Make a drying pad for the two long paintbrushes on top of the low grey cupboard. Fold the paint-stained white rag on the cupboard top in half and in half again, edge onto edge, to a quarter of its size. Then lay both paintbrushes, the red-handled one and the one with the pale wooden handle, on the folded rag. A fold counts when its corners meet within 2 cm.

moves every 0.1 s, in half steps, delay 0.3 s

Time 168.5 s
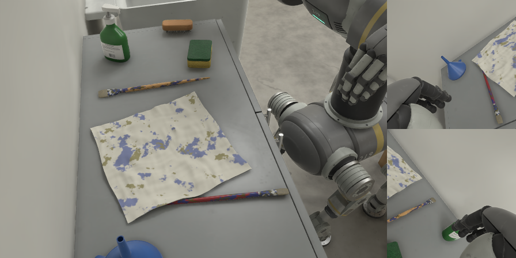C547 R505600481500600500410500457081t513490603i518589604m503590605r489590602l476588586e503590560 L565594361500600500590500543081t513510603i518411604m503411605r489410602l476412586e644599347

hold
R496504493t500503501i500497501m500496500r500496500l500497501 L492504500t500497501i500503501m500504500r500504500l500503501
R491510481t500507501i500493501m500493500r500493500l500495503 L481512501t500493501i500507501m500507500r500507500l500505503
R480524461t500510501i500490501m500490500r500490500l500493504 L460528503t500490501i500510501m500510500r500510500l500507504
R469538437t500511500i500490500m500490500r500490500 L434542504t500489500i500510500m500510500r500510500l500506503
R462546422t500510500i500490500m500489500r500490500l501494503 L418550503t500490500i500510500m500511500r500511500l500506503
R461546420t500502500i500501500m500499500r500495500l501494502 L413554504t500499500i500500499m500501500r500506500l500506502
R463546420t500511500i500494500m500496500r500494500l500492502e466508438 L415554506t500488500i500506500m500504500r500506500l500507502
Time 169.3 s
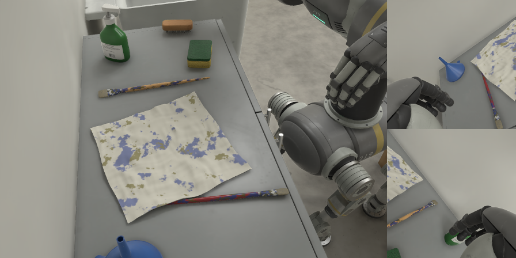C547 R500605472500600500410500457066t513500605i518578606m503579605r490579602l476581589e498591553 L557600362501600500590499543066t513500605i518422606m503421605r490421602l477419590e646591350

R463548420t500502500i500499500m500498500r500499500l500499500e470510437 L415554504t500498500i500501500m500502500r500501500l500501500
R461546420t500503500i500497500m500495500r500497500l499500499e472512438 L415552504t500497500i500505500m500505500r500502500l500500499
R461546420t500503500i500499500m500499500l499501499e474520434 L415552504t500492499i500506500l500499499
R460546422t501516498i500493499m500497499l499501499e477520435 L415554504t501479497i500512499m500506499
R461548420t500500499i500500499m500498500l499504499 L413554504t500498500i500501500m500502500l499498499
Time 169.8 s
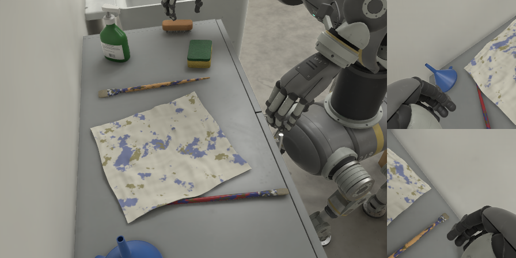C547 R490617450500600500410500457051t513508605i518572606m503572605r490572602l478571593e489593535 L534615363501600500590499543051t513492605i518428605m503428605r490428602l478429593e632570353

R463548420t500498500i500499500l499503498 L415552504t500508500i500496500m500499500
R462548422t499492500i500501500 L418554503499498502500m500498500
R462550424t500496500 L418556503m500499500e403510497
R464552425t500497500 L420558504t500503500e409540482
R468554430 L428558504e421556477
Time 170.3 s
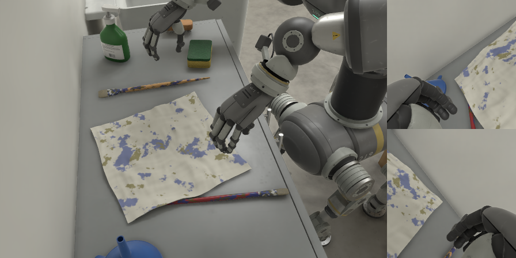C547 R479631428500600500410500457045t513512604i518570605m503570605r490570602l477570593e484599516 L511630364501600500590499543045t513488604i518431605m503430605r490429602l478431593e605561356

R473552442 L439554503e435556481
R481542459 L456542502l499497499e455548485
R489526474499498502500 L473526500e472534490
R496514486 L487514500e487518494
hold
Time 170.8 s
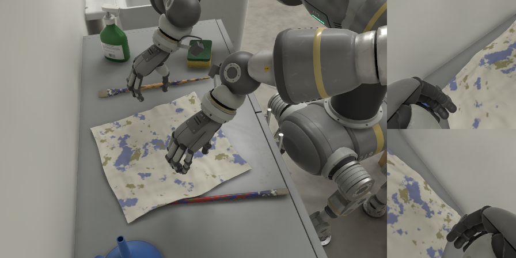C547 R471644411500600500410500457048t513509604i518569605m503570605r490570602l477570593e483606501 L493644365501600500590499544048t513491604i518431605m503430605r490429602l478430593e585574351

hold
hold
hold
hold
R498514499 L499514498
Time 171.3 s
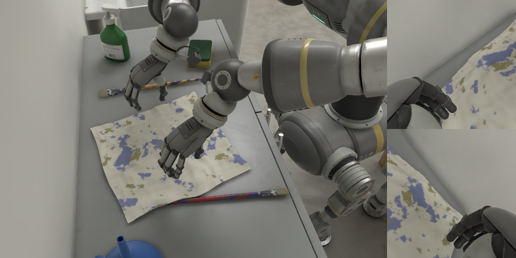C547 R470646409500600500410500456048t513509604i518569605m503570605r490570602l477570593e483607499 L491646365500600500590500544048t513491604i518431605m503430605r490429602l478431593e583576350

R497530497 L497530497
R497546497499502498500 L495546496
R497552497 L495550494
R498540499 L499538498
R500524500 L500524500
R500512500 L502514501
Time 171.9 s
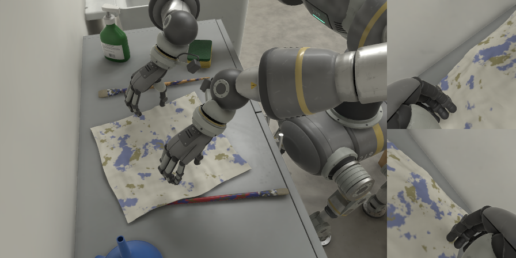C547 R470654409501600500410500457048t513509604i518569605m503570605r490570602l477570593e483612499 L490654364500600500590500544048t513491604i518431605m503430605r490429602l478431593e580580350

R500508500 L500508500
R500506500
Rm500501500 L500502500
hold
hold
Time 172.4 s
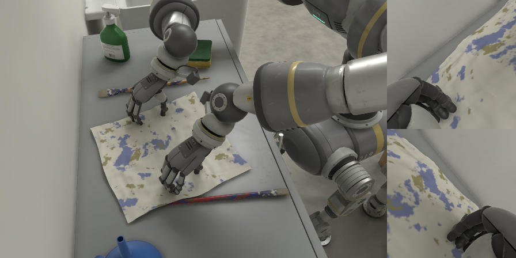C547 R469658409500600499410500457048t513509604i518569605m503569605r490570602l477570593e483614499 L490659364500600500590500544048t513491604i518431605m503430605r490429602l478431593e579581349

hold
Rm500501501 L500504500
R500506500 L500506500
hold
R500508500 L500508500
hold
Rm500502501 Lt500500501
R500510500
Rt500502500i500498500m500499501r500498500l500504499 Lt500498500i500502500m500502500r500502500l499495499
R500508500t500506500i500495500m500495500r500495500l500501499 Lt500496500i500505500m500505500r500505500l499499499
Rr500495500l500500499 Lt500496500r500505500
Ri500495500r500495500l500500499 Lt500495500i500505500m500505500r500505500
Rt500504500i500495500m500496500r500495500l499502498 Li500505500m500504500r500505500l500502499
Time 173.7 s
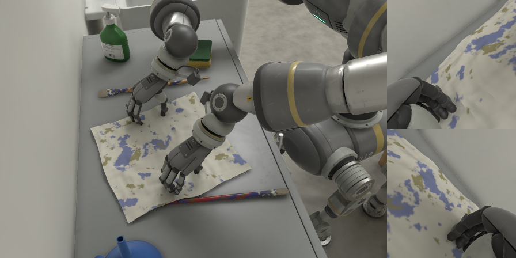C547 R470659409500600499410499457048t513509604i518569605m503569605r490570602l477570593e483614499 L490659364500600500590500544048t512491605i518431605m503430605r490430602l477430593e579581349

Rt500504500m500496500r500495500 Li500505500m500504500r500505500l500503499
Rt500504500i500496500r500495500l499505499 Lt501495500i500505500m500504500r500505500l500504500
Rt500504500i500496500m500496500r500495500l500506499 Li500504500m500504500r500505500l500505500
Rt500504500i500496500r500495500 Lt501495500i500504500m500504500r500505500l500506500
Rt500504500i500496500m500496500r500495500 L499508498t500495500i500504500m500504500r500505500
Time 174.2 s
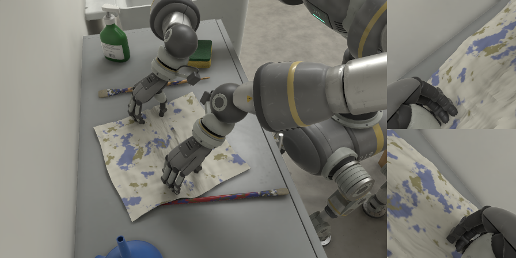C547 R470659409500600499410500457035t512514604i518561605m503562605r490561602l477570592e483614499 L490659364500600500590500544038t512488604i517438605m503438605r490439602l477432592e579582349

Rt500504500i500496500m500496501r500495500 Lt500495500i500504500m500504500r500505500l500505500
R498510499t500504500i500496500r500495500 Lt500494500i500504500m500504500r500505500l500505500
Rt500504500i500496500m500496500r500495500 L501508498t500494500i500504500m500504500r500505500l500505500
Rt500504500i500496500m500496500r500494500 Lt500494500i500505500m500504500r500505500l500505500
Rt500505500i500496500m500496500r500494500 Lt500494500i500505500m500504500r500505500l500505500
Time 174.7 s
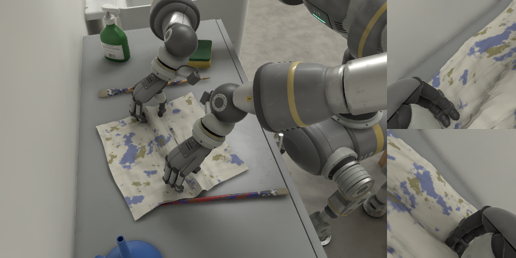C547 R470659409500600499410500457026t512518604i518556605m503557605r490553602l478572592e483614499 L490659364500600500590500544028t512485605i517444605m503444605r490447602l477440592e579581349

Ri500496500m500496500r500494500 Lt500493500i500505500m500504500r500505500l500505500
Rt501505500i500496500m500496500r500494500 L499510498t500493500i500505500m500504500r500505500l500505500
Rt501505500i500496500m500496500r500494500 Lt500493499i500505500m500504500r500506500l500505500
R498510501t500505500i500496500m500496500r500494499 Lt500492499i500506500m500505500r500506500l500505500
Rt500505500i500495500m500496500 Lt500492499i500507499m500505500r500505500l500505500
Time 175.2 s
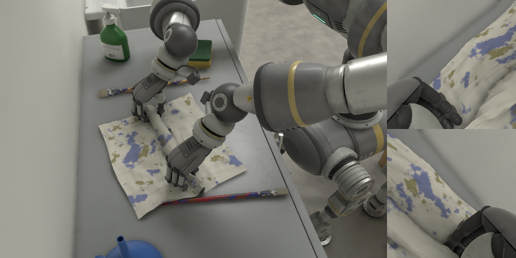C547 R470658409500600499410500457017t512521605i518550605m503551605r490545603l477573592e483614499 L490659364500600500590500544017t512479605i517450605m504450605r490454602l477447592e579581349

Rt500506500i500495500m500496500 Li500508498m500505500l500505500
Rt500506500i500495500m500496501 Lt500495500i500506498m500505500l500505500
Rt500503499i500494498m500496500 L501508498t500495500m500505500l500505500
Rt500502499i500493498m500494500 Lt500498500i500501500m500501500
Rt500504499i500496499m500496500 Lt501491497i499504498m500503498
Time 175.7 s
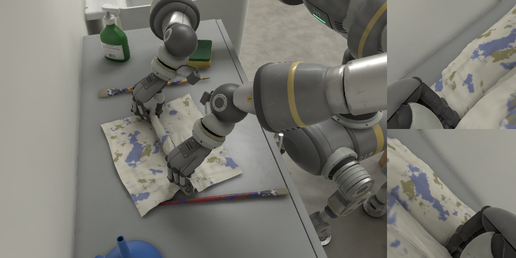C547 R470658409501600499410500457007t513526605i518545606m503545605r490538602l477573592e483614499 L490659364500600500590500544001t512471604i518458605m503457605r490461603l477456592e579582349

Rt501511498i499495498m500499499 Lt501485495i499508497m500504498
R500510500t501517495i499492497m500499498 L501510498t502482493i499510496m501505497
Rt502520494i499490496m500498498l500501500 Li499510496
Lm501505498
Rt501517494
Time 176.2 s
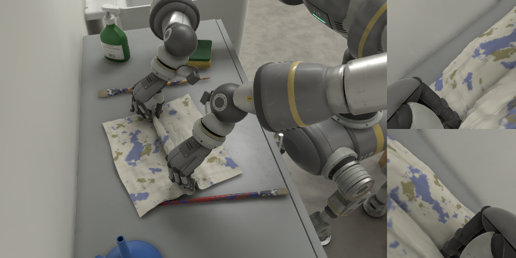C547 R470658409500600499410500457002t513527605i518541605m503541605r490538602l477574592e483614499 L490659364500600500590500544000t512470605i518458605m503459605r490462603l477460592e579581349

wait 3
R498500501 L500500500
R498488501 L500488500
R501464502502500499500 L502464501501500498500m500505497
R509442505503500497500m501497498 L509442505503500497500
R523432513502500494500 L523434515504500495500
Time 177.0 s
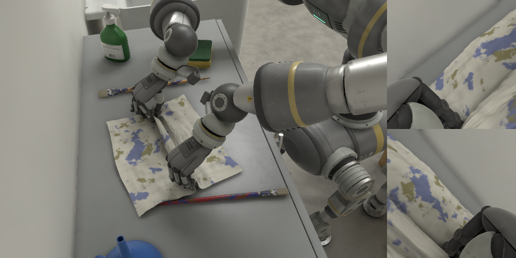C547 R470658409501600500410500457000t513530604i520540605m503541605r490538602l477574592e483613499 L490658364500600500590500544000t513470605i519459605m504459606r490462603l477460592e579581349

R537436523505500491500 L535436523505500491500m500505498
R547444532505500489500 L547442532505500489500
R556452537505500489500 L556450537505500489500
R561458541505500489500 L562458539505500489500t501482494
R563462541505500489500 L563462541505500489500
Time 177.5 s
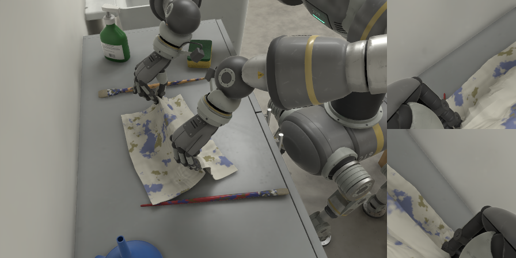C547 R476642413506600503410506457000t513530604i520540605m504541604r490538602l477574592e483604502 L496642368505600503590494544000t513470605i519459605m504460605r490462603l477460592e588572351

R563462541505500491500 L563464541503502490500
R561464541505500491500 L561464541503502490500t501482493i497510495
R551470534505500489500 L553470534505500489500m500505497e529494500
R538478526505500489500 L540476526505500489500i499511495
R526486518505500491500e504480507 L525486516505500491500
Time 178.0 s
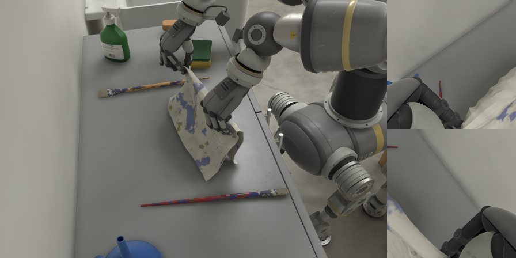C547 R493630424515599506411516458000t513530604i520540605m504541604r490538602l477574592e484598507 L514631379514599507589484543000t513469605i519458605m503460606r490462603l477460592e600567352

R516490511504500495500e504478507 L516492511504500493500
R507496504e501488502
R502500501501500498500 L502500501
R498502499501500498500
hold
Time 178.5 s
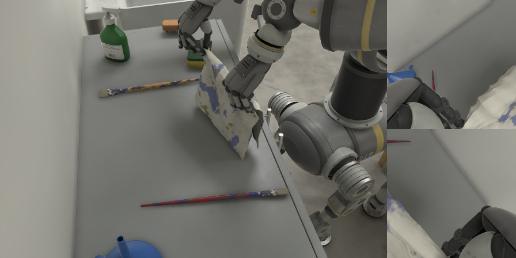C547 R502625430521597510412524458000t513530604i520540605m504541604r490538602l477574592e485593509 L522625385521597511588476542000t513468605i520458605m502461605r490462603l477460592e603566352

hold
hold
hold
hold
hold
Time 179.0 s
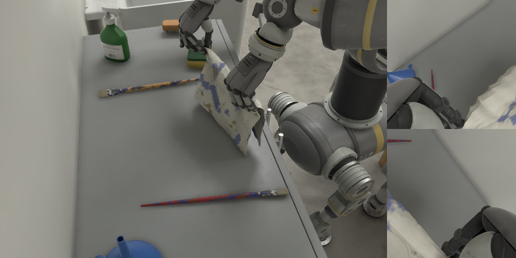C547 R502625430522597510412524458000t513530604i520540605m504541604r490538602l477574592e484593509 L522625385522597511588476542000t514468605i520458605m502461605r490462603l477460592e603567352

hold
hold
hold
hold
hold
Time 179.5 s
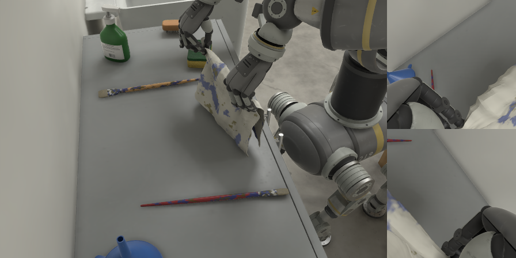C547 R502625430522597510412524458000t513530604i520540605m504541604r490538602l477574592e484594509 L522625385522597511588476542000t514468605i520458605m502461605r490462603l477460592e603567352

hold
hold
hold
hold
R493506496501500498500 L493506496501500498500
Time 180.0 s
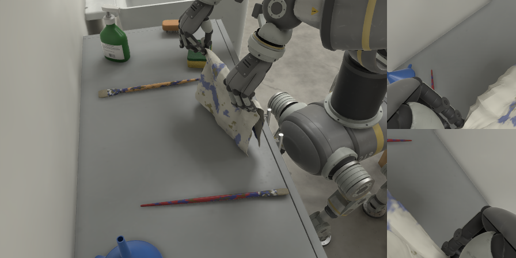C547 R502625430522597510412524458000t513530604i520540605m504541604r490538602l477574592e484594509 L522625385522597511588476542000t514468605i520458605m502461605r490462603l477460592e603567352

R484512491501500496500 L482512491501500496500
R467522484504500495500 L467520484502500494500
R454528478504500493500 L454526478502500492500
R449530475503500490500 L449532475504500493500
R449532475503500490500 L447532474504500493500
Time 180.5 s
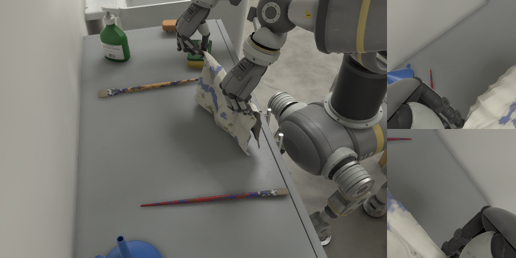C547 R498628428525596512413527459000t513530604i520540605m504541604r490538602l477574592e484596508 L519628383524596512587473542000t514468605i520458605m502461605r490462603l477460592e599567352

R449534475504500493500 L449534475504498493500
R450536477504500493500 L450536477504500493500
R454540478502500492500 L454538478503500490500e447534497
R454542478502500492500 L456540479502500492500e448544491
R456542479504500493500 L456542479504500493500e454550495
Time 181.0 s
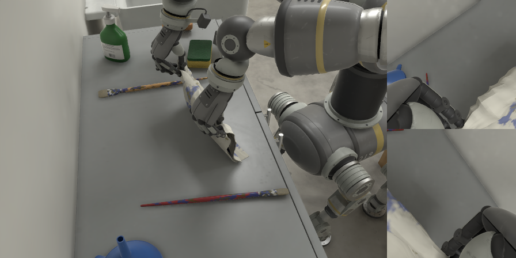C547 R484637421533593515416536460000t513530604i520540605m504541604r490538602l477574592e483602503 L505637377531594516584465541000t513468605i520458605m502461605r490462603l477460592e584570353

R456544479504500493500 L454546478505500491500e451550498
R456540479502500492500 L454542478504500493500e453542505
R459538482502500492500 L460538480502500494500e455546505
R463536483504500493500 L463536483502500492500e458546507
R469532485504500493500 L469532485505500491500e467540507
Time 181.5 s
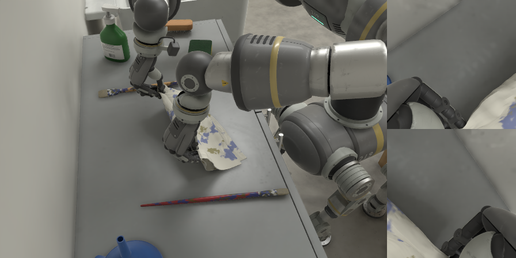C547 R472648416540590518419544461000t514530604i520540605m504541604r490538602l477574592e483608496 L493648371539590519581457539000t513468605i520458605m502461605r490462603l477460592e570582353

R480518490502500494500 L480518490504500495500e477528506
R491508495501500496500 L491508495501500496500e487522502
R496506499
hold
L500500500
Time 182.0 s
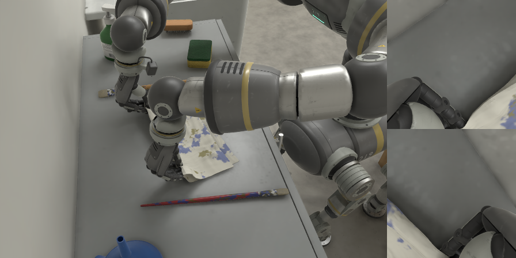C547 R465654412545587521422550462000t514530604i520540605m504541604r490538602l477574592e485611489 L486654368545587521578451538000t513468605i520458605m502461605r490462603l477460592e562592354

hold
R500498500 L500500500
hold
L498502499
hold
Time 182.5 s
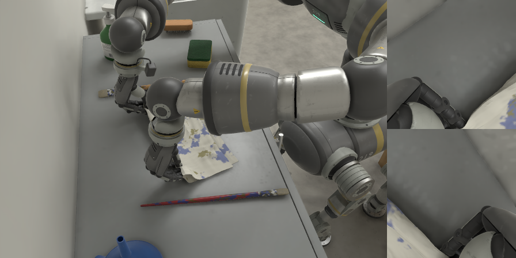C547 R465655412545587521422550462000t514530604i520540605m504541604r490538602l477574592e485611489 L486655368545587521578450538000t513468605i520458605m502461605r490462603l477460592e562593354

hold
hold
R504494501 L504494501499500502500
R507486504499500504500 L509482505499500504500
R515472506498500508500 L518464509496500507500
R520464510495500509500 L523454513495498509500
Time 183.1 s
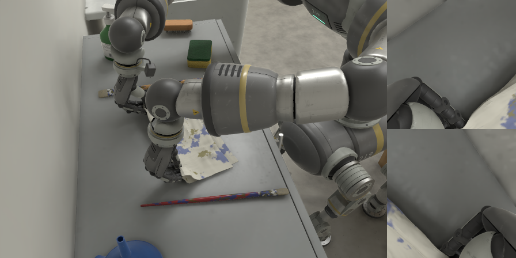C547 R466655412545587521422550462000t514530604i520540605m504541604r490538602l477574592e485611489 L486655368544587521578451538000t513468605i520458605m502461605r490462603l477460592e562593354

R524460511495500509500 L529450515495500509500
R528462512495500509500 L533452516497500510500
R530464513495500509500 L537456517497500510500
R531464513495500509500 L540458520495500509500
R533468516496500507500 L543460523495500509500
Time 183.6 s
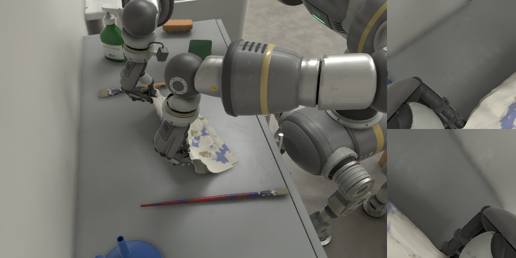C547 R471646415538591517418542461000t513530604i520540605m504541604r490538602l477574592e484607495 L492643371537591518582459540000t513468605i520458605m502461605r490462603l477460592e572585351

R535470516498500508500 L545464524496500507500
R537474517497500510500 L546470522496500507500
R537478517495500509500 L546474522497500510500e546498486
R533482516495502509500 L542478521497500510500
R526486512495500509500 L533484516495500509500
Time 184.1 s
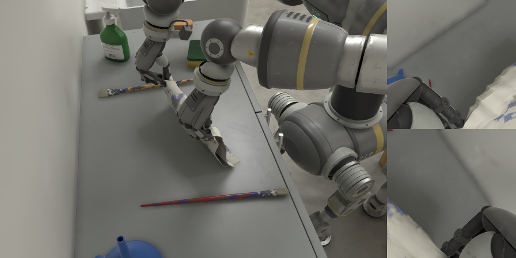C547 R480637419530594514415533459000t513530604i520540605m504541604r490538602l477574592e483602501 L504633377529595514585468542000t513468604i520458605m502461605r490462603l477460592e584579348

R517492507496500505500 L521490513496500507500
R511496505499500504500 L512494508
L506498502499500502500
hold
L500500500
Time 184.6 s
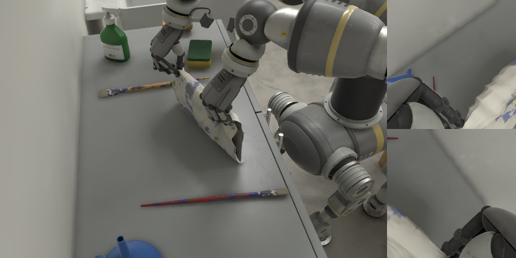C547 R486634422523597510413525458000t513530604i520540605m504541604r490538602l477574592e483600505 L512629381522597511587475543000t513468604i520458605m502461605r490462603l477460592e592579346

hold
hold
hold
hold
L502498501
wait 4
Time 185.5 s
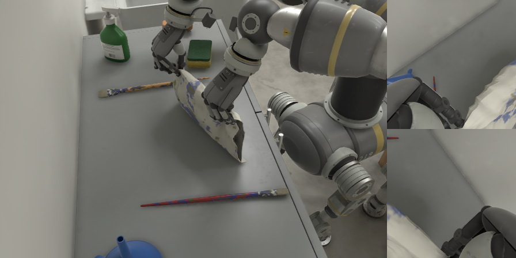C547 R486634422523597511413525458000t513530604i520540605m504541604r490538602l477574592e483600505 L512629381521597511587476543000t513468604i520458605m502461605r490462603l477460592e593579346

R504494501498500501500 L500496500498500506500
R509486505497500503500 L501492502494500513500
R518472509498500506500 L505484504490500520500
R524464511498500506500 L507480504487500523500
R526464512498500506500 L507480504486500527500
R523470513498500506500e505474510 L507482504488502528500
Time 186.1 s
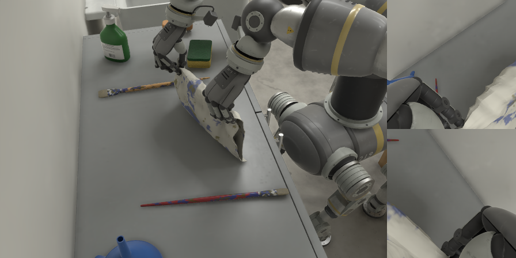C547 R488632423521597509412523458000t513530604i520540605m504541604r490538602l477574592e484598506 L512628381515599508589483543000t513468604i520458605m502461605r490462603l477460592e596579346

R516480509496500505500 L506488502490502520500
R511488505 L504492501494500515500
R503496503499500502500
L500500500499500502500
hold
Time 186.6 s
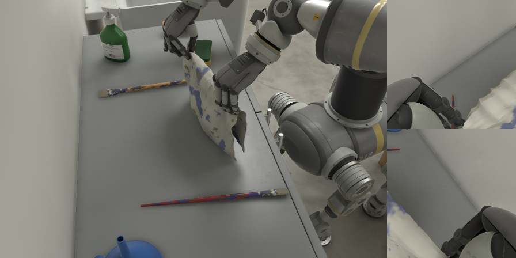C547 R493624425516598507411517457000t513530604i520540605m504541604r490538602l477574592e485593508 L513623382493600497590508543000t513467604i520458605m502461605r490462603l477460592e602579345

hold
hold
hold
hold
hold
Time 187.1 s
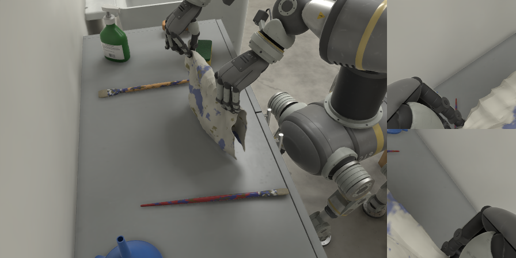C547 R493624426515599507411517458000t513530604i520540605m504541604r490538602l477574592e485593508 L513623382491599496590510543000t513467604i520458605m502461605r490462603l477460592e602580345

hold
hold
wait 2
R500504500 L501506498497500503500
R501512498 L501512498496500507500
R499520498499500502500 L502520501495498509500
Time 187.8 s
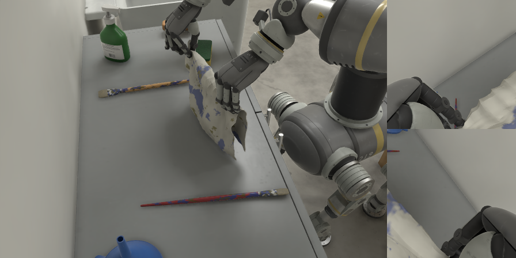C547 R493624426515599507411517458000t513530604i520540605m504541604r490538602l477574592e485593508 L513623382491599496590510543000t513467604i520458605m502461605r490462603l477460592e602580345

R498524499 L504526501495498509500
R498524499499498502500 L505526504
R498522499 L505524504499500502500e498518493
R498518499499500502500 L504518501
R498512499 L502512501
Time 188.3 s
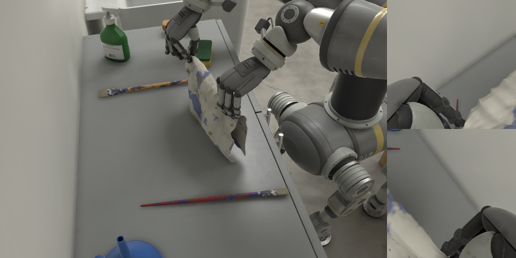C547 R493628425514599507411516457000t513530604i520540605m504541604r490538602l477574592e484596508 L513628382485598492588517543000t513467604i520458605m502461605r490462603l477460592e602582344

R500504500
hold
hold
hold
hold
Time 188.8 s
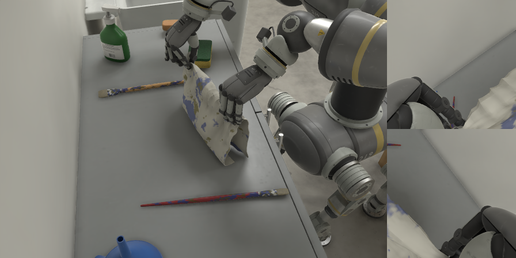C547 R493632425513599506411514457000t513530604i520540605m504541604r490538602l477574592e484597508 L514631382484598492588518543000t513467604i520458605m502461605r490462603l477460592e602584343

hold
hold
hold
hold
hold
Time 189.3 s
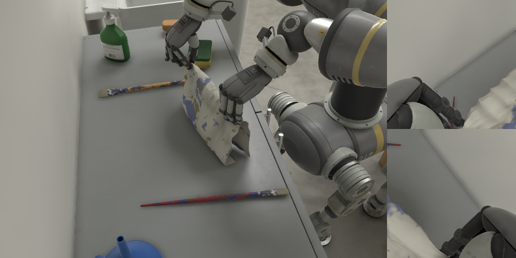C547 R493632425513599506411515457000t513530604i520540605m504541604r490538602l477574592e484598508 L514631382484598492588518543000t513467604i520458605m502461605r490462603l477460592e602584343

hold
hold
hold
R495500496 L495500496501500498500
R487500494501500498500 L489500495504500495500
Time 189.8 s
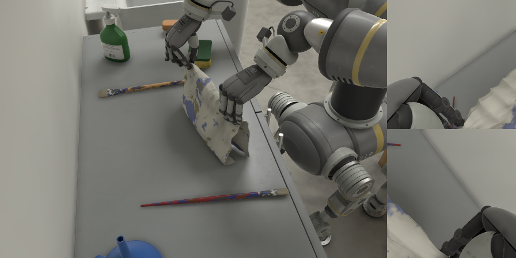C547 R493632425513599506411515457000t513530604i520540605m504541604r490538602l477574592e484598508 L514631382484598492588518543000t513467604i520458605m502461605r490462603l477460592e602584343

R480500490501500496500 L482502491505502491500
R474500488502500494500 L478500489505502489500
R480500490 L484500491505500489500
R487500494501500498500 L489498495504500493500
hold
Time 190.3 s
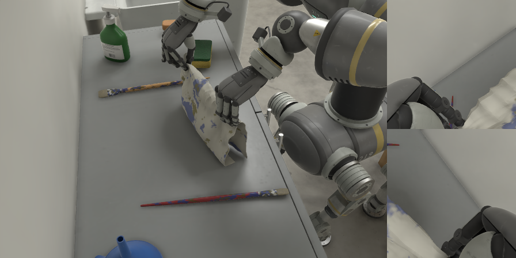C547 R490632424515599507411516457000t513530604i520540605m504541604r490538602l477574592e483598507 L512631381488599494589513543000t513467604i520458605m502461605r490462603l477460592e601584343

hold
hold
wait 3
R490506497503500497500 L491502495502500494500
R483512493504500493500 L483504493505498489500
R483514493504500493500 L481506492506498487500
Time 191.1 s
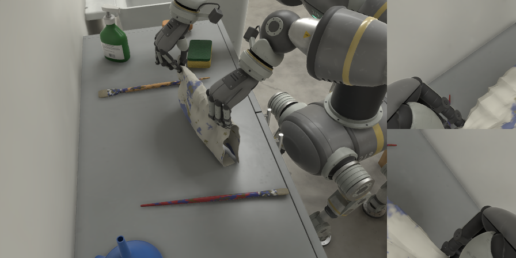C547 R487632422517598507412518457000t513530604i520540605m504541604r490538602l477574592e483598506 L510631380493600497590507543000t513467604i520458605m502461605r490462603l477460592e598582344

R487510494504500495500 L485504494506500487500
R495504496503500497500
L498500499501500498500
R500500500
hold
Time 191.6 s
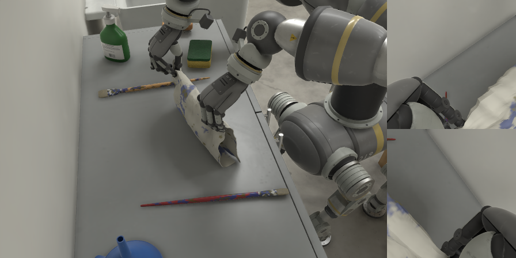C547 R484634421521597510412524458000t513530604i520540605m504541604r490538602l477574592e483600505 L507632378502600501590497544000t513467604i520458605m502461605r490462603l477460592e594581345

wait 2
R494504498501500498500 L495504496501500496500
R487510494502500494500 L485510494505500491500
R476520489503500490500 L472520488508500486500
R469526485505502491500 L464528481509500484500
R467532484505502489500 L460534480508500481500
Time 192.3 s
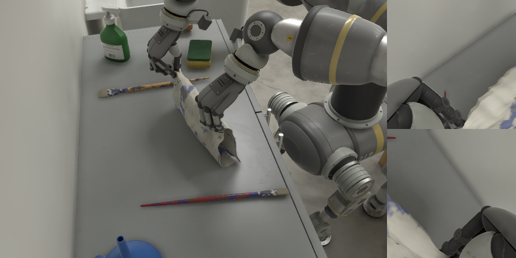C547 R483635421523597511413526458000t513530604i520540605m504541604r490538602l477574592e483601504 L506633378505600502590494544000t513467604i520458605m502461605r490462603l477460592e592581346

R467534484503500488500 L461536482508500481500
R469536487503500488500 L463538485509500482500
R471538485505500491500 L467540484509500482500
R475540486505500491500 L471544485509500482500
R476540489505500489500 L473544486509500482500
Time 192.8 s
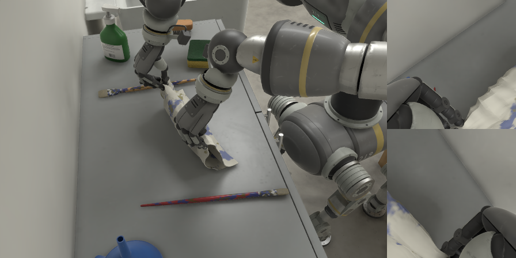C547 R475643417533593515416536460000t513530604i520540605m504541604r490538602l477574592e483606498 L496641373522597510587476543000t513467604i520458605m502461605r490462603l477460592e579583349

R480534490503500488500 L476538489509500482500
R485528494503502490500 L483532493508500481500
R491518495504502493500 L489522495506500485500
R494510498504500495500 L493512496505500489500
hold
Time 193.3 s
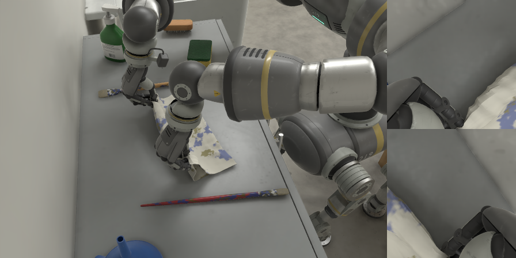C547 R469653414542589519420546462000t513530604i520540605m504541604r490538602l477574592e484611492 L489652370539590519581457539000t513467604i520458605m502461605r490462603l477460592e567589353

R500502500501500498500 Lt501484494
hold
hold
R491504495
R481506492
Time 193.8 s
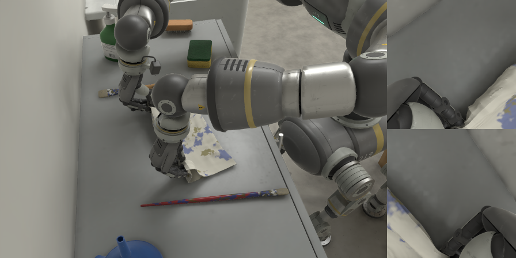C547 R468655413546587521422550463000t513530604i520540605m504541604r490538602l477574592e484612491 L488654370545587522578450538000t513467604i520458605m502461605r490462603l477460592e564590354

R479506492
R485506494
R493504496
hold
hold
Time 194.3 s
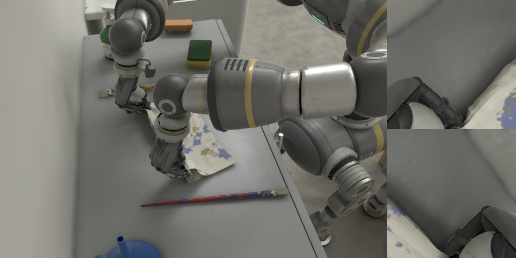C547 R465656412546586521422550463000t513530604i520540605m504541604r490538602l477574592e485612488 L488654370545587521578450538000t513467604i520458605m502461605r490462603l477460592e564590354

hold
Rt501513495i497493497m500498499r500502501l500499500 Lt501486495i496509497m501503499r500499500l499499500
Rt500505498i498501499m500504500r499508501l500492501 Lt500495498i498501499m501496500r500493500l498494501
Rt499496500i499510501m500511501r499512501l500486500 Lt500506500i499490501m500489501r499486500l498486501
Rt500493500i500511500m500511500r500512500l500486499 Lt500510500i499487501m501487500r500485500l500487500
Rt500492501i499515500m500510501r500508500l500494500 Lt500511501i499486500m501488500l501491499
Rt500496501i499509500r500507500l500496500 Lt500506500i499494499m501494499l501495499
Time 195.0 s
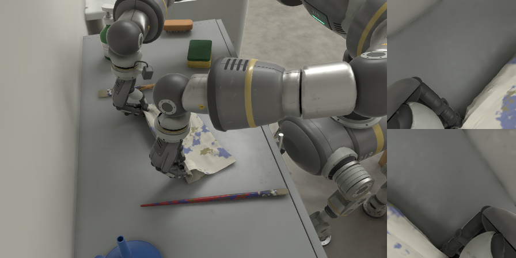C547 R464656412546587521422550463000t512530604i518541605m504544604r489542603l477569593e485612488 L488654370545587522578450538000t512466604i519456606m503458606r489458602l476457592e564590354

Rt500499500m500502500 Li500499499r500498500l501496500
hold
R498496499 L498498499
R495492496 L496494499
R491482495 L492484498t500504500i500496500m500496500r500496500l500496500
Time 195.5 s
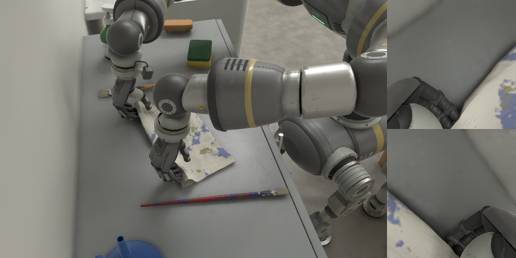C547 R464656412546587521422550463020t512523605i518556606m504555605r489555603l477558592e485612488 L488654370545587521578450538020t512477604i518444605m504445605r489445602l476444592e564590354

R489470495 L487472494t500507500i500493500m500492500r500492500l500493500e492498506
R490462497497498503500t500496500i500503500m500504500r500504499l500504499 L484464497501506502500t500510500i500490500m500490500r500491500l500490500
R499458504493496508500t500493500i500507500m500507500r500507499l500507499 L486464504503516505500t500511500i500489500m500489500r500490500l500489500
R508462515490492514500t500490500i500509500m500510500r500510500l500510500 L492464514504528509500t500512500i500489500m500489500r500489500l500489499
R518470524486488521500t500492500i500508500m500508500l500508500 L495468526504540514500l500495500
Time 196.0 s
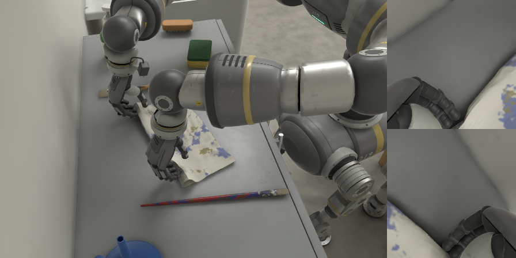C547 R462651411545587520422550463019t512523604i517556606m504555605r489556603l477557592e486609486 L486650369544587521578451538030t513481604i518439605m504439605r489439603l477437592e563589355

R528476527481488523500e488488576 L499474533506546516500
R533482530480488525500 L503482538505548518500l500499500
R535488529480486525500 L507490540505550518500
R538492528481486523500 L507496540505548518500
R539496524483488524500 L505500541508548517500
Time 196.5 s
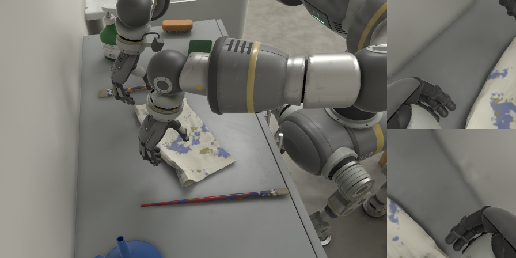C547 R466643416528595511419530450041t512513604i518566606m504566605r489566602l476568592e483605503 L484641375540591511591460507055t512495604i518427605m504427605r489427603l477426592e566588353

R542500519483488524500 L507502542508548517500e508526488
R544504513481486523500 L507508542505548518500
R543510509481486523500 L507514540505548518500
R542516506482486526500 L506516537506548516500
R541522504482486526500 L506516535508548517500
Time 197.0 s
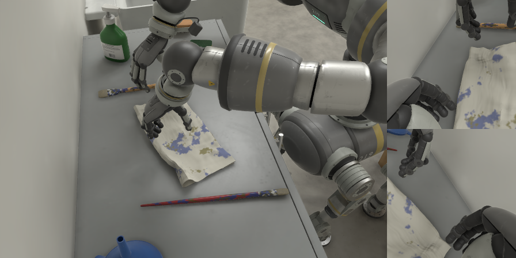C547 R476642422504600496422500437041t512512604i518566606m504566605r489566602l476568592e483608518 L486641386526597500589477462056t512495604i518427605m504427605r489427603l477425592e569593350

R535524502481488523500 L507516533508550517500
R524528503481488523500 L506516531505550518500
R514526502483488522500 L504514522504542516500
R506520502487490517500 L504510514505532512500
R502510501493494510500 L502504507504520507500
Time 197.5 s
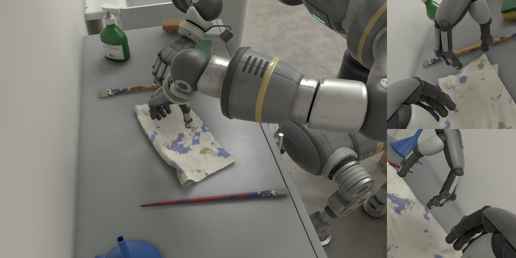C547 R486646422482596477434471431041t512512604i518566606m504566605r489566602l476568592e484616526 L487645396508600498565493424056t512495604i518427605m504427605r489427603l477425592e568601349

R500504500 L501502502501510502500
hold
R498500499500500500500
R500500500
R500504500 L498508499500498500500
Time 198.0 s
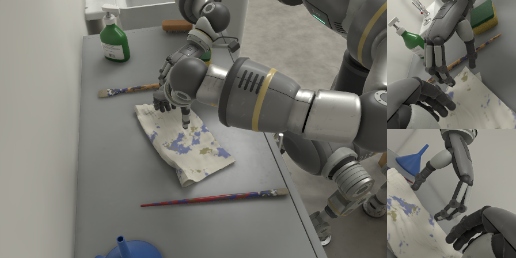C547 R487650422473591468442458430041t512512604i518566606m504566605r489566602l476568592e485620528 L487647398500600500547500412056t512495604i518427605m504427605r489427603l477425592e568604348

R498512499 L498520499e501516498
R499520498 L498534499500498500500
R499524498 L499546498
R501522498 L499544498
R500516500 L501530498
R500510500 L500516500
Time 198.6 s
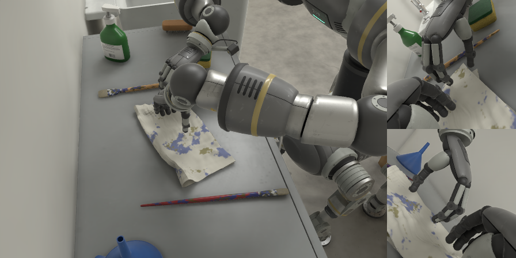C547 R486653422473591468442458430041t512512604i518566606m504566605r489566602l476568592e485623528 L487653398500600500548500412056t512495604i518427605m504427605r489427603l477425592e568608348

R500508500 L500510500
R500508500 L500508500
hold
hold
R498506501t501497501 L498506499m500499501
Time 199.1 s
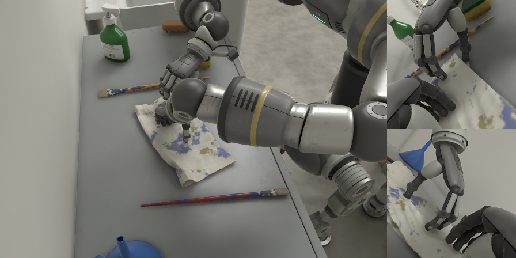C547 R486656422473591467442458430040t512514604i518566606m504566605r489566602l476568592e485624528 L487659398500600500548500412056t512495604i518427605m504427605r489427603l477425592e568610348

R494506505
R493506510t501496501 L500508500i499499500
R489506516t499495500
R488506519t498493500 Lm499499501
R488506519
R486504519t497492501e506492523 Lt500499501
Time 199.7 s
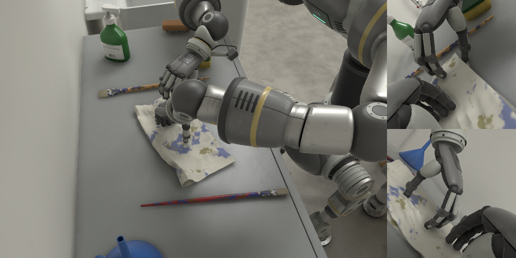C547 R486656423473591468442458430038t515516605i518566606m504566605r489566602l476568592e486624531 L487659398499600500548501412056t513495604i518427605m504427605r489427603l477425592e568610348

R487504517t497492501e506492523 Lm500498501
R486506519t497492500e508496523
R487506517t497492500e508500523 L499508498
R488506513t497491500e506500516 Lt500498500i500502500m500501500r500502500l500502500
R491506508e503500511 Lt500493500i500504500m500503500r500506500l500506500
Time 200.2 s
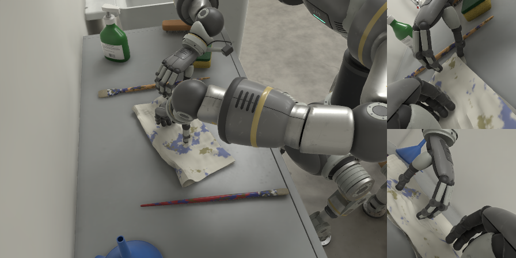C547 R483656428473591467442458430040t514514605i518566606m504566605r489566602l476568592e488622537 L487659398499600500548501412056t512495605i517426605m503427605r489427603l477425592e568610348

R494508505t497491500e502502507 Lt500488499i500507500m500504499
Re501502502 Lt501488499i500507500m500505499
Rt496491500 Lt501492499m500505500r500504500l500503500
L500508500i500505500m500505501r500506500l500506500
Rt496490500 Lt500499500m500505500r500506500l500506500
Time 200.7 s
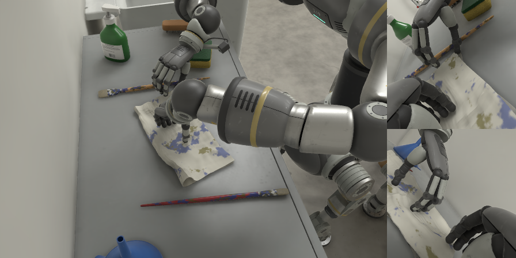C547 R481656430473591467442458430040t513514605i518566606m504566605r489566602l476568592e488622539 L487659398499600500548500412047t512489605i517431605m504429605r489432603l477431592e568610348

Lm500504500r500505500l500505500
Lt500501500i500504500m500503500r500504500l500503500
Rt496490499 Ll500503500
Rt496489499 Lm500502500
R498504501 L501502498
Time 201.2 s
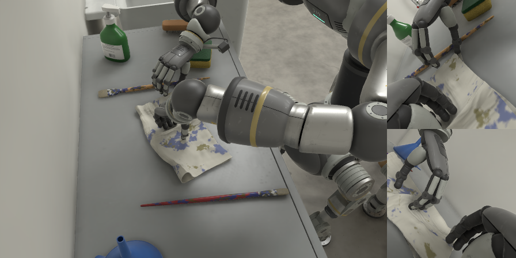C547 R481656430473591467442458430040t513513605i518566606m504566605r489566602l476568592e488622539 L487659398499600500548500412038t513485604i517433605m504435605r489439603l477438592e568610348

R498498501 L501494496r500501500
R499488502498508499500 L500488500l500501500
R501476502497520495500t498493500 L499484504t500502500i500498500m500497500r500492500l500492500
R502470501498534493500t501501501 L498484506t500505500i501494500m500494500r500490500l500489500
R499468502497548489500t503507501 L496488505t500509500i501491500m500491500r500487500l500486500
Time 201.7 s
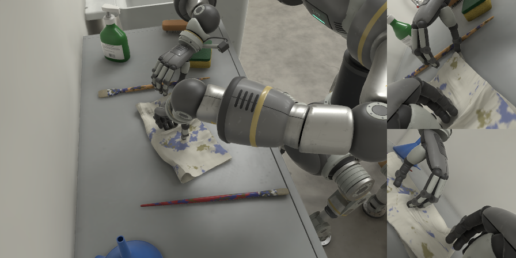C547 R481655431473591468442458430046t510508604i518566606m504566605r489566602l476568592e488622539 L487658398500600500548500412036t513485604i517436605m504437605r489442603l477440592e568610348

R497470503498556487500t503508500 L497494503i500492500m500492500r500491499l501494500
R494472505498558487500t502506500e482484428 Lm500495500
R494472507498560487500e485466431 Ll500499500
R491472510498560487500e489444436 Lr500499500
R488474511498558487500e495428444
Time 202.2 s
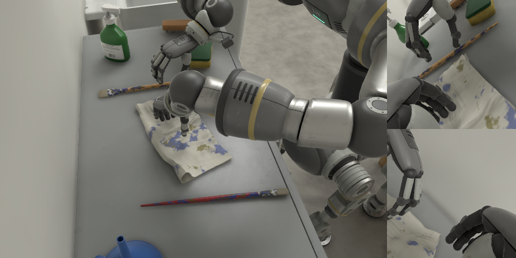C547 R481647432471593477416463461044t512510604i517566606m504566605r489566602l476568592e485620528 L486654399500600500548500412054t513494604i518427606m504427605r489427602l477427592e567608349

R488476513498558485500e500426452
R485476514496558484500e506428458 L499502502
R483478514496558486500e511432464
R483478514498558487500e514434467
R481478513498558487500e515440469
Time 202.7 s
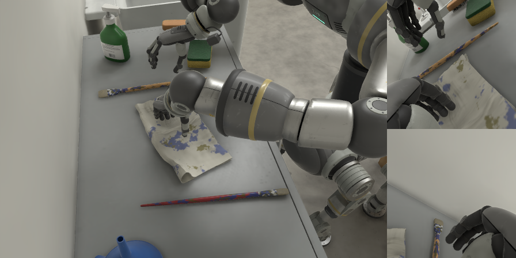C547 R478640435474596490404476514042t513512605i517566606m504566605r489566602l476568592e483605512 L486655399500600500548500412056t513495604i517426605m504426605r489426602l477425592e567608349

R478480512496558486500e516444473
R476482512496558486500e518450474
R477482508498558485500e519456472
R474484503498558485500e517466470
R471492498496558486500e515476463
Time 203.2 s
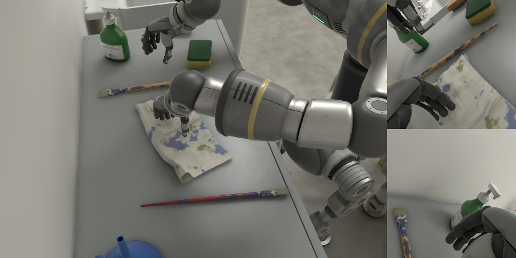C547 R473634439483599498424488564042t513512605i517566606m504566605r489566602l476568592e486588503 L486655399500600500548500412056t513495604i517426605m504426605r489426602l477425592e567608349

R473498494496558486500e515482463
R481498494497550489500e513488462
R488498497498536491500e510492472
R492500498500522494500e507496483
L500502500
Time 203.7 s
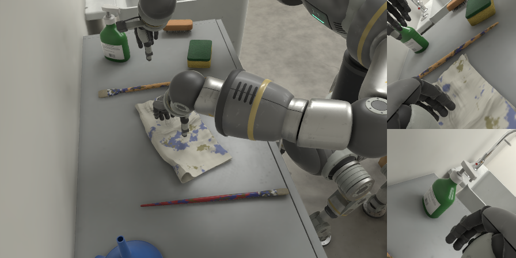C547 R466631439497600500472499596042t513512605i517566606m504566605r489566602l476568592e492578492 L486655399500600500548500412056t513495604i517426605m504426605r489426602l477425592e567608349

hold
hold
L500502500
L499510502500502500500
L499516504500506500500
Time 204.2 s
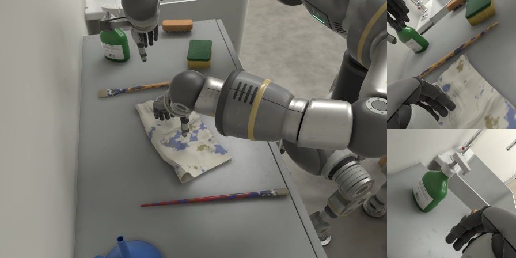C547 R465631439500600500482500598042t513512605i517566606m504566605r489566602l476568592e492578489 L486655399500600500548500412056t513495604i517426605m504426605r489426602l477425592e567608349

L499516504
L499512502
L502510501
L500508500
hold
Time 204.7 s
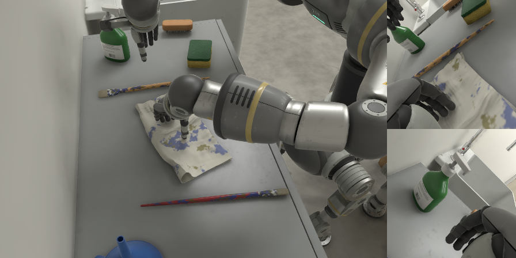C547 R465631439500600500482500598042t513512605i517566606m504566605r489566602l476568592e492578489 L486658400500600500546500411056t513495604i517426605m504426605r489426602l477425592e566609349

L500502500
hold
hold
L500504500
L500506500
L500506500i501500500m499500501
L500508500
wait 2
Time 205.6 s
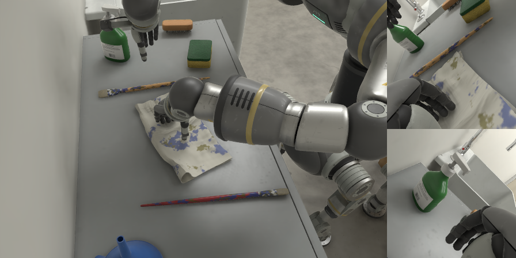C547 R465631439500600500482500598042t513512605i517566606m504566605r489566602l476568592e492578489 L486659400499600500546501411056t513495604i518427605m503427605r489426602l477425592e566610349

L501510498t500500501
hold
Lt500495500i500503500m500503500r500504500l500503500
Lt500496500i500504500m500505500r500505500l500504500
Li500505500r500505500l500503500
L500508500t500495500i500505500m500505500r500505500l499500499
Li500505500m500505500r500505500l499498498
Li500505500m500505500r500505500
L501510498t500495500i500505500m500505500r500505500l499493498
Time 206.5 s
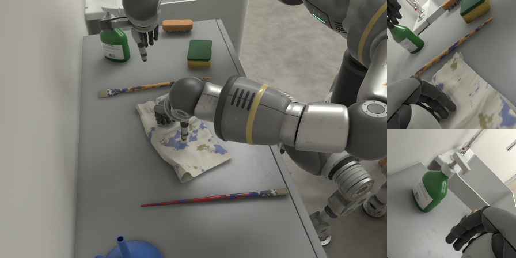C547 R465631439500600500482500598042t513512605i517566606m504566605r489566602l476568592e492578489 L486659400499600500546500411051t513493605i518430605m503430605r489431602l478432593e566610349

Lt500495500i500505500m500505500r500505500
Lt500495500i500505500m500505500r500505500
L501508498t500495500i500505500m500505500r500505500
Lt500495500i500505500m500505500r500505500
Lt500495500i500505500m500505500r500505500
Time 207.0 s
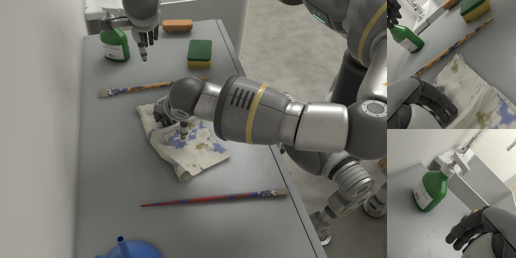C547 R465631439500600500482500598042t513512605i517566606m504566605r489566602l476568592e492578489 L486659400499600500546500411040t513489605i518436605m503437605r489439602l476424591e566610349

Lt500495500i500505500m500505500r500505500
Lt500495500i500505500m500505500r500505500
L501510498t500495500i500505500m500505500r500505500
Lt500495500i500505500m500505500r500505500
Lt500494500i500505500m500505500r500505500
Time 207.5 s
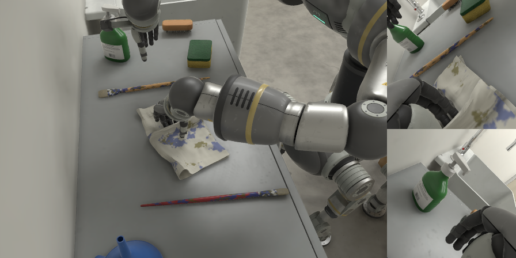C547 R465631439500600500482500598042t513512605i517566606m504566605r489566602l476568592e492578489 L486659400500600500546500411030t512485605i518442605m503444605r489446602l476424591e566610349

L500510500t500494500i500505500m500505500r500505500
Lt500493500i500505500m500505500r500505500
Lt501493500i500505500m500505500r500505500
L501508498t501492499i500505500m500505500r500505500
Lt501491499i500506500m500506500r500505500
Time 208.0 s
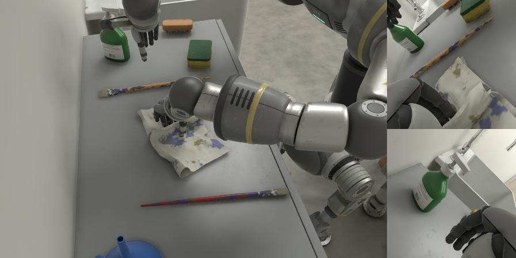C547 R465631439500600500482500598042t513512605i517566606m504566605r489566602l476568592e492578489 L486658400500600500546500411018t512480605i518450605m503451605r489454602l476424591e566609349

Li500506499m500506499
Lt500493499i500507498m500506499
Lt500495499i500503499m500502499l501501500
Lt501488496i499506498m501503498l501502500
Lt502481493i499510496m501505497
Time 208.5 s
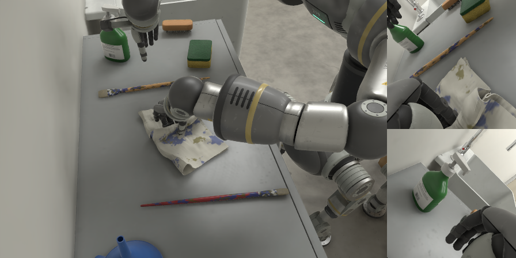C547 R465631439500600500482500598042t513512605i517566606m504566605r489566602l476568592e492578489 L486658400500600500546500411004t512474605i518457606m503459606r489461603l476424591e566609349

Lt502479492i499511495l500502500
L502508501
Ll500502501
Lt501479493i496509496m501506497
Ll500501500
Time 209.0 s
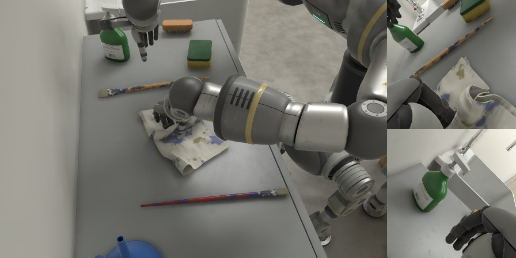C547 R465631439500600500482500598042t513512605i517566606m504566605r489566602l476568592e492578489 L486659400500600500546500411001t513473605i520459605m503459605r489461603l477427591e566609349

Ll500499500
Ll500499500
hold
L500498500
L500494500l500499500
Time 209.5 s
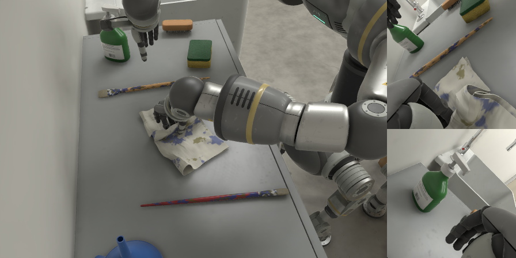C547 R465631439500600500482500598042t513512605i517566606m504566605r489566602l476568592e492578489 L486658400500600500546500411001t513472605i517458605m504459605r489461603l477427592e566609349

L500480500
L502458501
L502440499l500499500
L502432499
L504426499501494498500
L507424498499486496500
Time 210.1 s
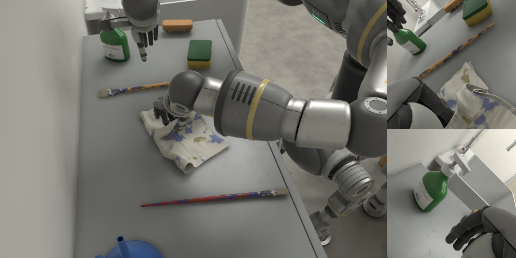C547 R465630439500600500482500598042t513512605i517566606m504566605r489566602l476568592e493578490 L486652400500600500546500411001t513472605i517458605m505459605r489461603l477426592e567605349

L518428495496474493500
L531434493495460490500e533454493
L545446488495452488500
L556462485496452486500
L565476484494452486500
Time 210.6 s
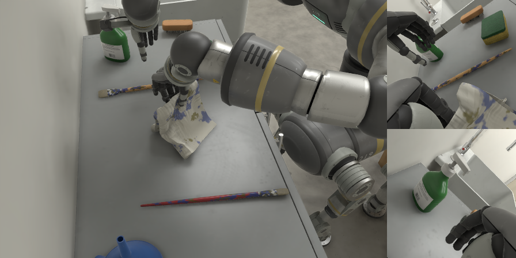C547 R465631439500600500482500598042t513512605i517566606m504566605r489566602l476568592e492578489 L489634399503600499555497417001t513472605i517458605m505459605r489461603l477425592e570596349

L570488483493452488500
L572492482495452488500
L573494480496450486500e562488489
L572494482494450486500e555492491
L572494482494452486500
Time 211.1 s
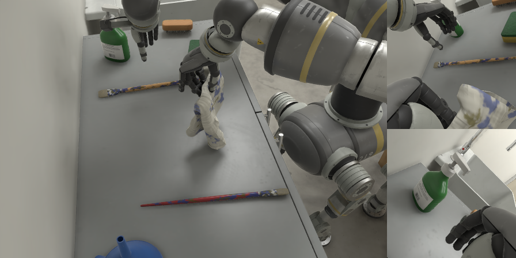C547 R465631439500600500482500598042t513512605i517566606m504566605r489566602l476568592e492578489 L507624395517599497587484454001t513472605i517458605m505459606r489461603l477425592e589585345

L565494484494452486500
L552494486493452488500
L538496490495458488500
L523498492496468491500
L512500495497480495500
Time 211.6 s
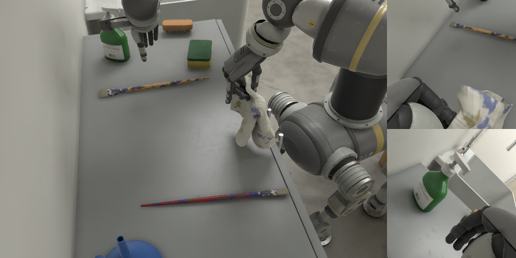C547 R465631439500600500482500598042t513512605i517566606m504566605r489566602l476568592e492578489 L527622390529596503596471499001t513472605i517458605m505459606r489461603l477425592e602582344

L504500499499490498500
hold
hold
hold
hold
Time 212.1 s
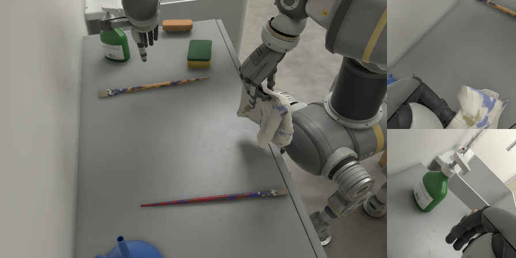C547 R465631439500600500482500598042t513512605i517566606m504566605r489566602l476568592e492578489 L531621389533594507592466520001t513472605i517458605m505459606r489461603l477425592e603580344

hold
hold
hold
hold
hold
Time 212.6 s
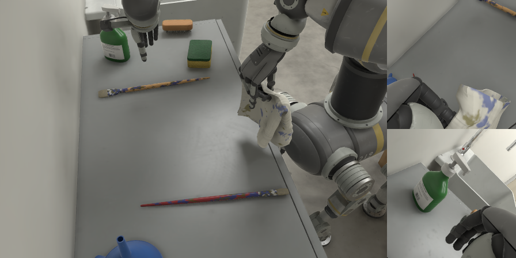C547 R465631439500600500482500598042t513512605i517566606m504566605r489566602l476568592e492578489 L531622389533594507592466520001t513472605i517458605m505459606r489461603l477425592e603580344

L494508498501500496500
L488518497502498492500
L479534494503496490500e473508498
L471546492504496487500e461512499
L462548489505496485500e451508502
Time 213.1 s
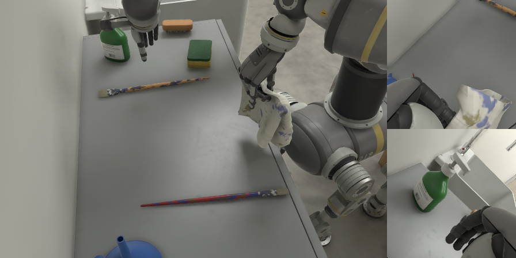C547 R465631439500600500482500598042t513512605i517566606m504566605r489566602l476568592e492578489 L531623389535593508591464520001t513472605i517458605m505459606r489461603l477425592e601580345

L454540486502496486500e448506508
L448528485501496490500
L444516486502498492500
L442514485
L441516483
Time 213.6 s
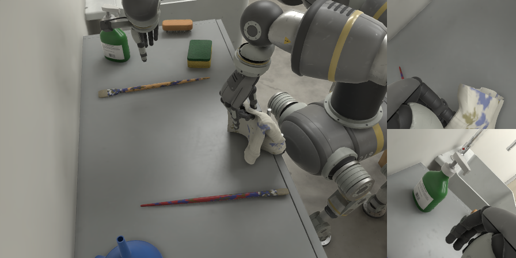C547 R465631439500600500482500598042t513512605i517566606m504566605r489566602l476568592e493578489 L521634386546588512585452522001t513472605i517458605m505459606r489461603l477425592e588582346

L444518484
L446520486
L446524486
L446528484e457522512
L450534485500498500500
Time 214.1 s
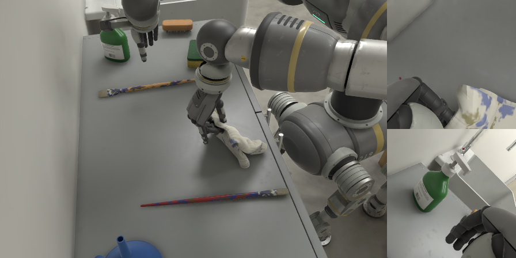C547 R465631439500600500482500598042t513512605i517566606m504566605r489566602l476568592e493578489 L505638381549586513584450522001t513472605i517458605m505459606r489461603l477425592e576583350

L452536486
L453538488
L457540490e463534512
L465536492e470554504
L473530492e480574496
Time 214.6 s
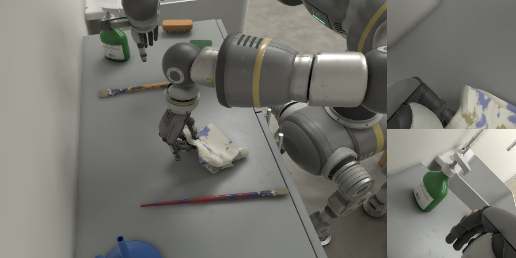C547 R465631439500600500482500598042t513512605i517566606m504566605r489566602l476568592e492578489 L492646378549586514583449523001t513472605i517458605m505459606r489461603l477425592e566588353

L483520495e487574496
L493512496e492560498
L497506497e496534499
hold
hold
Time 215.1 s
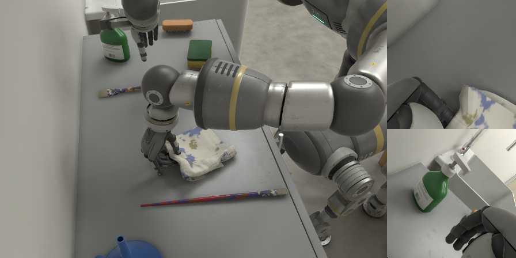C547 R465631439500600500482500598042t513512605i517566606m504566605r489566602l476568592e493578489 L484655376548586514583450523001t513472605i517458605m505459606r489461603l477425592e558606354

hold
hold
hold
R511500499499488504500t500496500i500504500m500504500r500504500l501502500
R523500499498472506500t500493500i500507500m500507500r500508500l500507500
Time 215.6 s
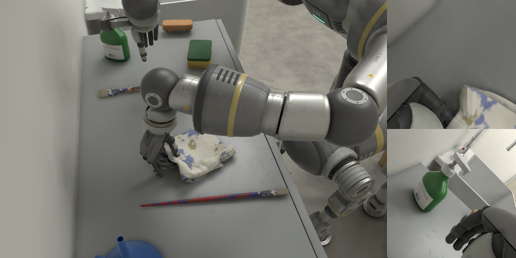C547 R465631439500600500482500598042t513512605i517566606m504566605r489566602l476568592e493578489 L483655375548587514583450523001t513472605i517458605m505459606r489461603l477425592e558607354

R543498496499456510500t500490500i500510500m500510500r500510500l500509499
R559498492499444512500t500490500i500510500m500510500r501511500l500509498
R567498491499438512500l500506498
R568498489499438512500t500496500
R564500479500438513500e512476508
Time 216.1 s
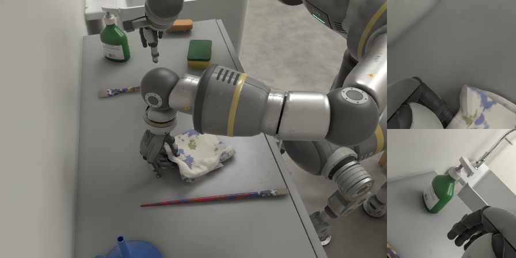C547 R474631438493600498452498588062t512502605i518577606m504577605r489577603l476578591e493574495 L483655375548587514583450523001t513472605i517458605m505459606r489461603l477425592e558607354

R559504469500438513500m500501500e513478500
R550508458499438512500e511486491
R539508451499438512500e498510487
R533508445499440512500e487526486
R527512443499440512500e480538490
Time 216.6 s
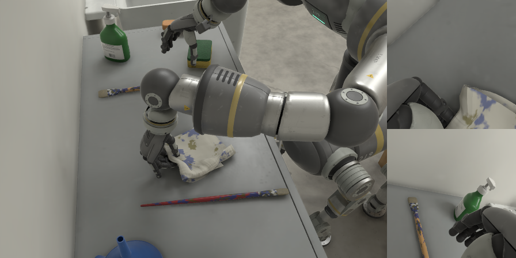C547 R490631430484598491412490546069t512498605i518580606m504580605r490581602l476581589e496568496 L483655375548587514583450523001t513472605i517458605m505459606r489461603l477425592e558607354

R528512441499438512500e479540494
R527510443499438512500e476550495
R525510443498438514500e482542497
R523512442498438514500
R526510441499438512500
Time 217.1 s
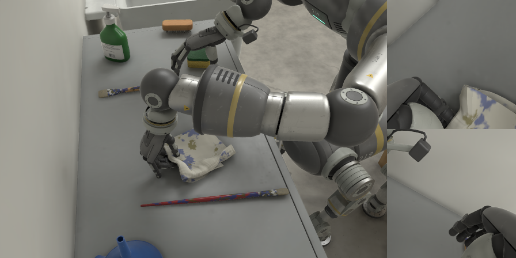C547 R498633416481596481402480495069t512498605i518580606m504580605r490581602l476581589e493575494 L483655375548587513583450523001t513472605i517458605m505459606r489461603l477425592e558607354

R528512441499438512500
R523512442499438512500
R523512442499438512500
R524512440497438512500e495516496
R524516440497438512500
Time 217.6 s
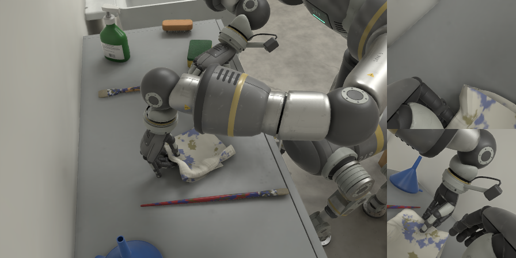C547 R505636399484594469425468442069t512498605i518580606m504580605r490581602l476581589e490583493 L483655375548587514583450523001t513472605i517458605m505459606r489461603l477425592e558607354

R519522443499438512500
R514528446499440512500
R510540451499452510500
R506548458500466506500
R502546471499482502500e494548477
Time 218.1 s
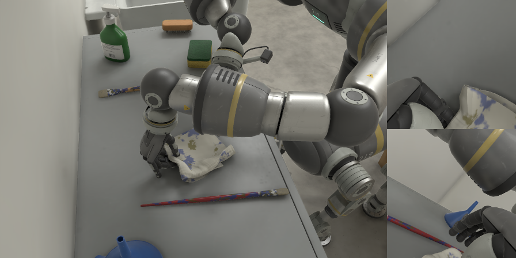C547 R512642382495592461480460410069t512498605i518580606m504580605r490581602l476581589e488589490 L483655375548587513583450523001t513472605i517458605m505459606r489461603l477425592e558607354

R500540487
R499530498
R501516498
R502510499
R500510500
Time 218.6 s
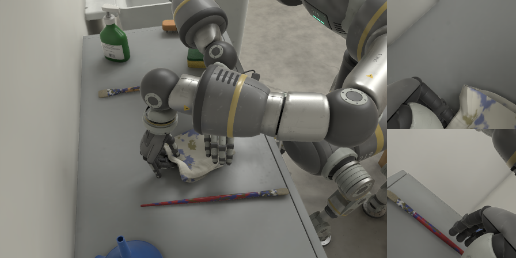C547 R513653375499592460496460408069t512498605i518580606m504580605r490581602l476581589e487599485 L483655375548586513583450523001t513472605i517458605m505459606r489461603l477425592e558607354

hold
hold
hold
hold
R501506496
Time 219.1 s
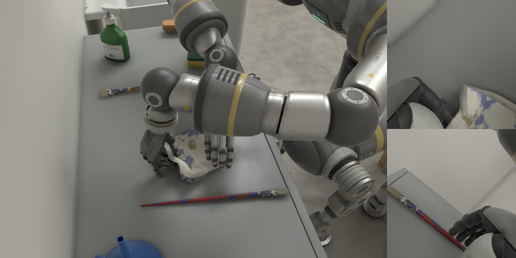C547 R513654375499592460495460408069t512499605i518580606m504580605r490581602l476581589e487600484 L483655375548587513583450523001t513472605i517458605m505459606r489461603l477425592e558607354

R501506490e500518494
R503506484e501524490
R504506480t501499499e502522486
R502506478
R502506478t502500500
R501506484
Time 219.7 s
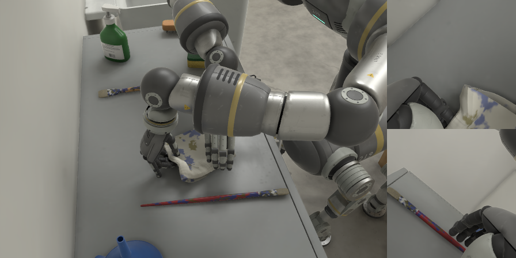C547 R513654373499592460495460408069t512498605i518580606m504580605r490581602l476581589e488602482 L483655375548587513583450523001t513472605i517458605m505459606r489461603l477425592e558607354

R499506489
hold
hold
Rt501502501
hold
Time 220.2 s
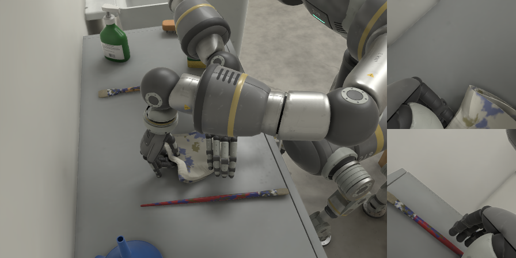C547 R514654369499592460495460408070t513497604i518580606m504580605r490581602l476581589e489602479 L483655375548587513583450523001t513472605i517458605m505459606r489461603l477425592e558607354

hold
R498506501
R493506504
R485506508
R480506511
R477506508t498498499
R477504506t498497499
R482504503t497496499
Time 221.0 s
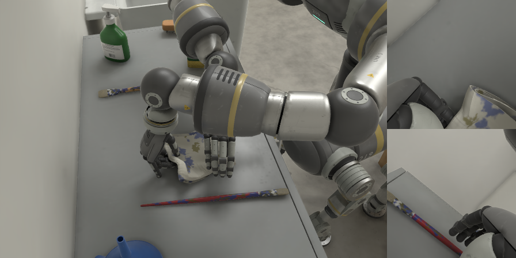C547 R512654370499592460495460408066t515501605i518580606m504580605r490581602l476581589e488602481 L483655375548587514583450523001t513472605i517458605m505459606r489461603l477425592e558607354

R487504500t497496499
Rt497496499
Rt497496499
hold
hold
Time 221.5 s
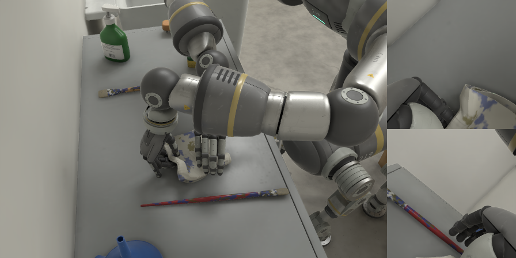C547 R508654371499592460495460409068t514500605i518580606m504580605r490581602l476581589e488601482 L483655375548587513584450523001t513472605i517458605m505459606r489461603l477425592e558607354

Rt498496500
R499506504 L501500498
R498506508 L499500496
R497506510t499496499 L497502495
R497506510 L497502497
R497506510
Rt500495499
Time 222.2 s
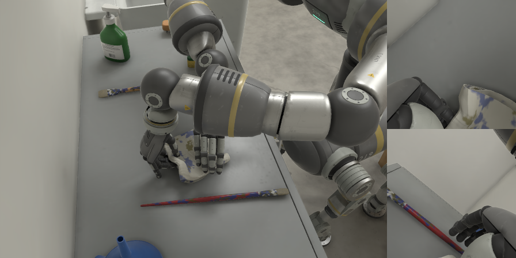C547 R508654372499592460495460409068t511499605i518580606m504580605r490581602l476581589e487601483 L483655375548587513584450523001t513472605i517458605m505459606r489461603l477425592e558607354

L501500498
Rt501495499
hold
hold
R500498500
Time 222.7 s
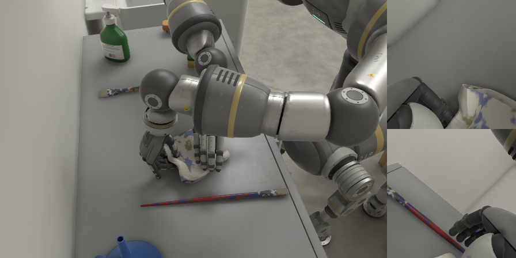C547 R507654373498592460495460409069t512498604i518580606m504580605r490581602l476581589e487601484 L483655374548587513584450523001t513472605i517458605m505459606r489461603l477425592e558607354

R501492502t501494499i500502499m500502500r500501500l500501499
R505486512496504501500t501492499i500505500m500505500r500505500l500504498
R508482523489510503500i500507499m500508500r500507500l500506497
R509488532482516503500t500498500i500505499r500506500 L499500502
R509494532479520502500
R508498523480518503500i500503499e495584530
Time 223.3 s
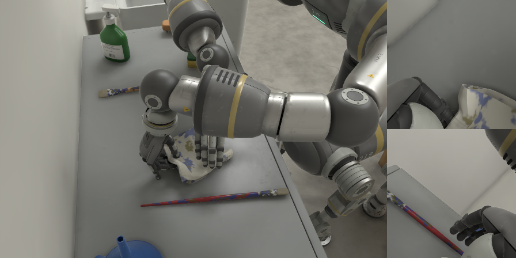C547 R508651376496590457493456410081t513489603i518586605m504585605r490586603l476584588e486604488 L483655374548587513584450523001t513472605i517458605m505459606r489461603l477425592e558607354

R506498514487512502500e501578519
R502500507493506502500e504548509
hold
hold
hold
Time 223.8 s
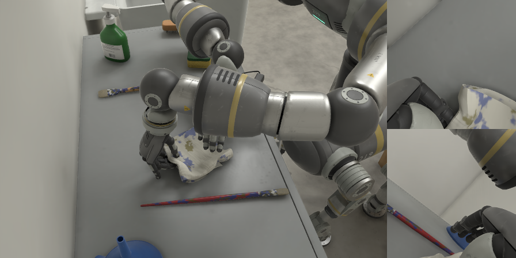C547 R510650381488583446482444419081t513490603i518586605m504589605r490589603l476587586e484621495 L483655375548587513584450523001t513472605i517458605m505459606r489461603l477425592e558607354

hold
hold
hold
R501500502502508499500t500503501i500498500m500496500r500498500l500498501
R501500504505516497500t500506501i500494500m500493500r500494500l500495503
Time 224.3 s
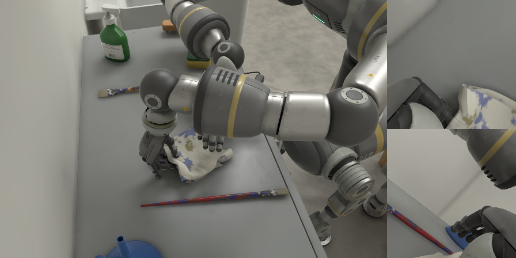C547 R510650381488583445482444419081t513490603i518586605m504589605r490589603l476587586e484623495 L483655375548587514583450523001t513472605i517458605m505459606r489461603l477425592e558607354

R504500507506524495500t500509501i500492500m500490500r500491500l500493504
R504500509506530495500t500510500i500492499m500489500r500490500l501493503
R503502511507534496500t500510500i500492499m500489500r500490500l501492503
R503502511510534495500t500511500i500491500m500489500r500489500l500492501
R503502511510534495500t500511500i500490500m500489500r500489500l499491500
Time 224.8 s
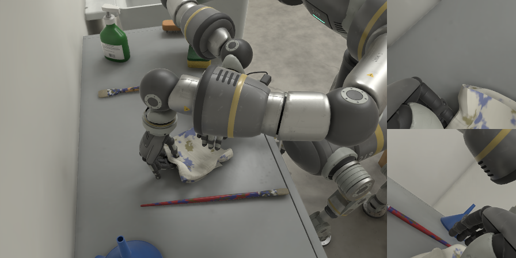C547 R510650382482585450470447421069t513498605i517578606m504580605r490581603l476581590e485624493 L483655375548587513583450523001t513472605i517458605m505459606r489461603l477425592e558607354

R503500511507534496500t500511500i500490500m500489500r500489500l500490499
R504504509507534496500t500510500i500489500m500489500r500489500l500491500
R502506509508532494500t500510500i500495500m500495500r500495500l500495500e514492460
R500508508507526496500t500503500i500495500m500496500r500495499l500495500e510482467
R500508508505520497500t500504500i500497500e507480477
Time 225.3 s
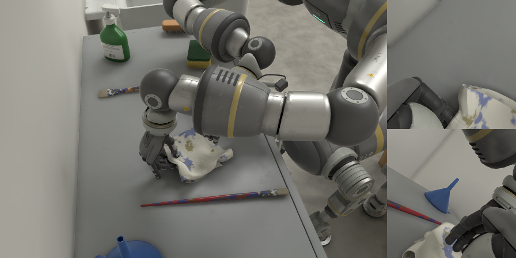C547 R510651386473589464443455431036t513514605i517563605m504562605r490564603l477565591e487624483 L483655375548587513583450523001t513472605i517458605m505459606r489461603l477425592e558607354

R500508508t500503499e503484490
R500506506t501511497i500494498m500497499e498484499
R498504506t500502500i500499500m500499500e498484501
R499504502t500498500e500484500
Rt499496501e501488498
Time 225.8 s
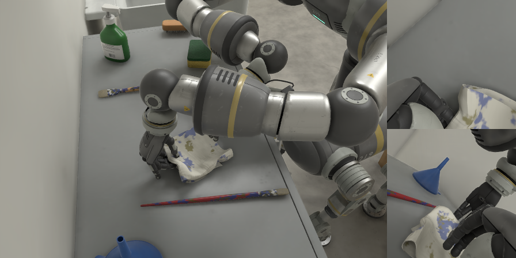C547 R510653389470591473430459441019t513524604i517555605m504556605r490557602l477559592e489620476 L483655375548587513583450523001t513472605i517458605m505459606r489461603l477425592e558607354

R500500500500500500500m500501500 L500500500
hold
hold
hold
R500502500
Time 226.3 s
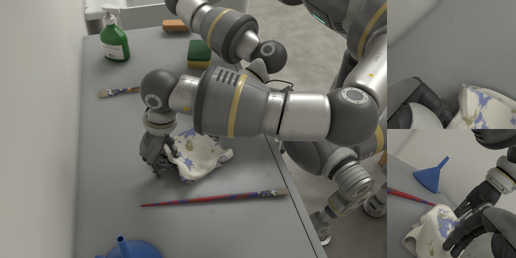C547 R510654389470591473430460441020t513523604i517556605m504556605r490557602l477559592e489617476 L483655374548586514583450523001t513472605i517458605m505459606r489461603l477425592e558607354

R496508499
R495516496
R493518496
R489514495
R483508493
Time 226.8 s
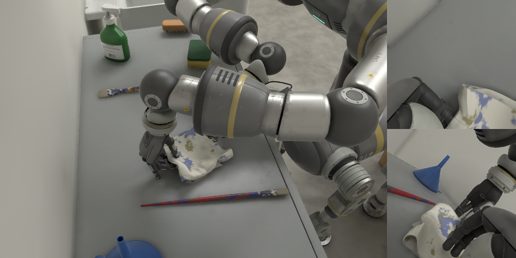C547 R510655389470591473430460441021t513523604i517556605m504556605r490557602l477559592e489618477 L483655374548587513583450523001t513472605i517458605m505459606r489461603l477425592e558607354

R482504491
R480502490
R481502488t500499501
R480502490t500498501
R486502492
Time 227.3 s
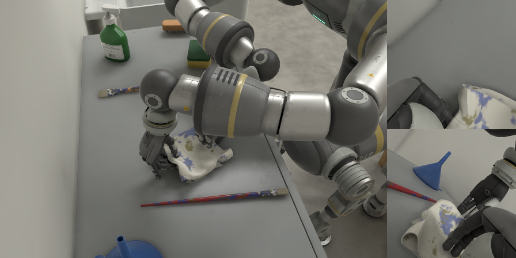C547 R506657386470591473430460441020t513524604i517556605m504556605r490557602l477559592e489619477 L483655374548587513584450523001t513472605i517458605m505459606r489461603l477425592e558607354

R489504495
hold
R496504499t499498500
hold
Rt499497500
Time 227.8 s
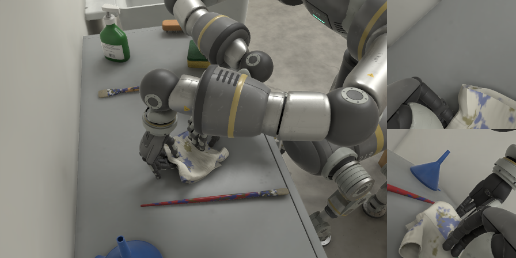C547 R503657385470591473430460441020t513523605i517556605m504556605r490557602l477559592e489619477 L483655374548587513583450523001t513472605i517458605m505459606r489461603l477425592e558607354

R498504499502500501500
R498504499506500495500
R497504497512500489500
R495506496518500480500
R495506496521500477500
R497506497519500478500
R499506498513500485500t498496501
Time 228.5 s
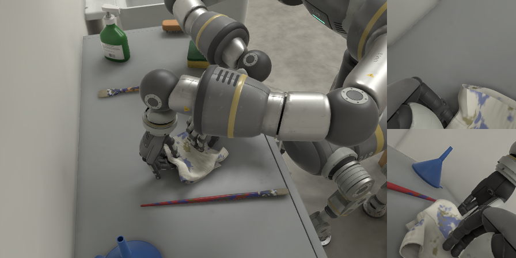C547 R502657384475595479428468439020t513523604i517556605m504556605r490557602l477559592e489617477 L483655374548587513583450523001t513472605i517458605m505459606r489461603l477425592e558607354

R501504498507500492500
R500504500
hold
hold
hold
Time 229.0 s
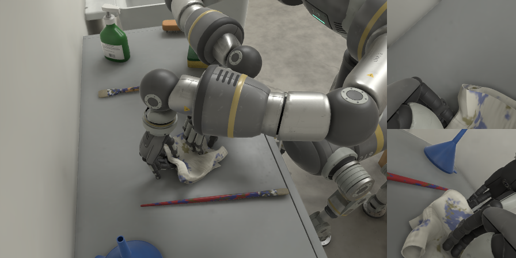C547 R502658384489599491424486436020t512523604i517556605m504556605r490557602l477559592e490616475 L483655374548587513583450523001t513472605i517458605m505459606r489461603l477425592e558607354

R498504499506500493500t499495501
R498506499512500487500
R499508498515500484500
R498508499515500486500i500501500
R500508500509500490500t500501500
R500510500t501503499i501501500
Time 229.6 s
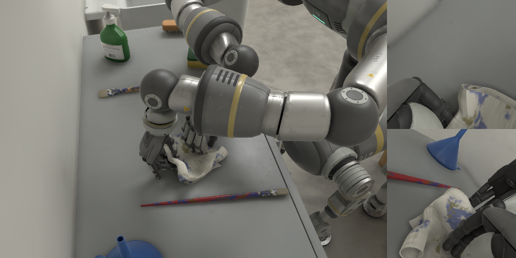C547 R502658384494600495424493435021t512522605i517555605m504556605r490557602l477559592e490616475 L483655374548587513583450523001t513472605i517458605m505459606r489461603l477425592e558607354

hold
hold
Rt500502500i500502501l500499500 Lt502483493m499506497
Rt501506499i500499500r500496500l500495500 Lt501486495i500508497m499505498
Rt501510498i500497500m500499500r500495500 Lt501489496i500506497m500504498
Rt501510498i500496500m500498500r500495500 Lt501490497i500505498
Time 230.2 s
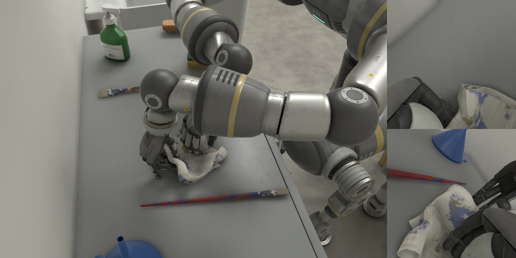C547 R501658384501600501424502435021t512522604i518555605m504556605r490557602l477559592e491616474 L483655375548587513583450523001t513472605i517458605m504459606r489461603l477425592e558607354

Rt500505499i500497500l500498500 L496500499499500502500t501491498i499504499m500503499
Rt499500500r500497500l500498500 L492500498498500506500t500492498l500499500
Rt500498501l500497500 L490500497497500510500t500493498i499504499
Rt500497501i500500501l500498500 L490500497497500512500
Rt500497501 L491498495497500512500
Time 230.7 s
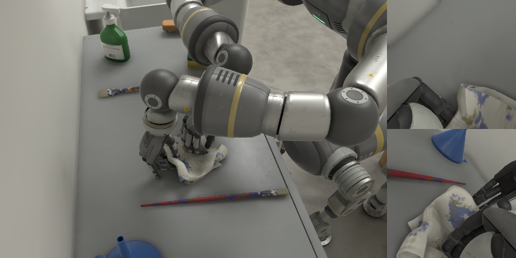C547 R501658384501600501424502435009t513532603i518553605m504554604r490552602l477553592e491616473 L483655374547587513584451523001t513472605i518458605m503459606r489462602l476425592e558607354

Rm500500501r500499500l500499500 L491500495497500512500t501493498i500503499
L493500496498500508500
Rr500498500 L495502496498500506500
Rm500499500l500499500
Rt500499500 Lt500493499
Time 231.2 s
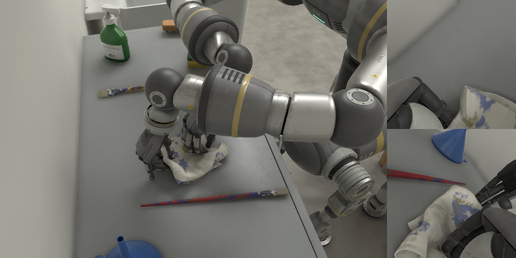C547 R501658384501600501424502435012t513528604i518552605m504554605r490550602l477551592e491616474 L480655373539592511588460524002t512473605i517459605m503459606r489462602l476425592e560607353

L498500499
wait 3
R503502503 Lm501503499
R507492504502498499500i500501500
R510476503498492501500t500493501i500506500m500506501r499508502l499507502
R513462500493484504500t500482502i500517501m500515502r499517502l499519502
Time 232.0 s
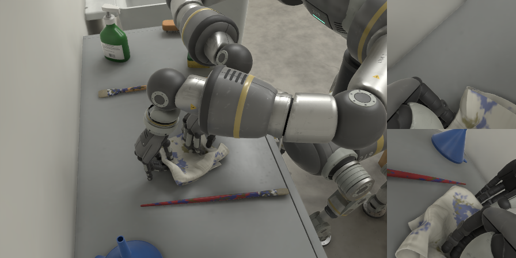C547 R501658384501600501424502435013t513527604i518552605m504553605r490548602l477549592e490615474 L479655373536593510589462525002t512473605i517459605m503459606r489462602l476425592e561607353

R515464490488474507500t500475501i500523500m500519501r500527500l500526499
R517474478485466508500i500518499m500519499r500520499l501517498
R515486469483462509500t500489499l502511497
R515494465483462509500r500506499l501506498
R515500463483464509500
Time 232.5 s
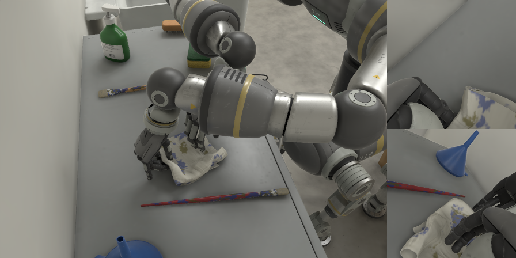C547 R505651382498600495435495425051t513508606i518572606m504569607r489569603l476572593e489613476 L479655373536593510589462525002t513473606i517459605m503459606r489462602l476425592e561607353

R514502460483464509500
R512504460483462509500
R509504461483464509500
R504504464486472506500
R498504470491480504500
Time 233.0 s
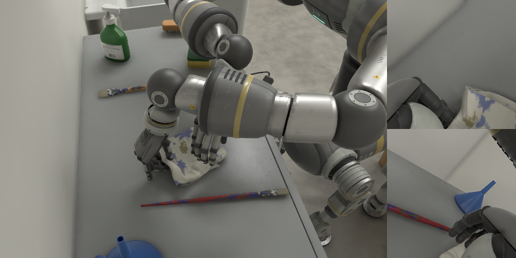C547 R509649372494597477466476409065t513501605i518578605m504578605r489578602l477580590e489616477 L479655373536593510589462525002t513473606i517459605m503459606r489462602l476425592e561607353

R494504477495488503500
R496504486
R497502495
R498502499
hold
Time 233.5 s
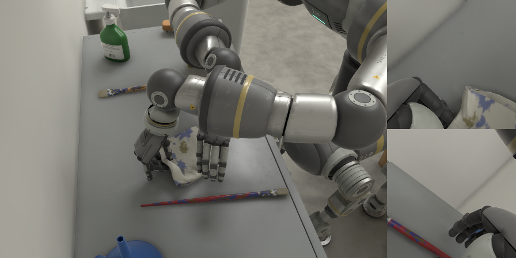C547 R509650364494594467486467407065t513501605i518578605m504578605r489578602l477580590e490618475 L479655373536593510589462525002t513473606i517459605m503459606r489462602l476425592e561607353

hold
R498504499
R494508498
R492512498
R490516497
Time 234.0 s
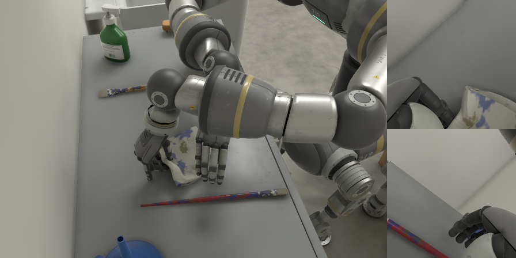C547 R508650363494594467487467407065t513501605i518578605m504578605r489578602l477580590e490618475 L479655373536593510589462525002t513473606i517459605m503459606r489462602l476425592e561607353

R492518500
R496518501
R498514501
R499510502
hold
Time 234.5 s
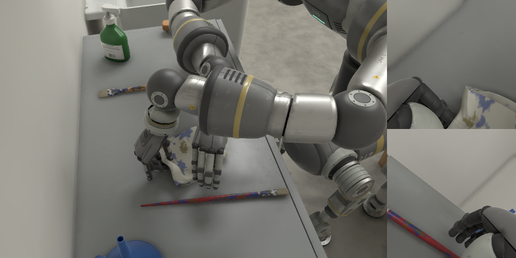C547 R507654362495594467487467407065t513501605i518578605m504578605r489578602l477580590e490620475 L479655373536593510589462525002t513473606i517459605m503459606r489462602l476425592e561607353

hold
hold
L498500499499500502500
Rt500498499 L496500501
L492500500499500504500
L489500501499500504500
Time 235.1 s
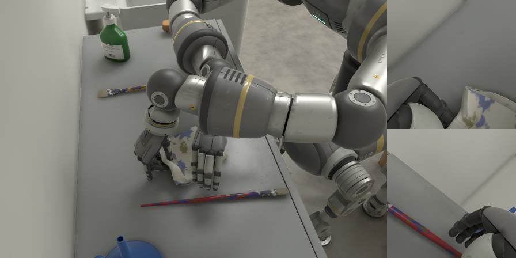C547 R506655363494594467487467407064t513502605i518578605m504578605r489578602l477580590e490621475 L479655373536593510589462525002t513473606i517459605m503459606r489462602l476425592e561607353

Rt500498500 L489500501499500504500
L489500501499500504500
Rt500498500 L492500500499500504500
L496500501499500504500
Rt500497500
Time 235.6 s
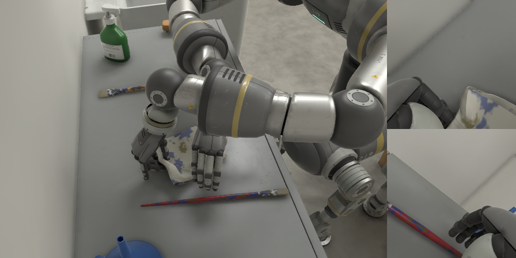C547 R506655363494594467487467407064t513501604i518578605m504578605r489578602l477580590e490621475 L477655373533594509591466525002t513473606i517459605m503459606r489462602l476425592e560607353

L498500499
hold
hold
L498500499
L496500499
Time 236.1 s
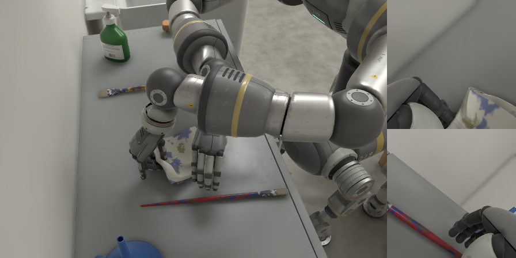C547 R506655363494594467487467407065t512501604i518578605m504578605r489578602l477580590e490621475 L476655373531595508591468525002t512473606i517459605m503459606r489462602l476425592e560607353

L492502498499500502500
L490502499
Rt501497500 L490502499499500504500
L490500499
Rt501497500 L492500498
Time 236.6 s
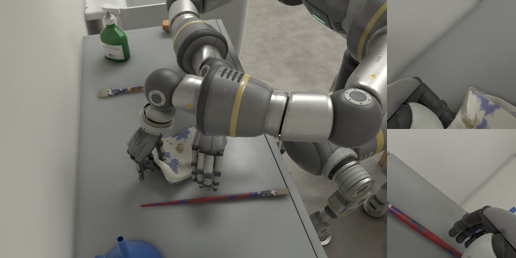C547 R506655363494594467487467407065t512501605i518578605m504578605r489578602l477580590e490621475 L475655373531595508591468525002t512473606i517459605m503459606r489462602l476425592e559607354

L494500498499500502500
Rt502497499
hold
hold
Rt503497500
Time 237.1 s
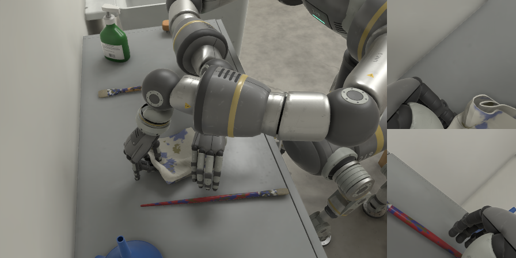C547 R506655363494594467487467407065t511500605i518578605m504578605r489578602l477580590e490621475 L473655373528596508592471525002t512474606i517459605m503460606r489462602l476425592e559607354

hold
Rt504498500
hold
Lt500493498
Rt504498500 Li500503499
Le500512500
Le498524499
Le498526501
L498502499
L496500499t500493499e499478502
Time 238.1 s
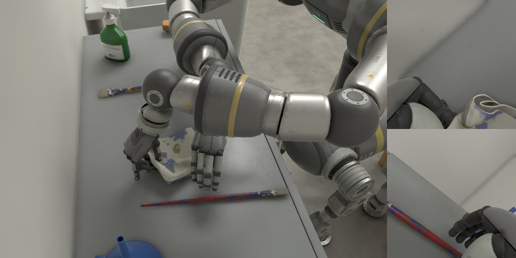C547 R506655363494594467487467407066t512500604i518578605m504578605r489578602l477580590e490621475 L473655373528596508592471525002t513474606i518459605m503460606r489462602l476425592e558610354

Le499466502
hold
L498500501502500501500t500493498
Rt504499501
hold
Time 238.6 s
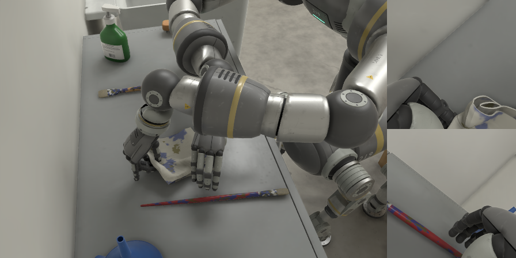C547 R506655363494594467487467407066t513500604i518578605m504578605r489578602l477580590e490621475 L473655373528596507592471526002t513474606i518459605m503460606r489462602l476425592e558607354

hold
hold
Lt500494499i500501500m500500499r500498500l500501500
Lt500499499i500493501m499492500r499492501l500505501
Rt504498499 Lt500504499i500486501m500484500r500484501l500511501
Lt500505499i500488500r500484500l500511500
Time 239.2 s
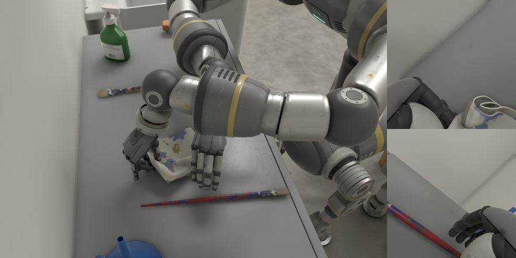C547 R506655363494594467487467407065t513500605i518578605m504578605r489578602l477580590e490621475 L472655373528596508592471525003t512474606i518459605m503460606r489462602l476425592e558607354

L501502498i500488498m500489499r500491500
Rt502499499 Li500493499r500494499l500503499
Ll501502499
Rt501499500 L500500500m500499500
Ll500501500
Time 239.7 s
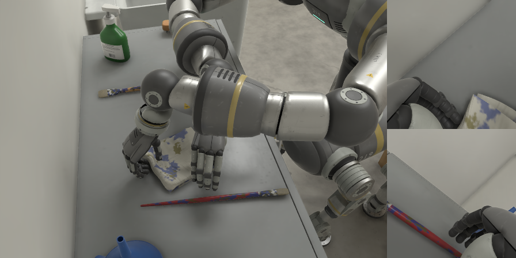C547 R506655363494594467487467407065t514500604i518578605m504578605r489578602l477580590e490621475 L472655373528596508592471525021t512479605i518446605m503444606r489445603l476437592e558607354

Rt500499500
Rt500499500 L498496501498500508500
L496488501494500519500
L495474496492500527500
Rt500499500 L496458493492500529500
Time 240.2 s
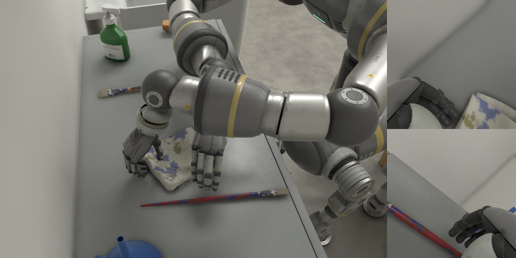C547 R506655363494594467487467407066t514500604i518578605m504578605r489578602l477580590e490621475 L472655373526596508593473526025t512480605i518442605m503442605r489442602l477440592e559607354

Rt499500500 L498450493494500521500
L498448493
L498458493
Rt499500501 L499472496
L501486498
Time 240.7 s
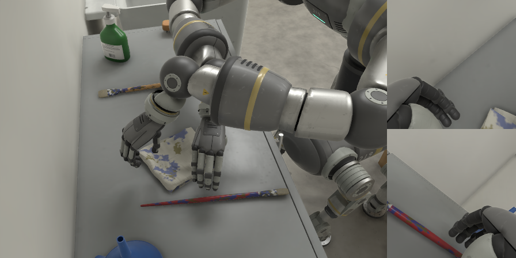C547 R506655363494594467487467407065t513500604i518578605m504578605r489578602l477580590e490621475 L471644371507600502596493526025t512480605i518442605m503442605r489442602l477440592e565603350

hold
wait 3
Rt499499499
L498502499
hold
hold
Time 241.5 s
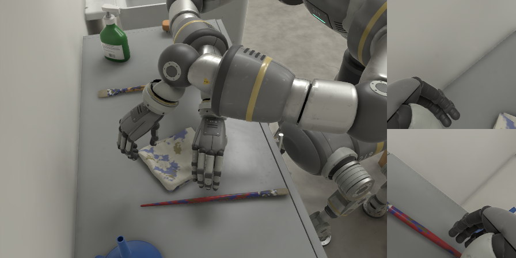C547 R507655363495594467486467407065t513501605i518578605m504578605r489578602l477580590e490621475 L471640371507600502596493527025t512480605i518442605m503442605r489442602l477440592e565601350

Rt498499500
hold
R498502499
R501490498
R501476502
R499456518t501500500
R493450540
R484468562t501501500
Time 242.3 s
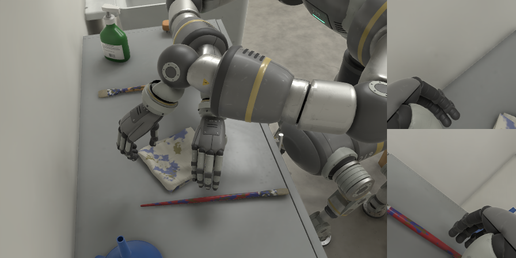C547 R507653363495594467486467407066t511500604i518578605m504578605r489578602l477580590e490620475 L470640371507600502596493526025t512480605i518442605m503442605r489442602l477440592e565601351

R477492579
R473504584
R473508579
R474518567
R476526553
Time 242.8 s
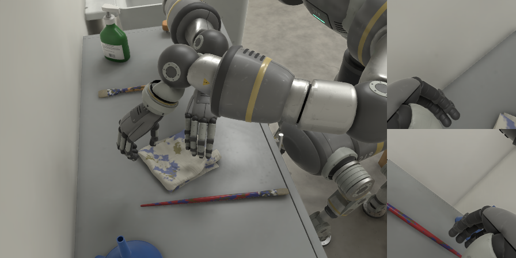C547 R502646380494594467486466407065t512501604i518578605m504578605r489578602l477580590e484616492 L471640371507600502596493527025t512480605i518442605m503442605r489442602l477440592e565601350

R480524534
R489516517
R496508507 L501500498
hold
hold
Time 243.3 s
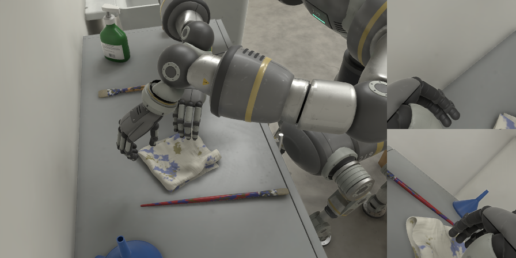C547 R496651393494594467487467407065t512501604i518578605m504578605r489578602l477580590e483619506 L471640371507600502596493526025t512480605i518442605m503442605r489442602l477440592e565601351

hold
R497504497
R493508494
R493514494
R492518493
R495518496
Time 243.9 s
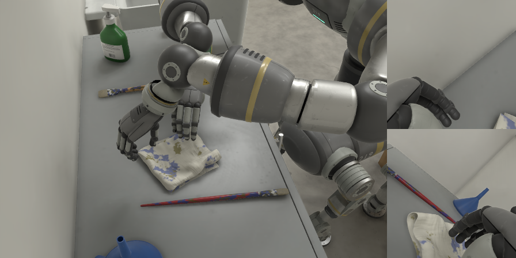C547 R495652392494594467487467407065t512501604i518578605m504578605r489578602l477580590e483619505 L471640371507600502596493527025t512480605i518442605m503442605r489442602l477440592e565601350

R499512498
R500506500
hold
R496502499
R495502496
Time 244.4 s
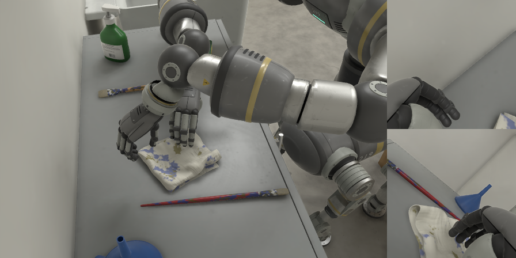C547 R494655391494594467487467407065t512501604i518578605m504578605r489578602l477580590e483621505 L471640371507600502596493527025t512480605i518442605m503442605r489442602l477440592e565601350

R493502496
R491502495
R489502495t499500500
R489502495
R491502495
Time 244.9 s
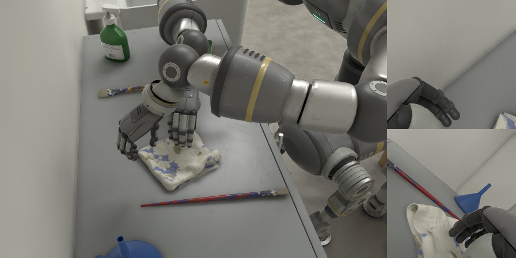C547 R493655391495594467486467407065t513500604i518578605m504578605r489578602l477580590e483621504 L471640371507600502596493527025t512480605i518442605m503442605r489442602l477440592e565601350

R493502496
hold
hold
R499494502t498500500
R500484506
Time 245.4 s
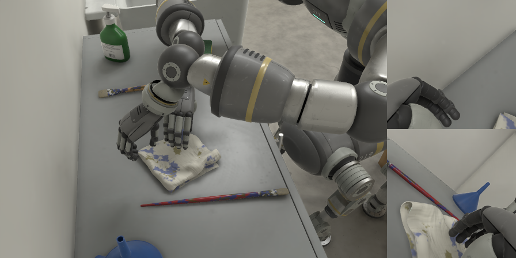C547 R491655390495594467486467407066t513500604i518578605m504578605r489578602l477580590e483620504 L471640371507600502596493526025t512480605i518442605m503442605r489442602l477440592e565601350

R496472522t499500500
R492468541t501500500
R486474563
R481484573
R479490571
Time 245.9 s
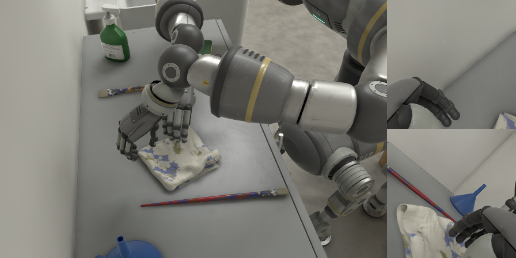C547 R490650395494594467486467407066t512500604i518578605m504578605r489578602l477580590e483617509 L471640371507600502596493527025t512480605i518442605m503442605r489442602l477440592e565601350

R482492561
R487494544
R492496527
R497498512
hold
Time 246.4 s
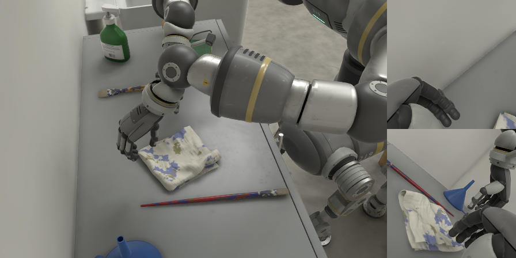C547 R485647412494594467487466407066t513500604i518578605m504578605r489578602l477580590e484615526 L471640371507600502596493527025t512480605i518442605m503442605r489442602l477440592e565601350

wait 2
Ri500501500m500499500
Rt500498500i499504500m500488498r500494500l500499501
Rt500494500i497507500m500468484r501473492l502483503
Rt500491499i496509499m501463469r502458473l505461493
Rt500492499m502475465r502466459l506456471
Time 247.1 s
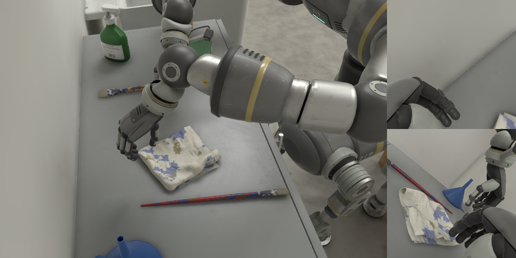C547 R485647413494594467486467407065t513500604i517579605m504575605r489577602l477579590e485615528 L471640371507600502596493526025t512480605i518442605m503442605r489442602l477440592e565601351

Ri498503499m501490477r501484465l503474461
Rr501497481l501493471
Rm500499494l500501486
Rl501500497
R499500502501506498500t500503501i500497501r500500499l500500497 L506500502499500502500
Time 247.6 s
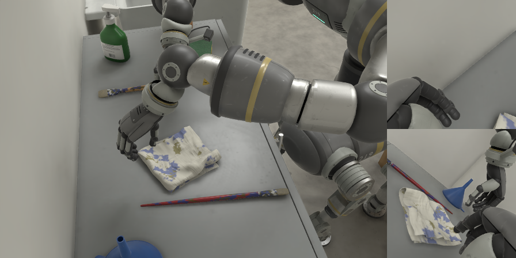C547 R485647413494594467486467407061t513490603i513589604m505537567r491534560l482532559e485615528 L471640371507600502596493526025t512480605i518442605m503442605r489442602l477440592e565601351

R499498504501516496500t500506501i500494501 L513502504498500506500
R495496509499530496500t500509499i500491498 L531502507497500510500
R492492514500542494500t500510494i500490493 L551502511496500513500e552512472
R488490519500550492500t500511489i500491489 L563504512495500515500
R488488519498552491500t500510488i500491489e498500491 L565506513495500515500
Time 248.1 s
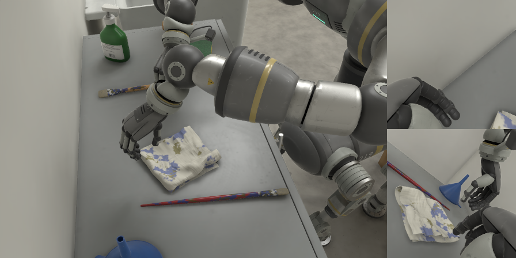C547 R484647414493594468474467409050t513496604i513581605m505537562r492534556l482532550e485616528 L474640371503600501596497527025t512480605i518442605m503442605r489442602l477440592e569601348

R486490519498552491500t500510492i500491493e496496486 L564504515495500515500
R486492521500552492500t501510496i501491497 L566504515495500515500
R486494521501552490500t501510498i500493499 L563510514495500515500
R486492519501552490500t501504499i501495500 L559520513495500515500
R486494519500552492500i500495500 L548536508497500512500
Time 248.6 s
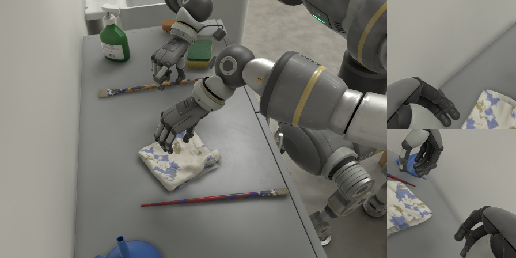C547 R481644420486595473432471432025t513513591i513565591m505537562r492534556l482532550e484617525 L491641375488599496596513526025t512480605i518442605m503442605r489442602l477440592e587605341

R486494519500552492500 L531552501499500510500
R484496520500552492500t500501500i500498500 L516554496
R484498520501552490500t500503500e498486464 L508546494499500502500
R484498520501552490500i501497499r500500499e497468466 L504534495
R484498520502552492500t500501500i500500501e499454468 L501522496e502500499
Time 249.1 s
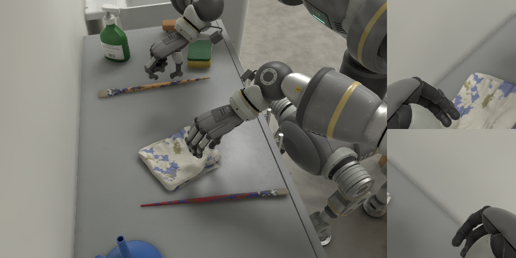C547 R477642426483597480406478473017t514517590i514558591m505537562r492534556l482532550e483615517 L502651377477597494594524526025t512480605i518442605m503442605r489442602l477440592e598610338

R484500520502552492500t500501500i500499500e501452469 L499516496502500492500
R484502518501552490500i499501500e504454472 L497506495506500481500
R482504520501552490500i500501500e506456473 L497506497507500471500
R482504520500552492500e505458474 L495506496507500469500
R482506518500550492500e505462474 L496504499507500477500
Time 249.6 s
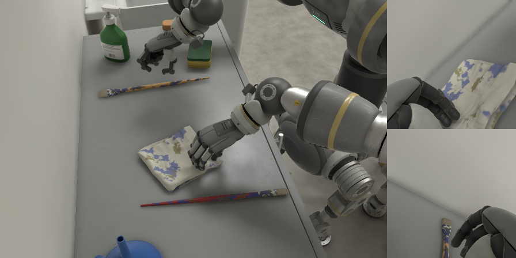C547 R473642431484598489402486517014t514520590i514557592m505537562r492533555l482532550e482607510 L502657375481598495594520526025t513479605i518442605m503442605r489442602l477440592e599611338

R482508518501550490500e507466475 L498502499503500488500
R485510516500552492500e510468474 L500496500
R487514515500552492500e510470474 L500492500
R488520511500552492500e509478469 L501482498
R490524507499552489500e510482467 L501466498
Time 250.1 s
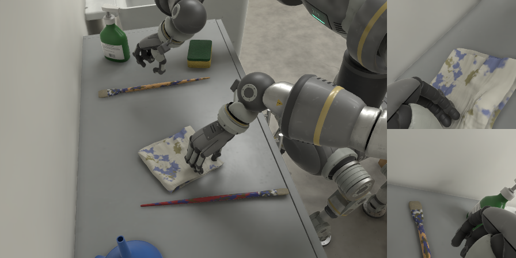C547 R468644436489599496421494561014t514521590i514558592m505537562r492533555l482532550e484596503 L502658375500600499596500527025t513479605i518442605m503442605r489442602l477440592e592607339

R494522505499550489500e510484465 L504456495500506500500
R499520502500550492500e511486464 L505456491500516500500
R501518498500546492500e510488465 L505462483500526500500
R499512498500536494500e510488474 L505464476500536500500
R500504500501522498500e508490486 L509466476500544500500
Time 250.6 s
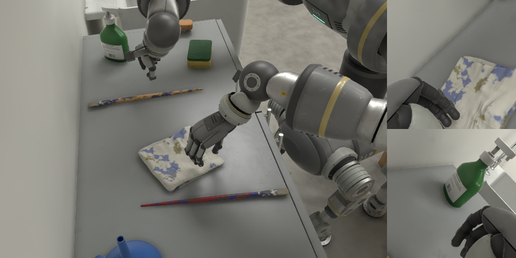C547 R466650439497600500464499593014t514521590i514558592m505537562r492533555l482532550e487589492 L503649374500600499598500521025t512479605i518442605m503442605r489442602l477440592e595604339

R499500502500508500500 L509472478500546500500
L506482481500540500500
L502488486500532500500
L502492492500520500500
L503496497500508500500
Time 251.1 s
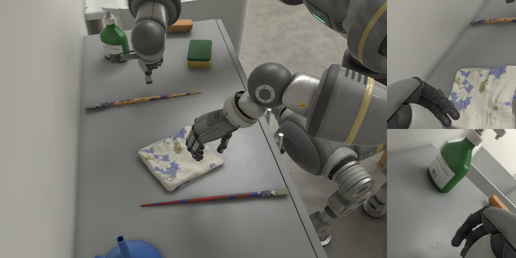C547 R466652439500600500482500598014t514521590i514558592m505537562r492533555l482532550e489588488 L504641368500600500599500487025t512479605i518442605m503442605r489442602l477440592e601603339

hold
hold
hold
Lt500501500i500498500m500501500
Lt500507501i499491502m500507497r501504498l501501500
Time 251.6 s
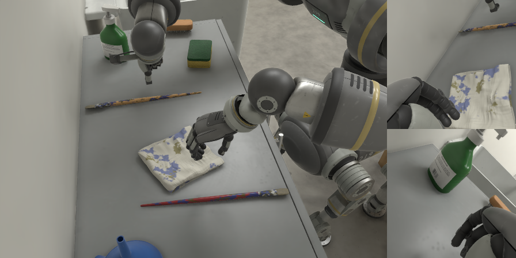C547 R466652439500600500482500598014t514521590i514558592m505537562r492533555l482532550e489588488 L505640367500600500597500475025t512479605i518442605m503442605r489442602l477440592e602603339

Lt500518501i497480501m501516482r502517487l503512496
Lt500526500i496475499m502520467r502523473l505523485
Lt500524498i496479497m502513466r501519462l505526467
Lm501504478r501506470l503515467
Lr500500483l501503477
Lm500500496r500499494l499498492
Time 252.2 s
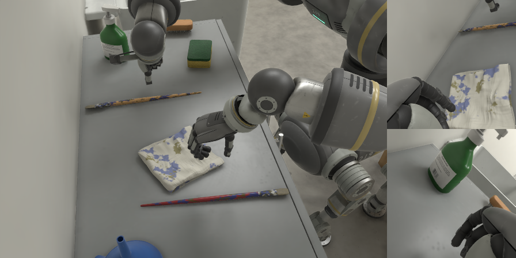C547 R466652439500600500482500598014t514521590i514558592m505537562r492533555l482532550e489588489 L505640367500600500597500475048t512501606i514418606m505462579r491463581l481459581e602603339

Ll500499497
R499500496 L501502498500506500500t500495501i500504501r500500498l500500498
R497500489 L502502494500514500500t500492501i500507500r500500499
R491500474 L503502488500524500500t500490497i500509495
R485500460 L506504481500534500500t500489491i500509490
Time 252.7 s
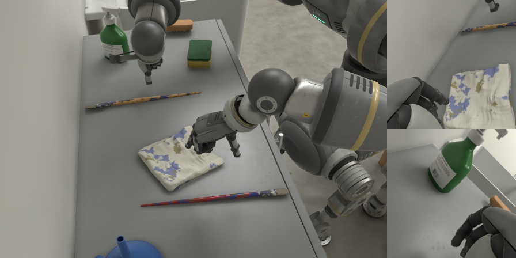C547 R466652439500600500482500598014t514521590i514558592m505537562r492533555l482532550e489588489 L505640367500600500597500475060t512510603i513412604m505463563r491466557l482467552e602603339

R482500455 L508506473500540500500t500490488i500508487
R483500458 L510506472500540500500t500490490i500509491e496516499
R487500467500498500500 L509506476500542500500t501490494i501509495
R492500479 L509508476500542500500t501489498i501510499
R495500488 L507508475500542500500t501493499i501505500
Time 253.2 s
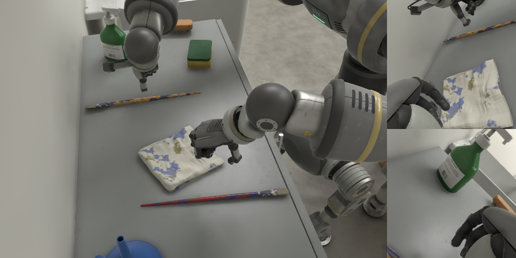C547 R462652430500600500482500598014t514521590i514558592m505537562r492533555l482532550e492591478 L506641362500600500586500448035t513493594i513429594m505463562r491466556l482467551e602606338

R497500495 L509510476498542499500t500497499i500505500
L507514477498542499500i500503500
L506518479500542500500
L505522483500540500500t500499500
L505524489500540500500i500502499
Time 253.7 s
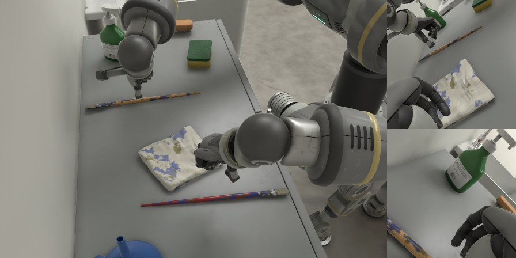C547 R460652426500600500481500598014t514521590i514558592m505537562r492533555l482532550e493593474 L509643355500600500559500419018t513482590i514440591m505463562r491466556l482467551e597607339

L502524494500542500500t501496499i501505498m500500498r500500498l500500498e465516506
L501524496498542499500t501498500i500499500m499500500r501500500l500500499
L501520498498536499500i500498501m500500501
L500510500500528500500m500500501r500500501
L500504500500518500500
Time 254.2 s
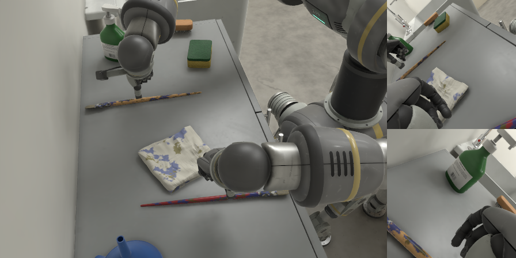C547 R461652426500600500481500598014t514521590i514558592m505537562r492533555l482532550e493593474 L510649352499600500527501404014t514480590i514444591m505463562r491466555l482467550e590610340

hold
L500502500
hold
hold
hold
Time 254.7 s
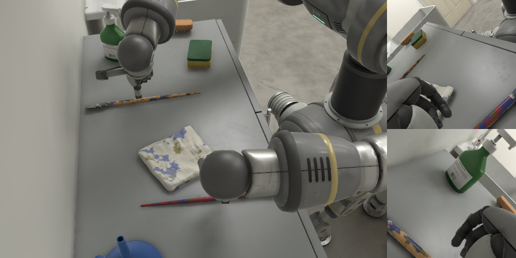C547 R460652426500600500481500598014t514521590i514558592m505537562r492533555l482532550e493593474 L510652352500600500505500400014t514479590i514442592m505463562r492466555l482467550e584611341

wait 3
R498524499500504500500 L502522501
R498546501500506500500 L501544502e504504499
R498550501 L500548500501498498500
R498534499 L498532499
R500518500498500499500 L502518501500500500500
R500510500 L502512501
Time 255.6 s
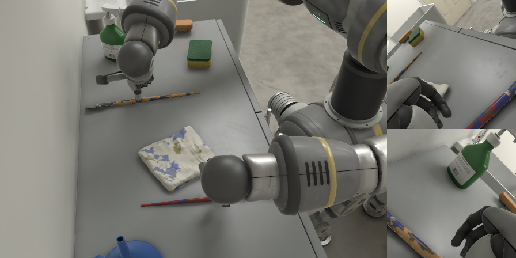C547 R460658426500600500483500599014t514521590i514558592m505537562r492533555l482532550e492597473 L510658352500600500505500400014t514479590i514442592m505463562r492466555l482467550e584612341

hold
hold
hold
Rt500501500i500498500 Lt500499500i500502500
Rt500505500i500495500 Lt500495500i500505500
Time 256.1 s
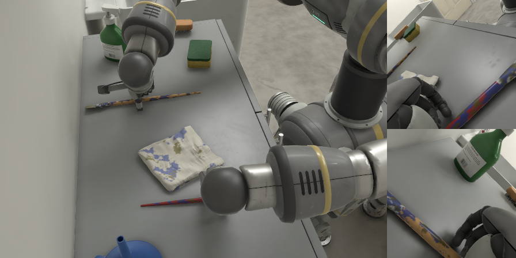C547 R460662426500600499483501599014t514521590i514558592m505537562r492533555l482532550e492599473 L510662352500600500506500400014t514479590i514442592m505463562r492466555l482467550e584613341

Rt501505500
Ri501495500 Li500505500
Ri501495500 Li500505500
Rt500501500i501495500 Lt500499500i500505500
Rt500502500i500495500 Lt500498500i501505500
Rt500503500i500495500 Lt500497500i501505500
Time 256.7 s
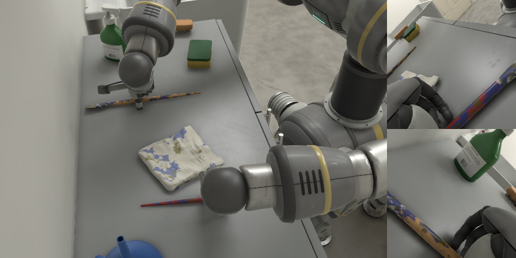C547 R460662426500600499483501599007t515525590i515553592m505537562r492533555l482532550e492599473 L510662352500600500506500400007t514474590i515447592m505464562r492466555l482467550e584613341

Rt500503500i501495500 Lt500497500i501505500
Rt500499500i500499500 Lt500497500
Rt500501499i500498498 Lt500499499i500502498
Rt500504498i500496497m500500497r500500498l501501498 Lt501497498i501504497m500500497r500500498l501499498
hold
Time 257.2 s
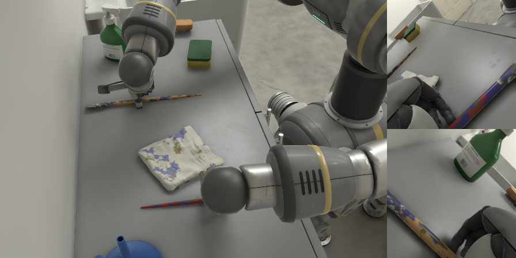C547 R460662426500600499483501599002t515527591i516547593m505537562r492533555l482532550e492599473 L510662352500600500506500400001t514472591i516454593m505464562r492466555l482467550e584613341

Rt501505498r500500497l501500498 Lt501495498i501504498m500500497r500500497
Ri501496499m500500497l500500498 Lm500500497l500500498
Rr500500498l500500498 Li500504499r500500498
Ri501496498m500500497r500500498l500500498 Lm500500497r500500498l500500498
Rm500500497r500500498
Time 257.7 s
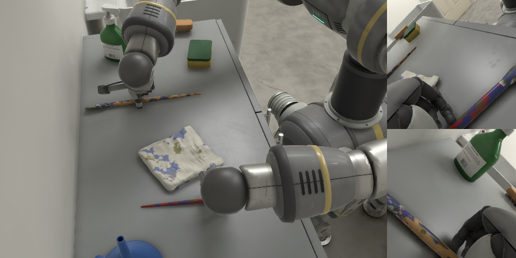C547 R460662426500600499483501599000t515528590i516546591m505537559r492533552l483533547e492599473 L510662352500600500506500400000t515472590i517455591m505463558r492466553l482466547e584613341

R500496500 Lm500500498r500500498l500500498
R500490500
R500480500m500501499r500501499l500501499
R501468498500498500500 Lm500499499r500499499l500499499
R506446487500490500500
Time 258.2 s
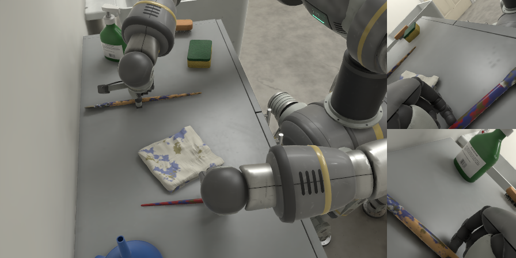C547 R460661426500600499483501599000t515529590i516546592m505537555r492533550l482533545e492598473 L510662352500600500506500400000t515472590i516455592m505463555r492466550l482466544e584613341

R514430473500480500500
R527444450502466501500t500503499r499501499l500501499 L500500500
R537472430502456501500 Lr500499499
R541492418500452500500e526504453
R539498416500452500500e522524454
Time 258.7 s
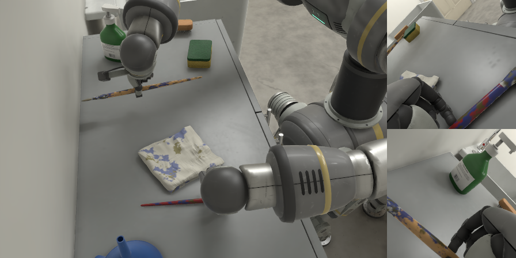C547 R463647420500600500469500595001t515529590i516546592m505538554r492534549l482534544e495591471 L510662352500600500506500400001t515472590i516455592m505462554r492465549l482465544e584613341

R541500416500452500500e521536456
R544502415500454500500e524538455
R543502417498464499500e537528446
R540508420498474499500e549520439
R532520434499486502500e549530446
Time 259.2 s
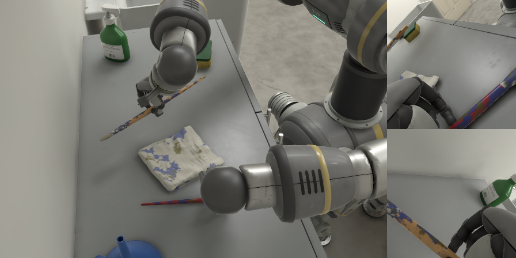C547 R475646397500600501430500572001t515529590i516546592m505538554r491535548l482535543e502597458 L510662352500600500506500400000t515472590i516455592m505462554r492465548l482465543e584613341

R524536453e540542456
R511538476500500500500
R504526493
R500512500
R500504500 L500500500
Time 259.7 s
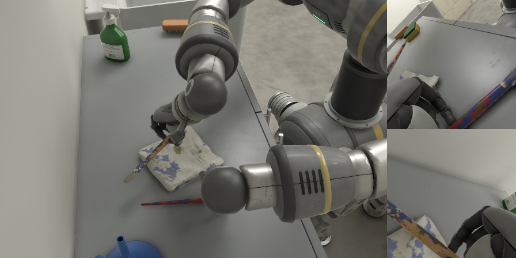C547 R482652382500600501422500562001t515529590i516546592m505538554r491535548l482535543e512604446 L510662352500600500506500400000t515472590i516455592m505462554r492465548l482465543e584613341

hold
hold
R500506500
R500514500
R498518499
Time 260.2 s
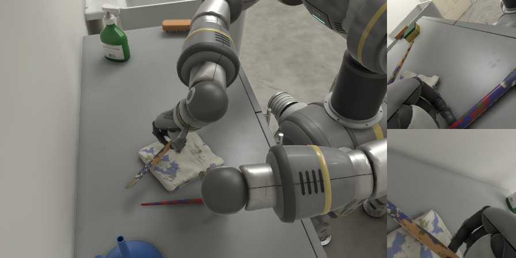C547 R482654381500600500422500562001t515529590i516546592m505538554r491535548l482535543e513606445 L510662352500600500506500400000t515472590i516455592m505462554r492465548l482465543e584613341

R498518499
R500514500
R499508502t501502499
R499504502t500501500i500499500
Rt500499500i500501500
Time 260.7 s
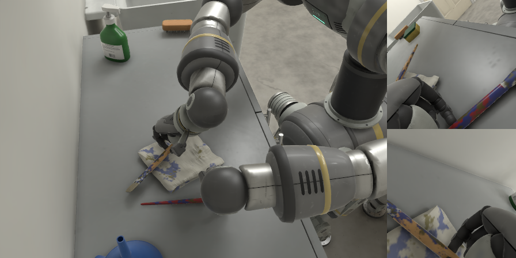C547 R482658381500600500422500562001t515529590i516546592m505538554r491535548l482535543e513608445 L510662352500600500506500400000t515472590i516455592m505462554r492465548l482465543e584613341

hold
Rt500499500
Rt500499500i500501500
Rt500497500i500503499
Rt500493501i499509500m500499502r500500502l500500501
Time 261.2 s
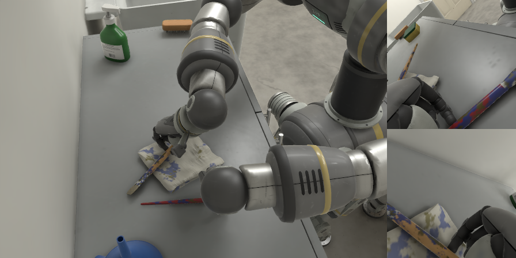C547 R482659382500600500422500563003t515527590i516547592m505538554r491535548l482535543e513608445 L510662352500600500506500400000t515472590i516455592m505462554r492465548l482465543e584613341

Rt499492501i498510500m500500505r500500503l500500503
Rt499496500m500499506r500499503l500498504
Rm500500505r500500502l500499502
Rt500501500m500500504r500500502l500500501
Rm500500502l500500501
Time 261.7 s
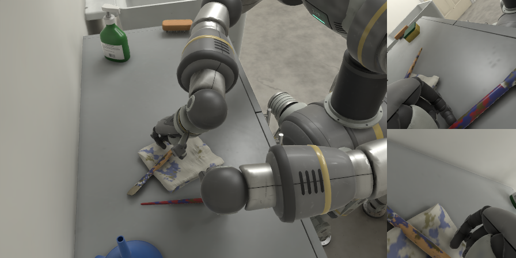C547 R482659382500600500422500563015t514520591i515556592m505537557r491535551l482535545e513608445 L510662352500600500506500400000t515472590i516455592m505462554r492465548l482465543e584613341

Rr500500502
Rl500500501
Rr500500502l501500501
hold
R500498500
R500484500r500499501l500500501
R499466502
R494440513
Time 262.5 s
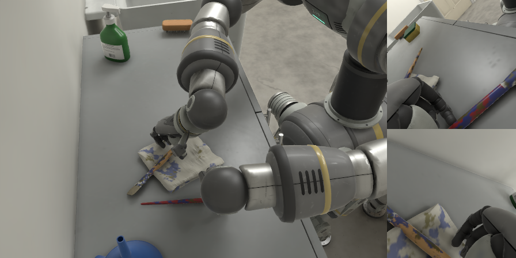C547 R482659382500600500422500563015t514520591i514558592m505537562r491534555l482534549e513608445 L510662352500600500506500400000t515472590i516455592m505462554r492465548l482465543e584613341

R487420530l500499500
R477428558500502500500
R468450580500504500500l501499500
R461468591501508498500 L498496501
R460474594501512498500e450462585 L500490500
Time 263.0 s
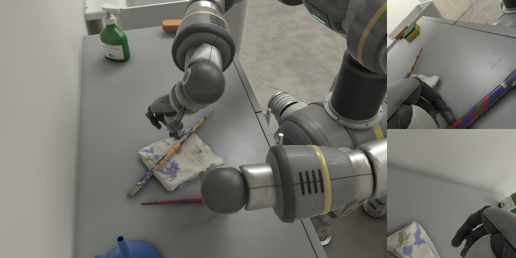C547 R480643388500600500422500563015t514520591i514558592m505537562r491533556l482533550e506598453 L510662352500600500506500400000t515472590i516455592m505462554r492465548l482465543e584613341

R462476595500514500500e466442586 L500484500
R464476594500512500500e478436581 L499476502500498500500
R466480586500512500500e483454572 L497458503500490500500
R470484573500512500500 L493446508500482500500
R479488550500510500500 L483444522500470500500
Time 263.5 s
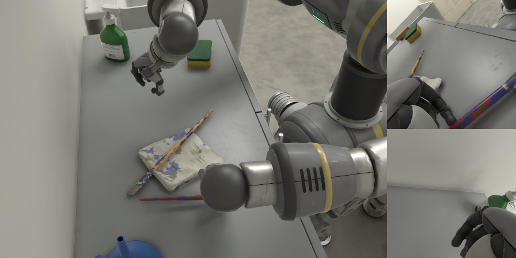C547 R469635414500600500429500570015t514520591i514558592m505537562r491533556l482532550e494585476 L510658352500600500506500400000t515472590i516455592m505462554r492465548l482465543e584612341

R489492532501508498500 L475458536500460500500
R494498513 L466478546500456500500
L460492551500456500500
L459498555502456501500
R500498500 L459500555501456502500
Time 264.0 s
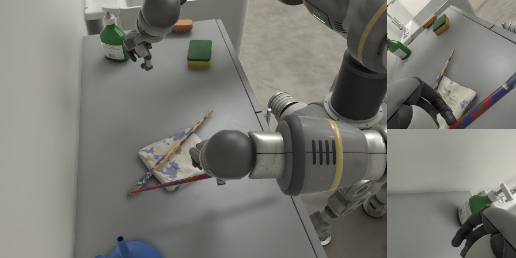C547 R464632427501600499435501576015t514520591i514558592m505537562r491533556l482532550e492582486 L506647358500600500532500405000t515472590i516455592m505462554r492465548l482465543e587607341

L461506553499456502500e489494503
L463512549500458500500e486496504
L472526538500466500500
L483534524500476500500
L493530510502486501500
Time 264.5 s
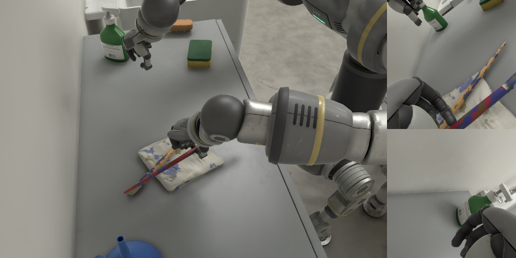C547 R464632426501600500435501576015t514520591i514558592m505537562r491533556l482532550e491582487 L494648374500600500570500429000t515472590i516455592m505462554r492465548l482465543e584604342

L498522501
L501512498
hold
R500500500
hold
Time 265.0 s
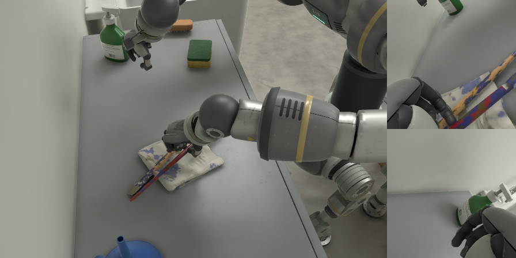C547 R464632426501600500435501576015t514520591i514558592m505537562r491533556l482532550e491582487 L491654377500600501578500438000t515472590i516455592m505462554r492465548l482465543e583605342

hold
L500506500
L500512500
L500518500
L500518500
L500514500
L500508500t501497498i500503498
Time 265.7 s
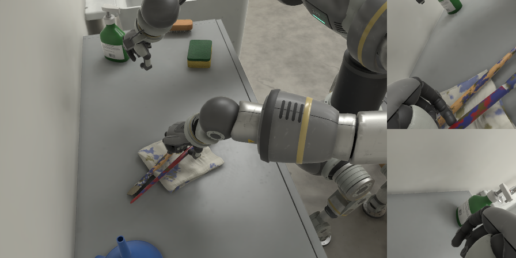C547 R464632426501600500435501576015t514520591i514558592m505537562r491533556l482532550e491582487 L491656377500600501578500437000t515472590i516455592m505462554r492465548l482465543e583606342

Lt500499499i500501499
Lt500501500i500499500
hold
Lt500501500i500499500
Lt500502500i500498500
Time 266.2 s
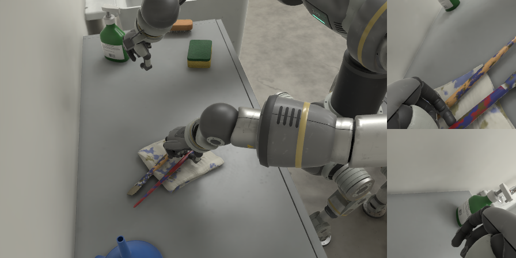C547 R464632426501600500435501576015t514520591i514558592m505537562r491533556l482532550e491582487 L491659377500600501578500437001t515472590i516455592m505462554r492465548l482465543e583607342

Lt500504500i499494500m500501503r500500501l500501502
Lt500506501i499491500m500500505l501502503
Lt499508501i498490499m500501506r500501505l500501504
Lt499505500m500500505
Lt500502500l500500503
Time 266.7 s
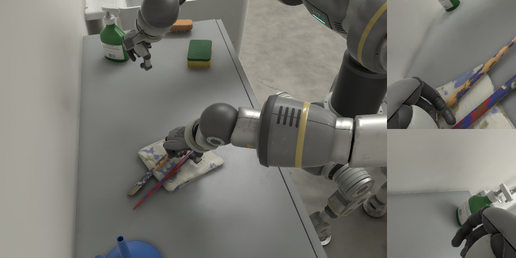C547 R464632426501600500435501576015t514520591i514558592m505537562r491533556l482532550e491582487 L491659377500600501578500437006t515475590i515450592m505463556r492465549l482466545e583607342

Lt500499499i500499500r500500502
Lt500499500m500500501
Lt500499500r500500502l500500501
hold
Lr500501501
hold
L500498500
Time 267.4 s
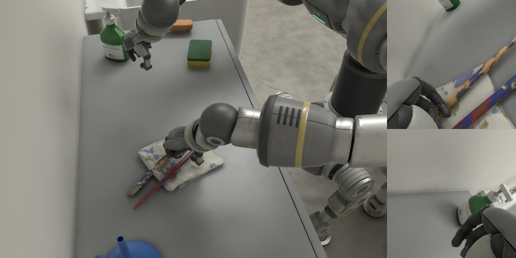C547 R464632426501600500435501576015t514520591i514558592m505537562r491533556l482532550e491582487 L491659377500600501578500437015t514480591i514441591m505463562r492466555l482467550e583607342

L500486500
L502466499
L513436491
L525414480
L547422462498496499500
L564442446498490499500e573494486
L575456437500484500500
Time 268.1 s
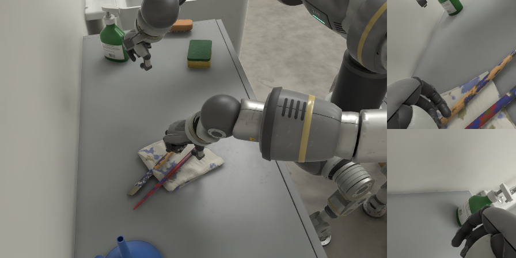C547 R464632426501600500435501576015t514520591i514558592m505537562r491533556l482532550e491582487 L493648376500600501578501437015t514480591i514441591m505463562r492466555l482467550e587602341

L575462435501480498500
L569466441501480498500
L560472451500480500500
L542482464500482500500
L525488478500488500500
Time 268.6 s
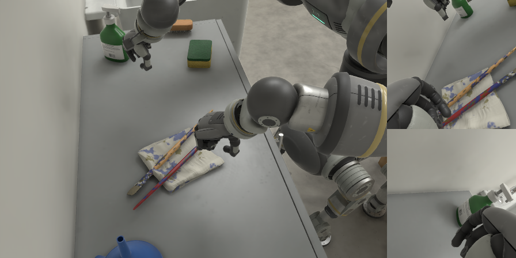C547 R464632426501600500435501576015t514520591i514558592m505537562r491533556l482532550e491582487 L511634360500600500586500448015t514480591i514441591m505463562r492466555l482467550e609601339

L509494490498494499500
hold
L500500500501500498500
hold
L500500500500500500500
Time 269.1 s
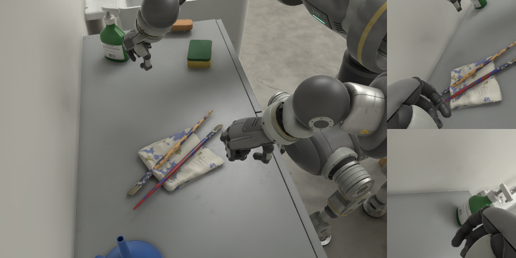C547 R464632426501600500435501576015t514520591i514558592m505537562r491533556l482532550e491582487 L520630353500600500591500458015t514480591i514441591m505463562r492466555l482467550e616602339

hold
hold
hold
hold
hold
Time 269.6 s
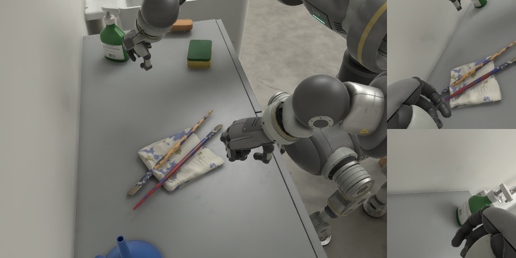C547 R464632426501600500435501576015t514520591i514558592m505537562r491533556l482532550e491582487 L520630353500600500591500459015t514480591i514441591m505463562r492466555l482467550e616602339

hold
hold
hold
hold
hold
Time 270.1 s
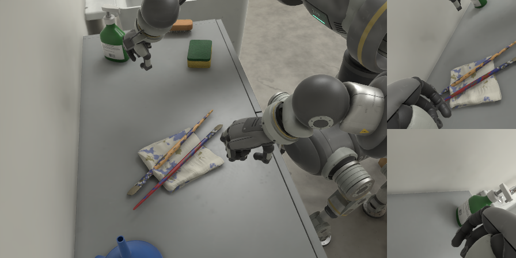C547 R464632426501600500435501576015t514520591i514558592m505537562r491533556l482532550e491582487 L520630353500600500591500459015t514480591i514441591m505463562r492466555l482467550e616602339

done
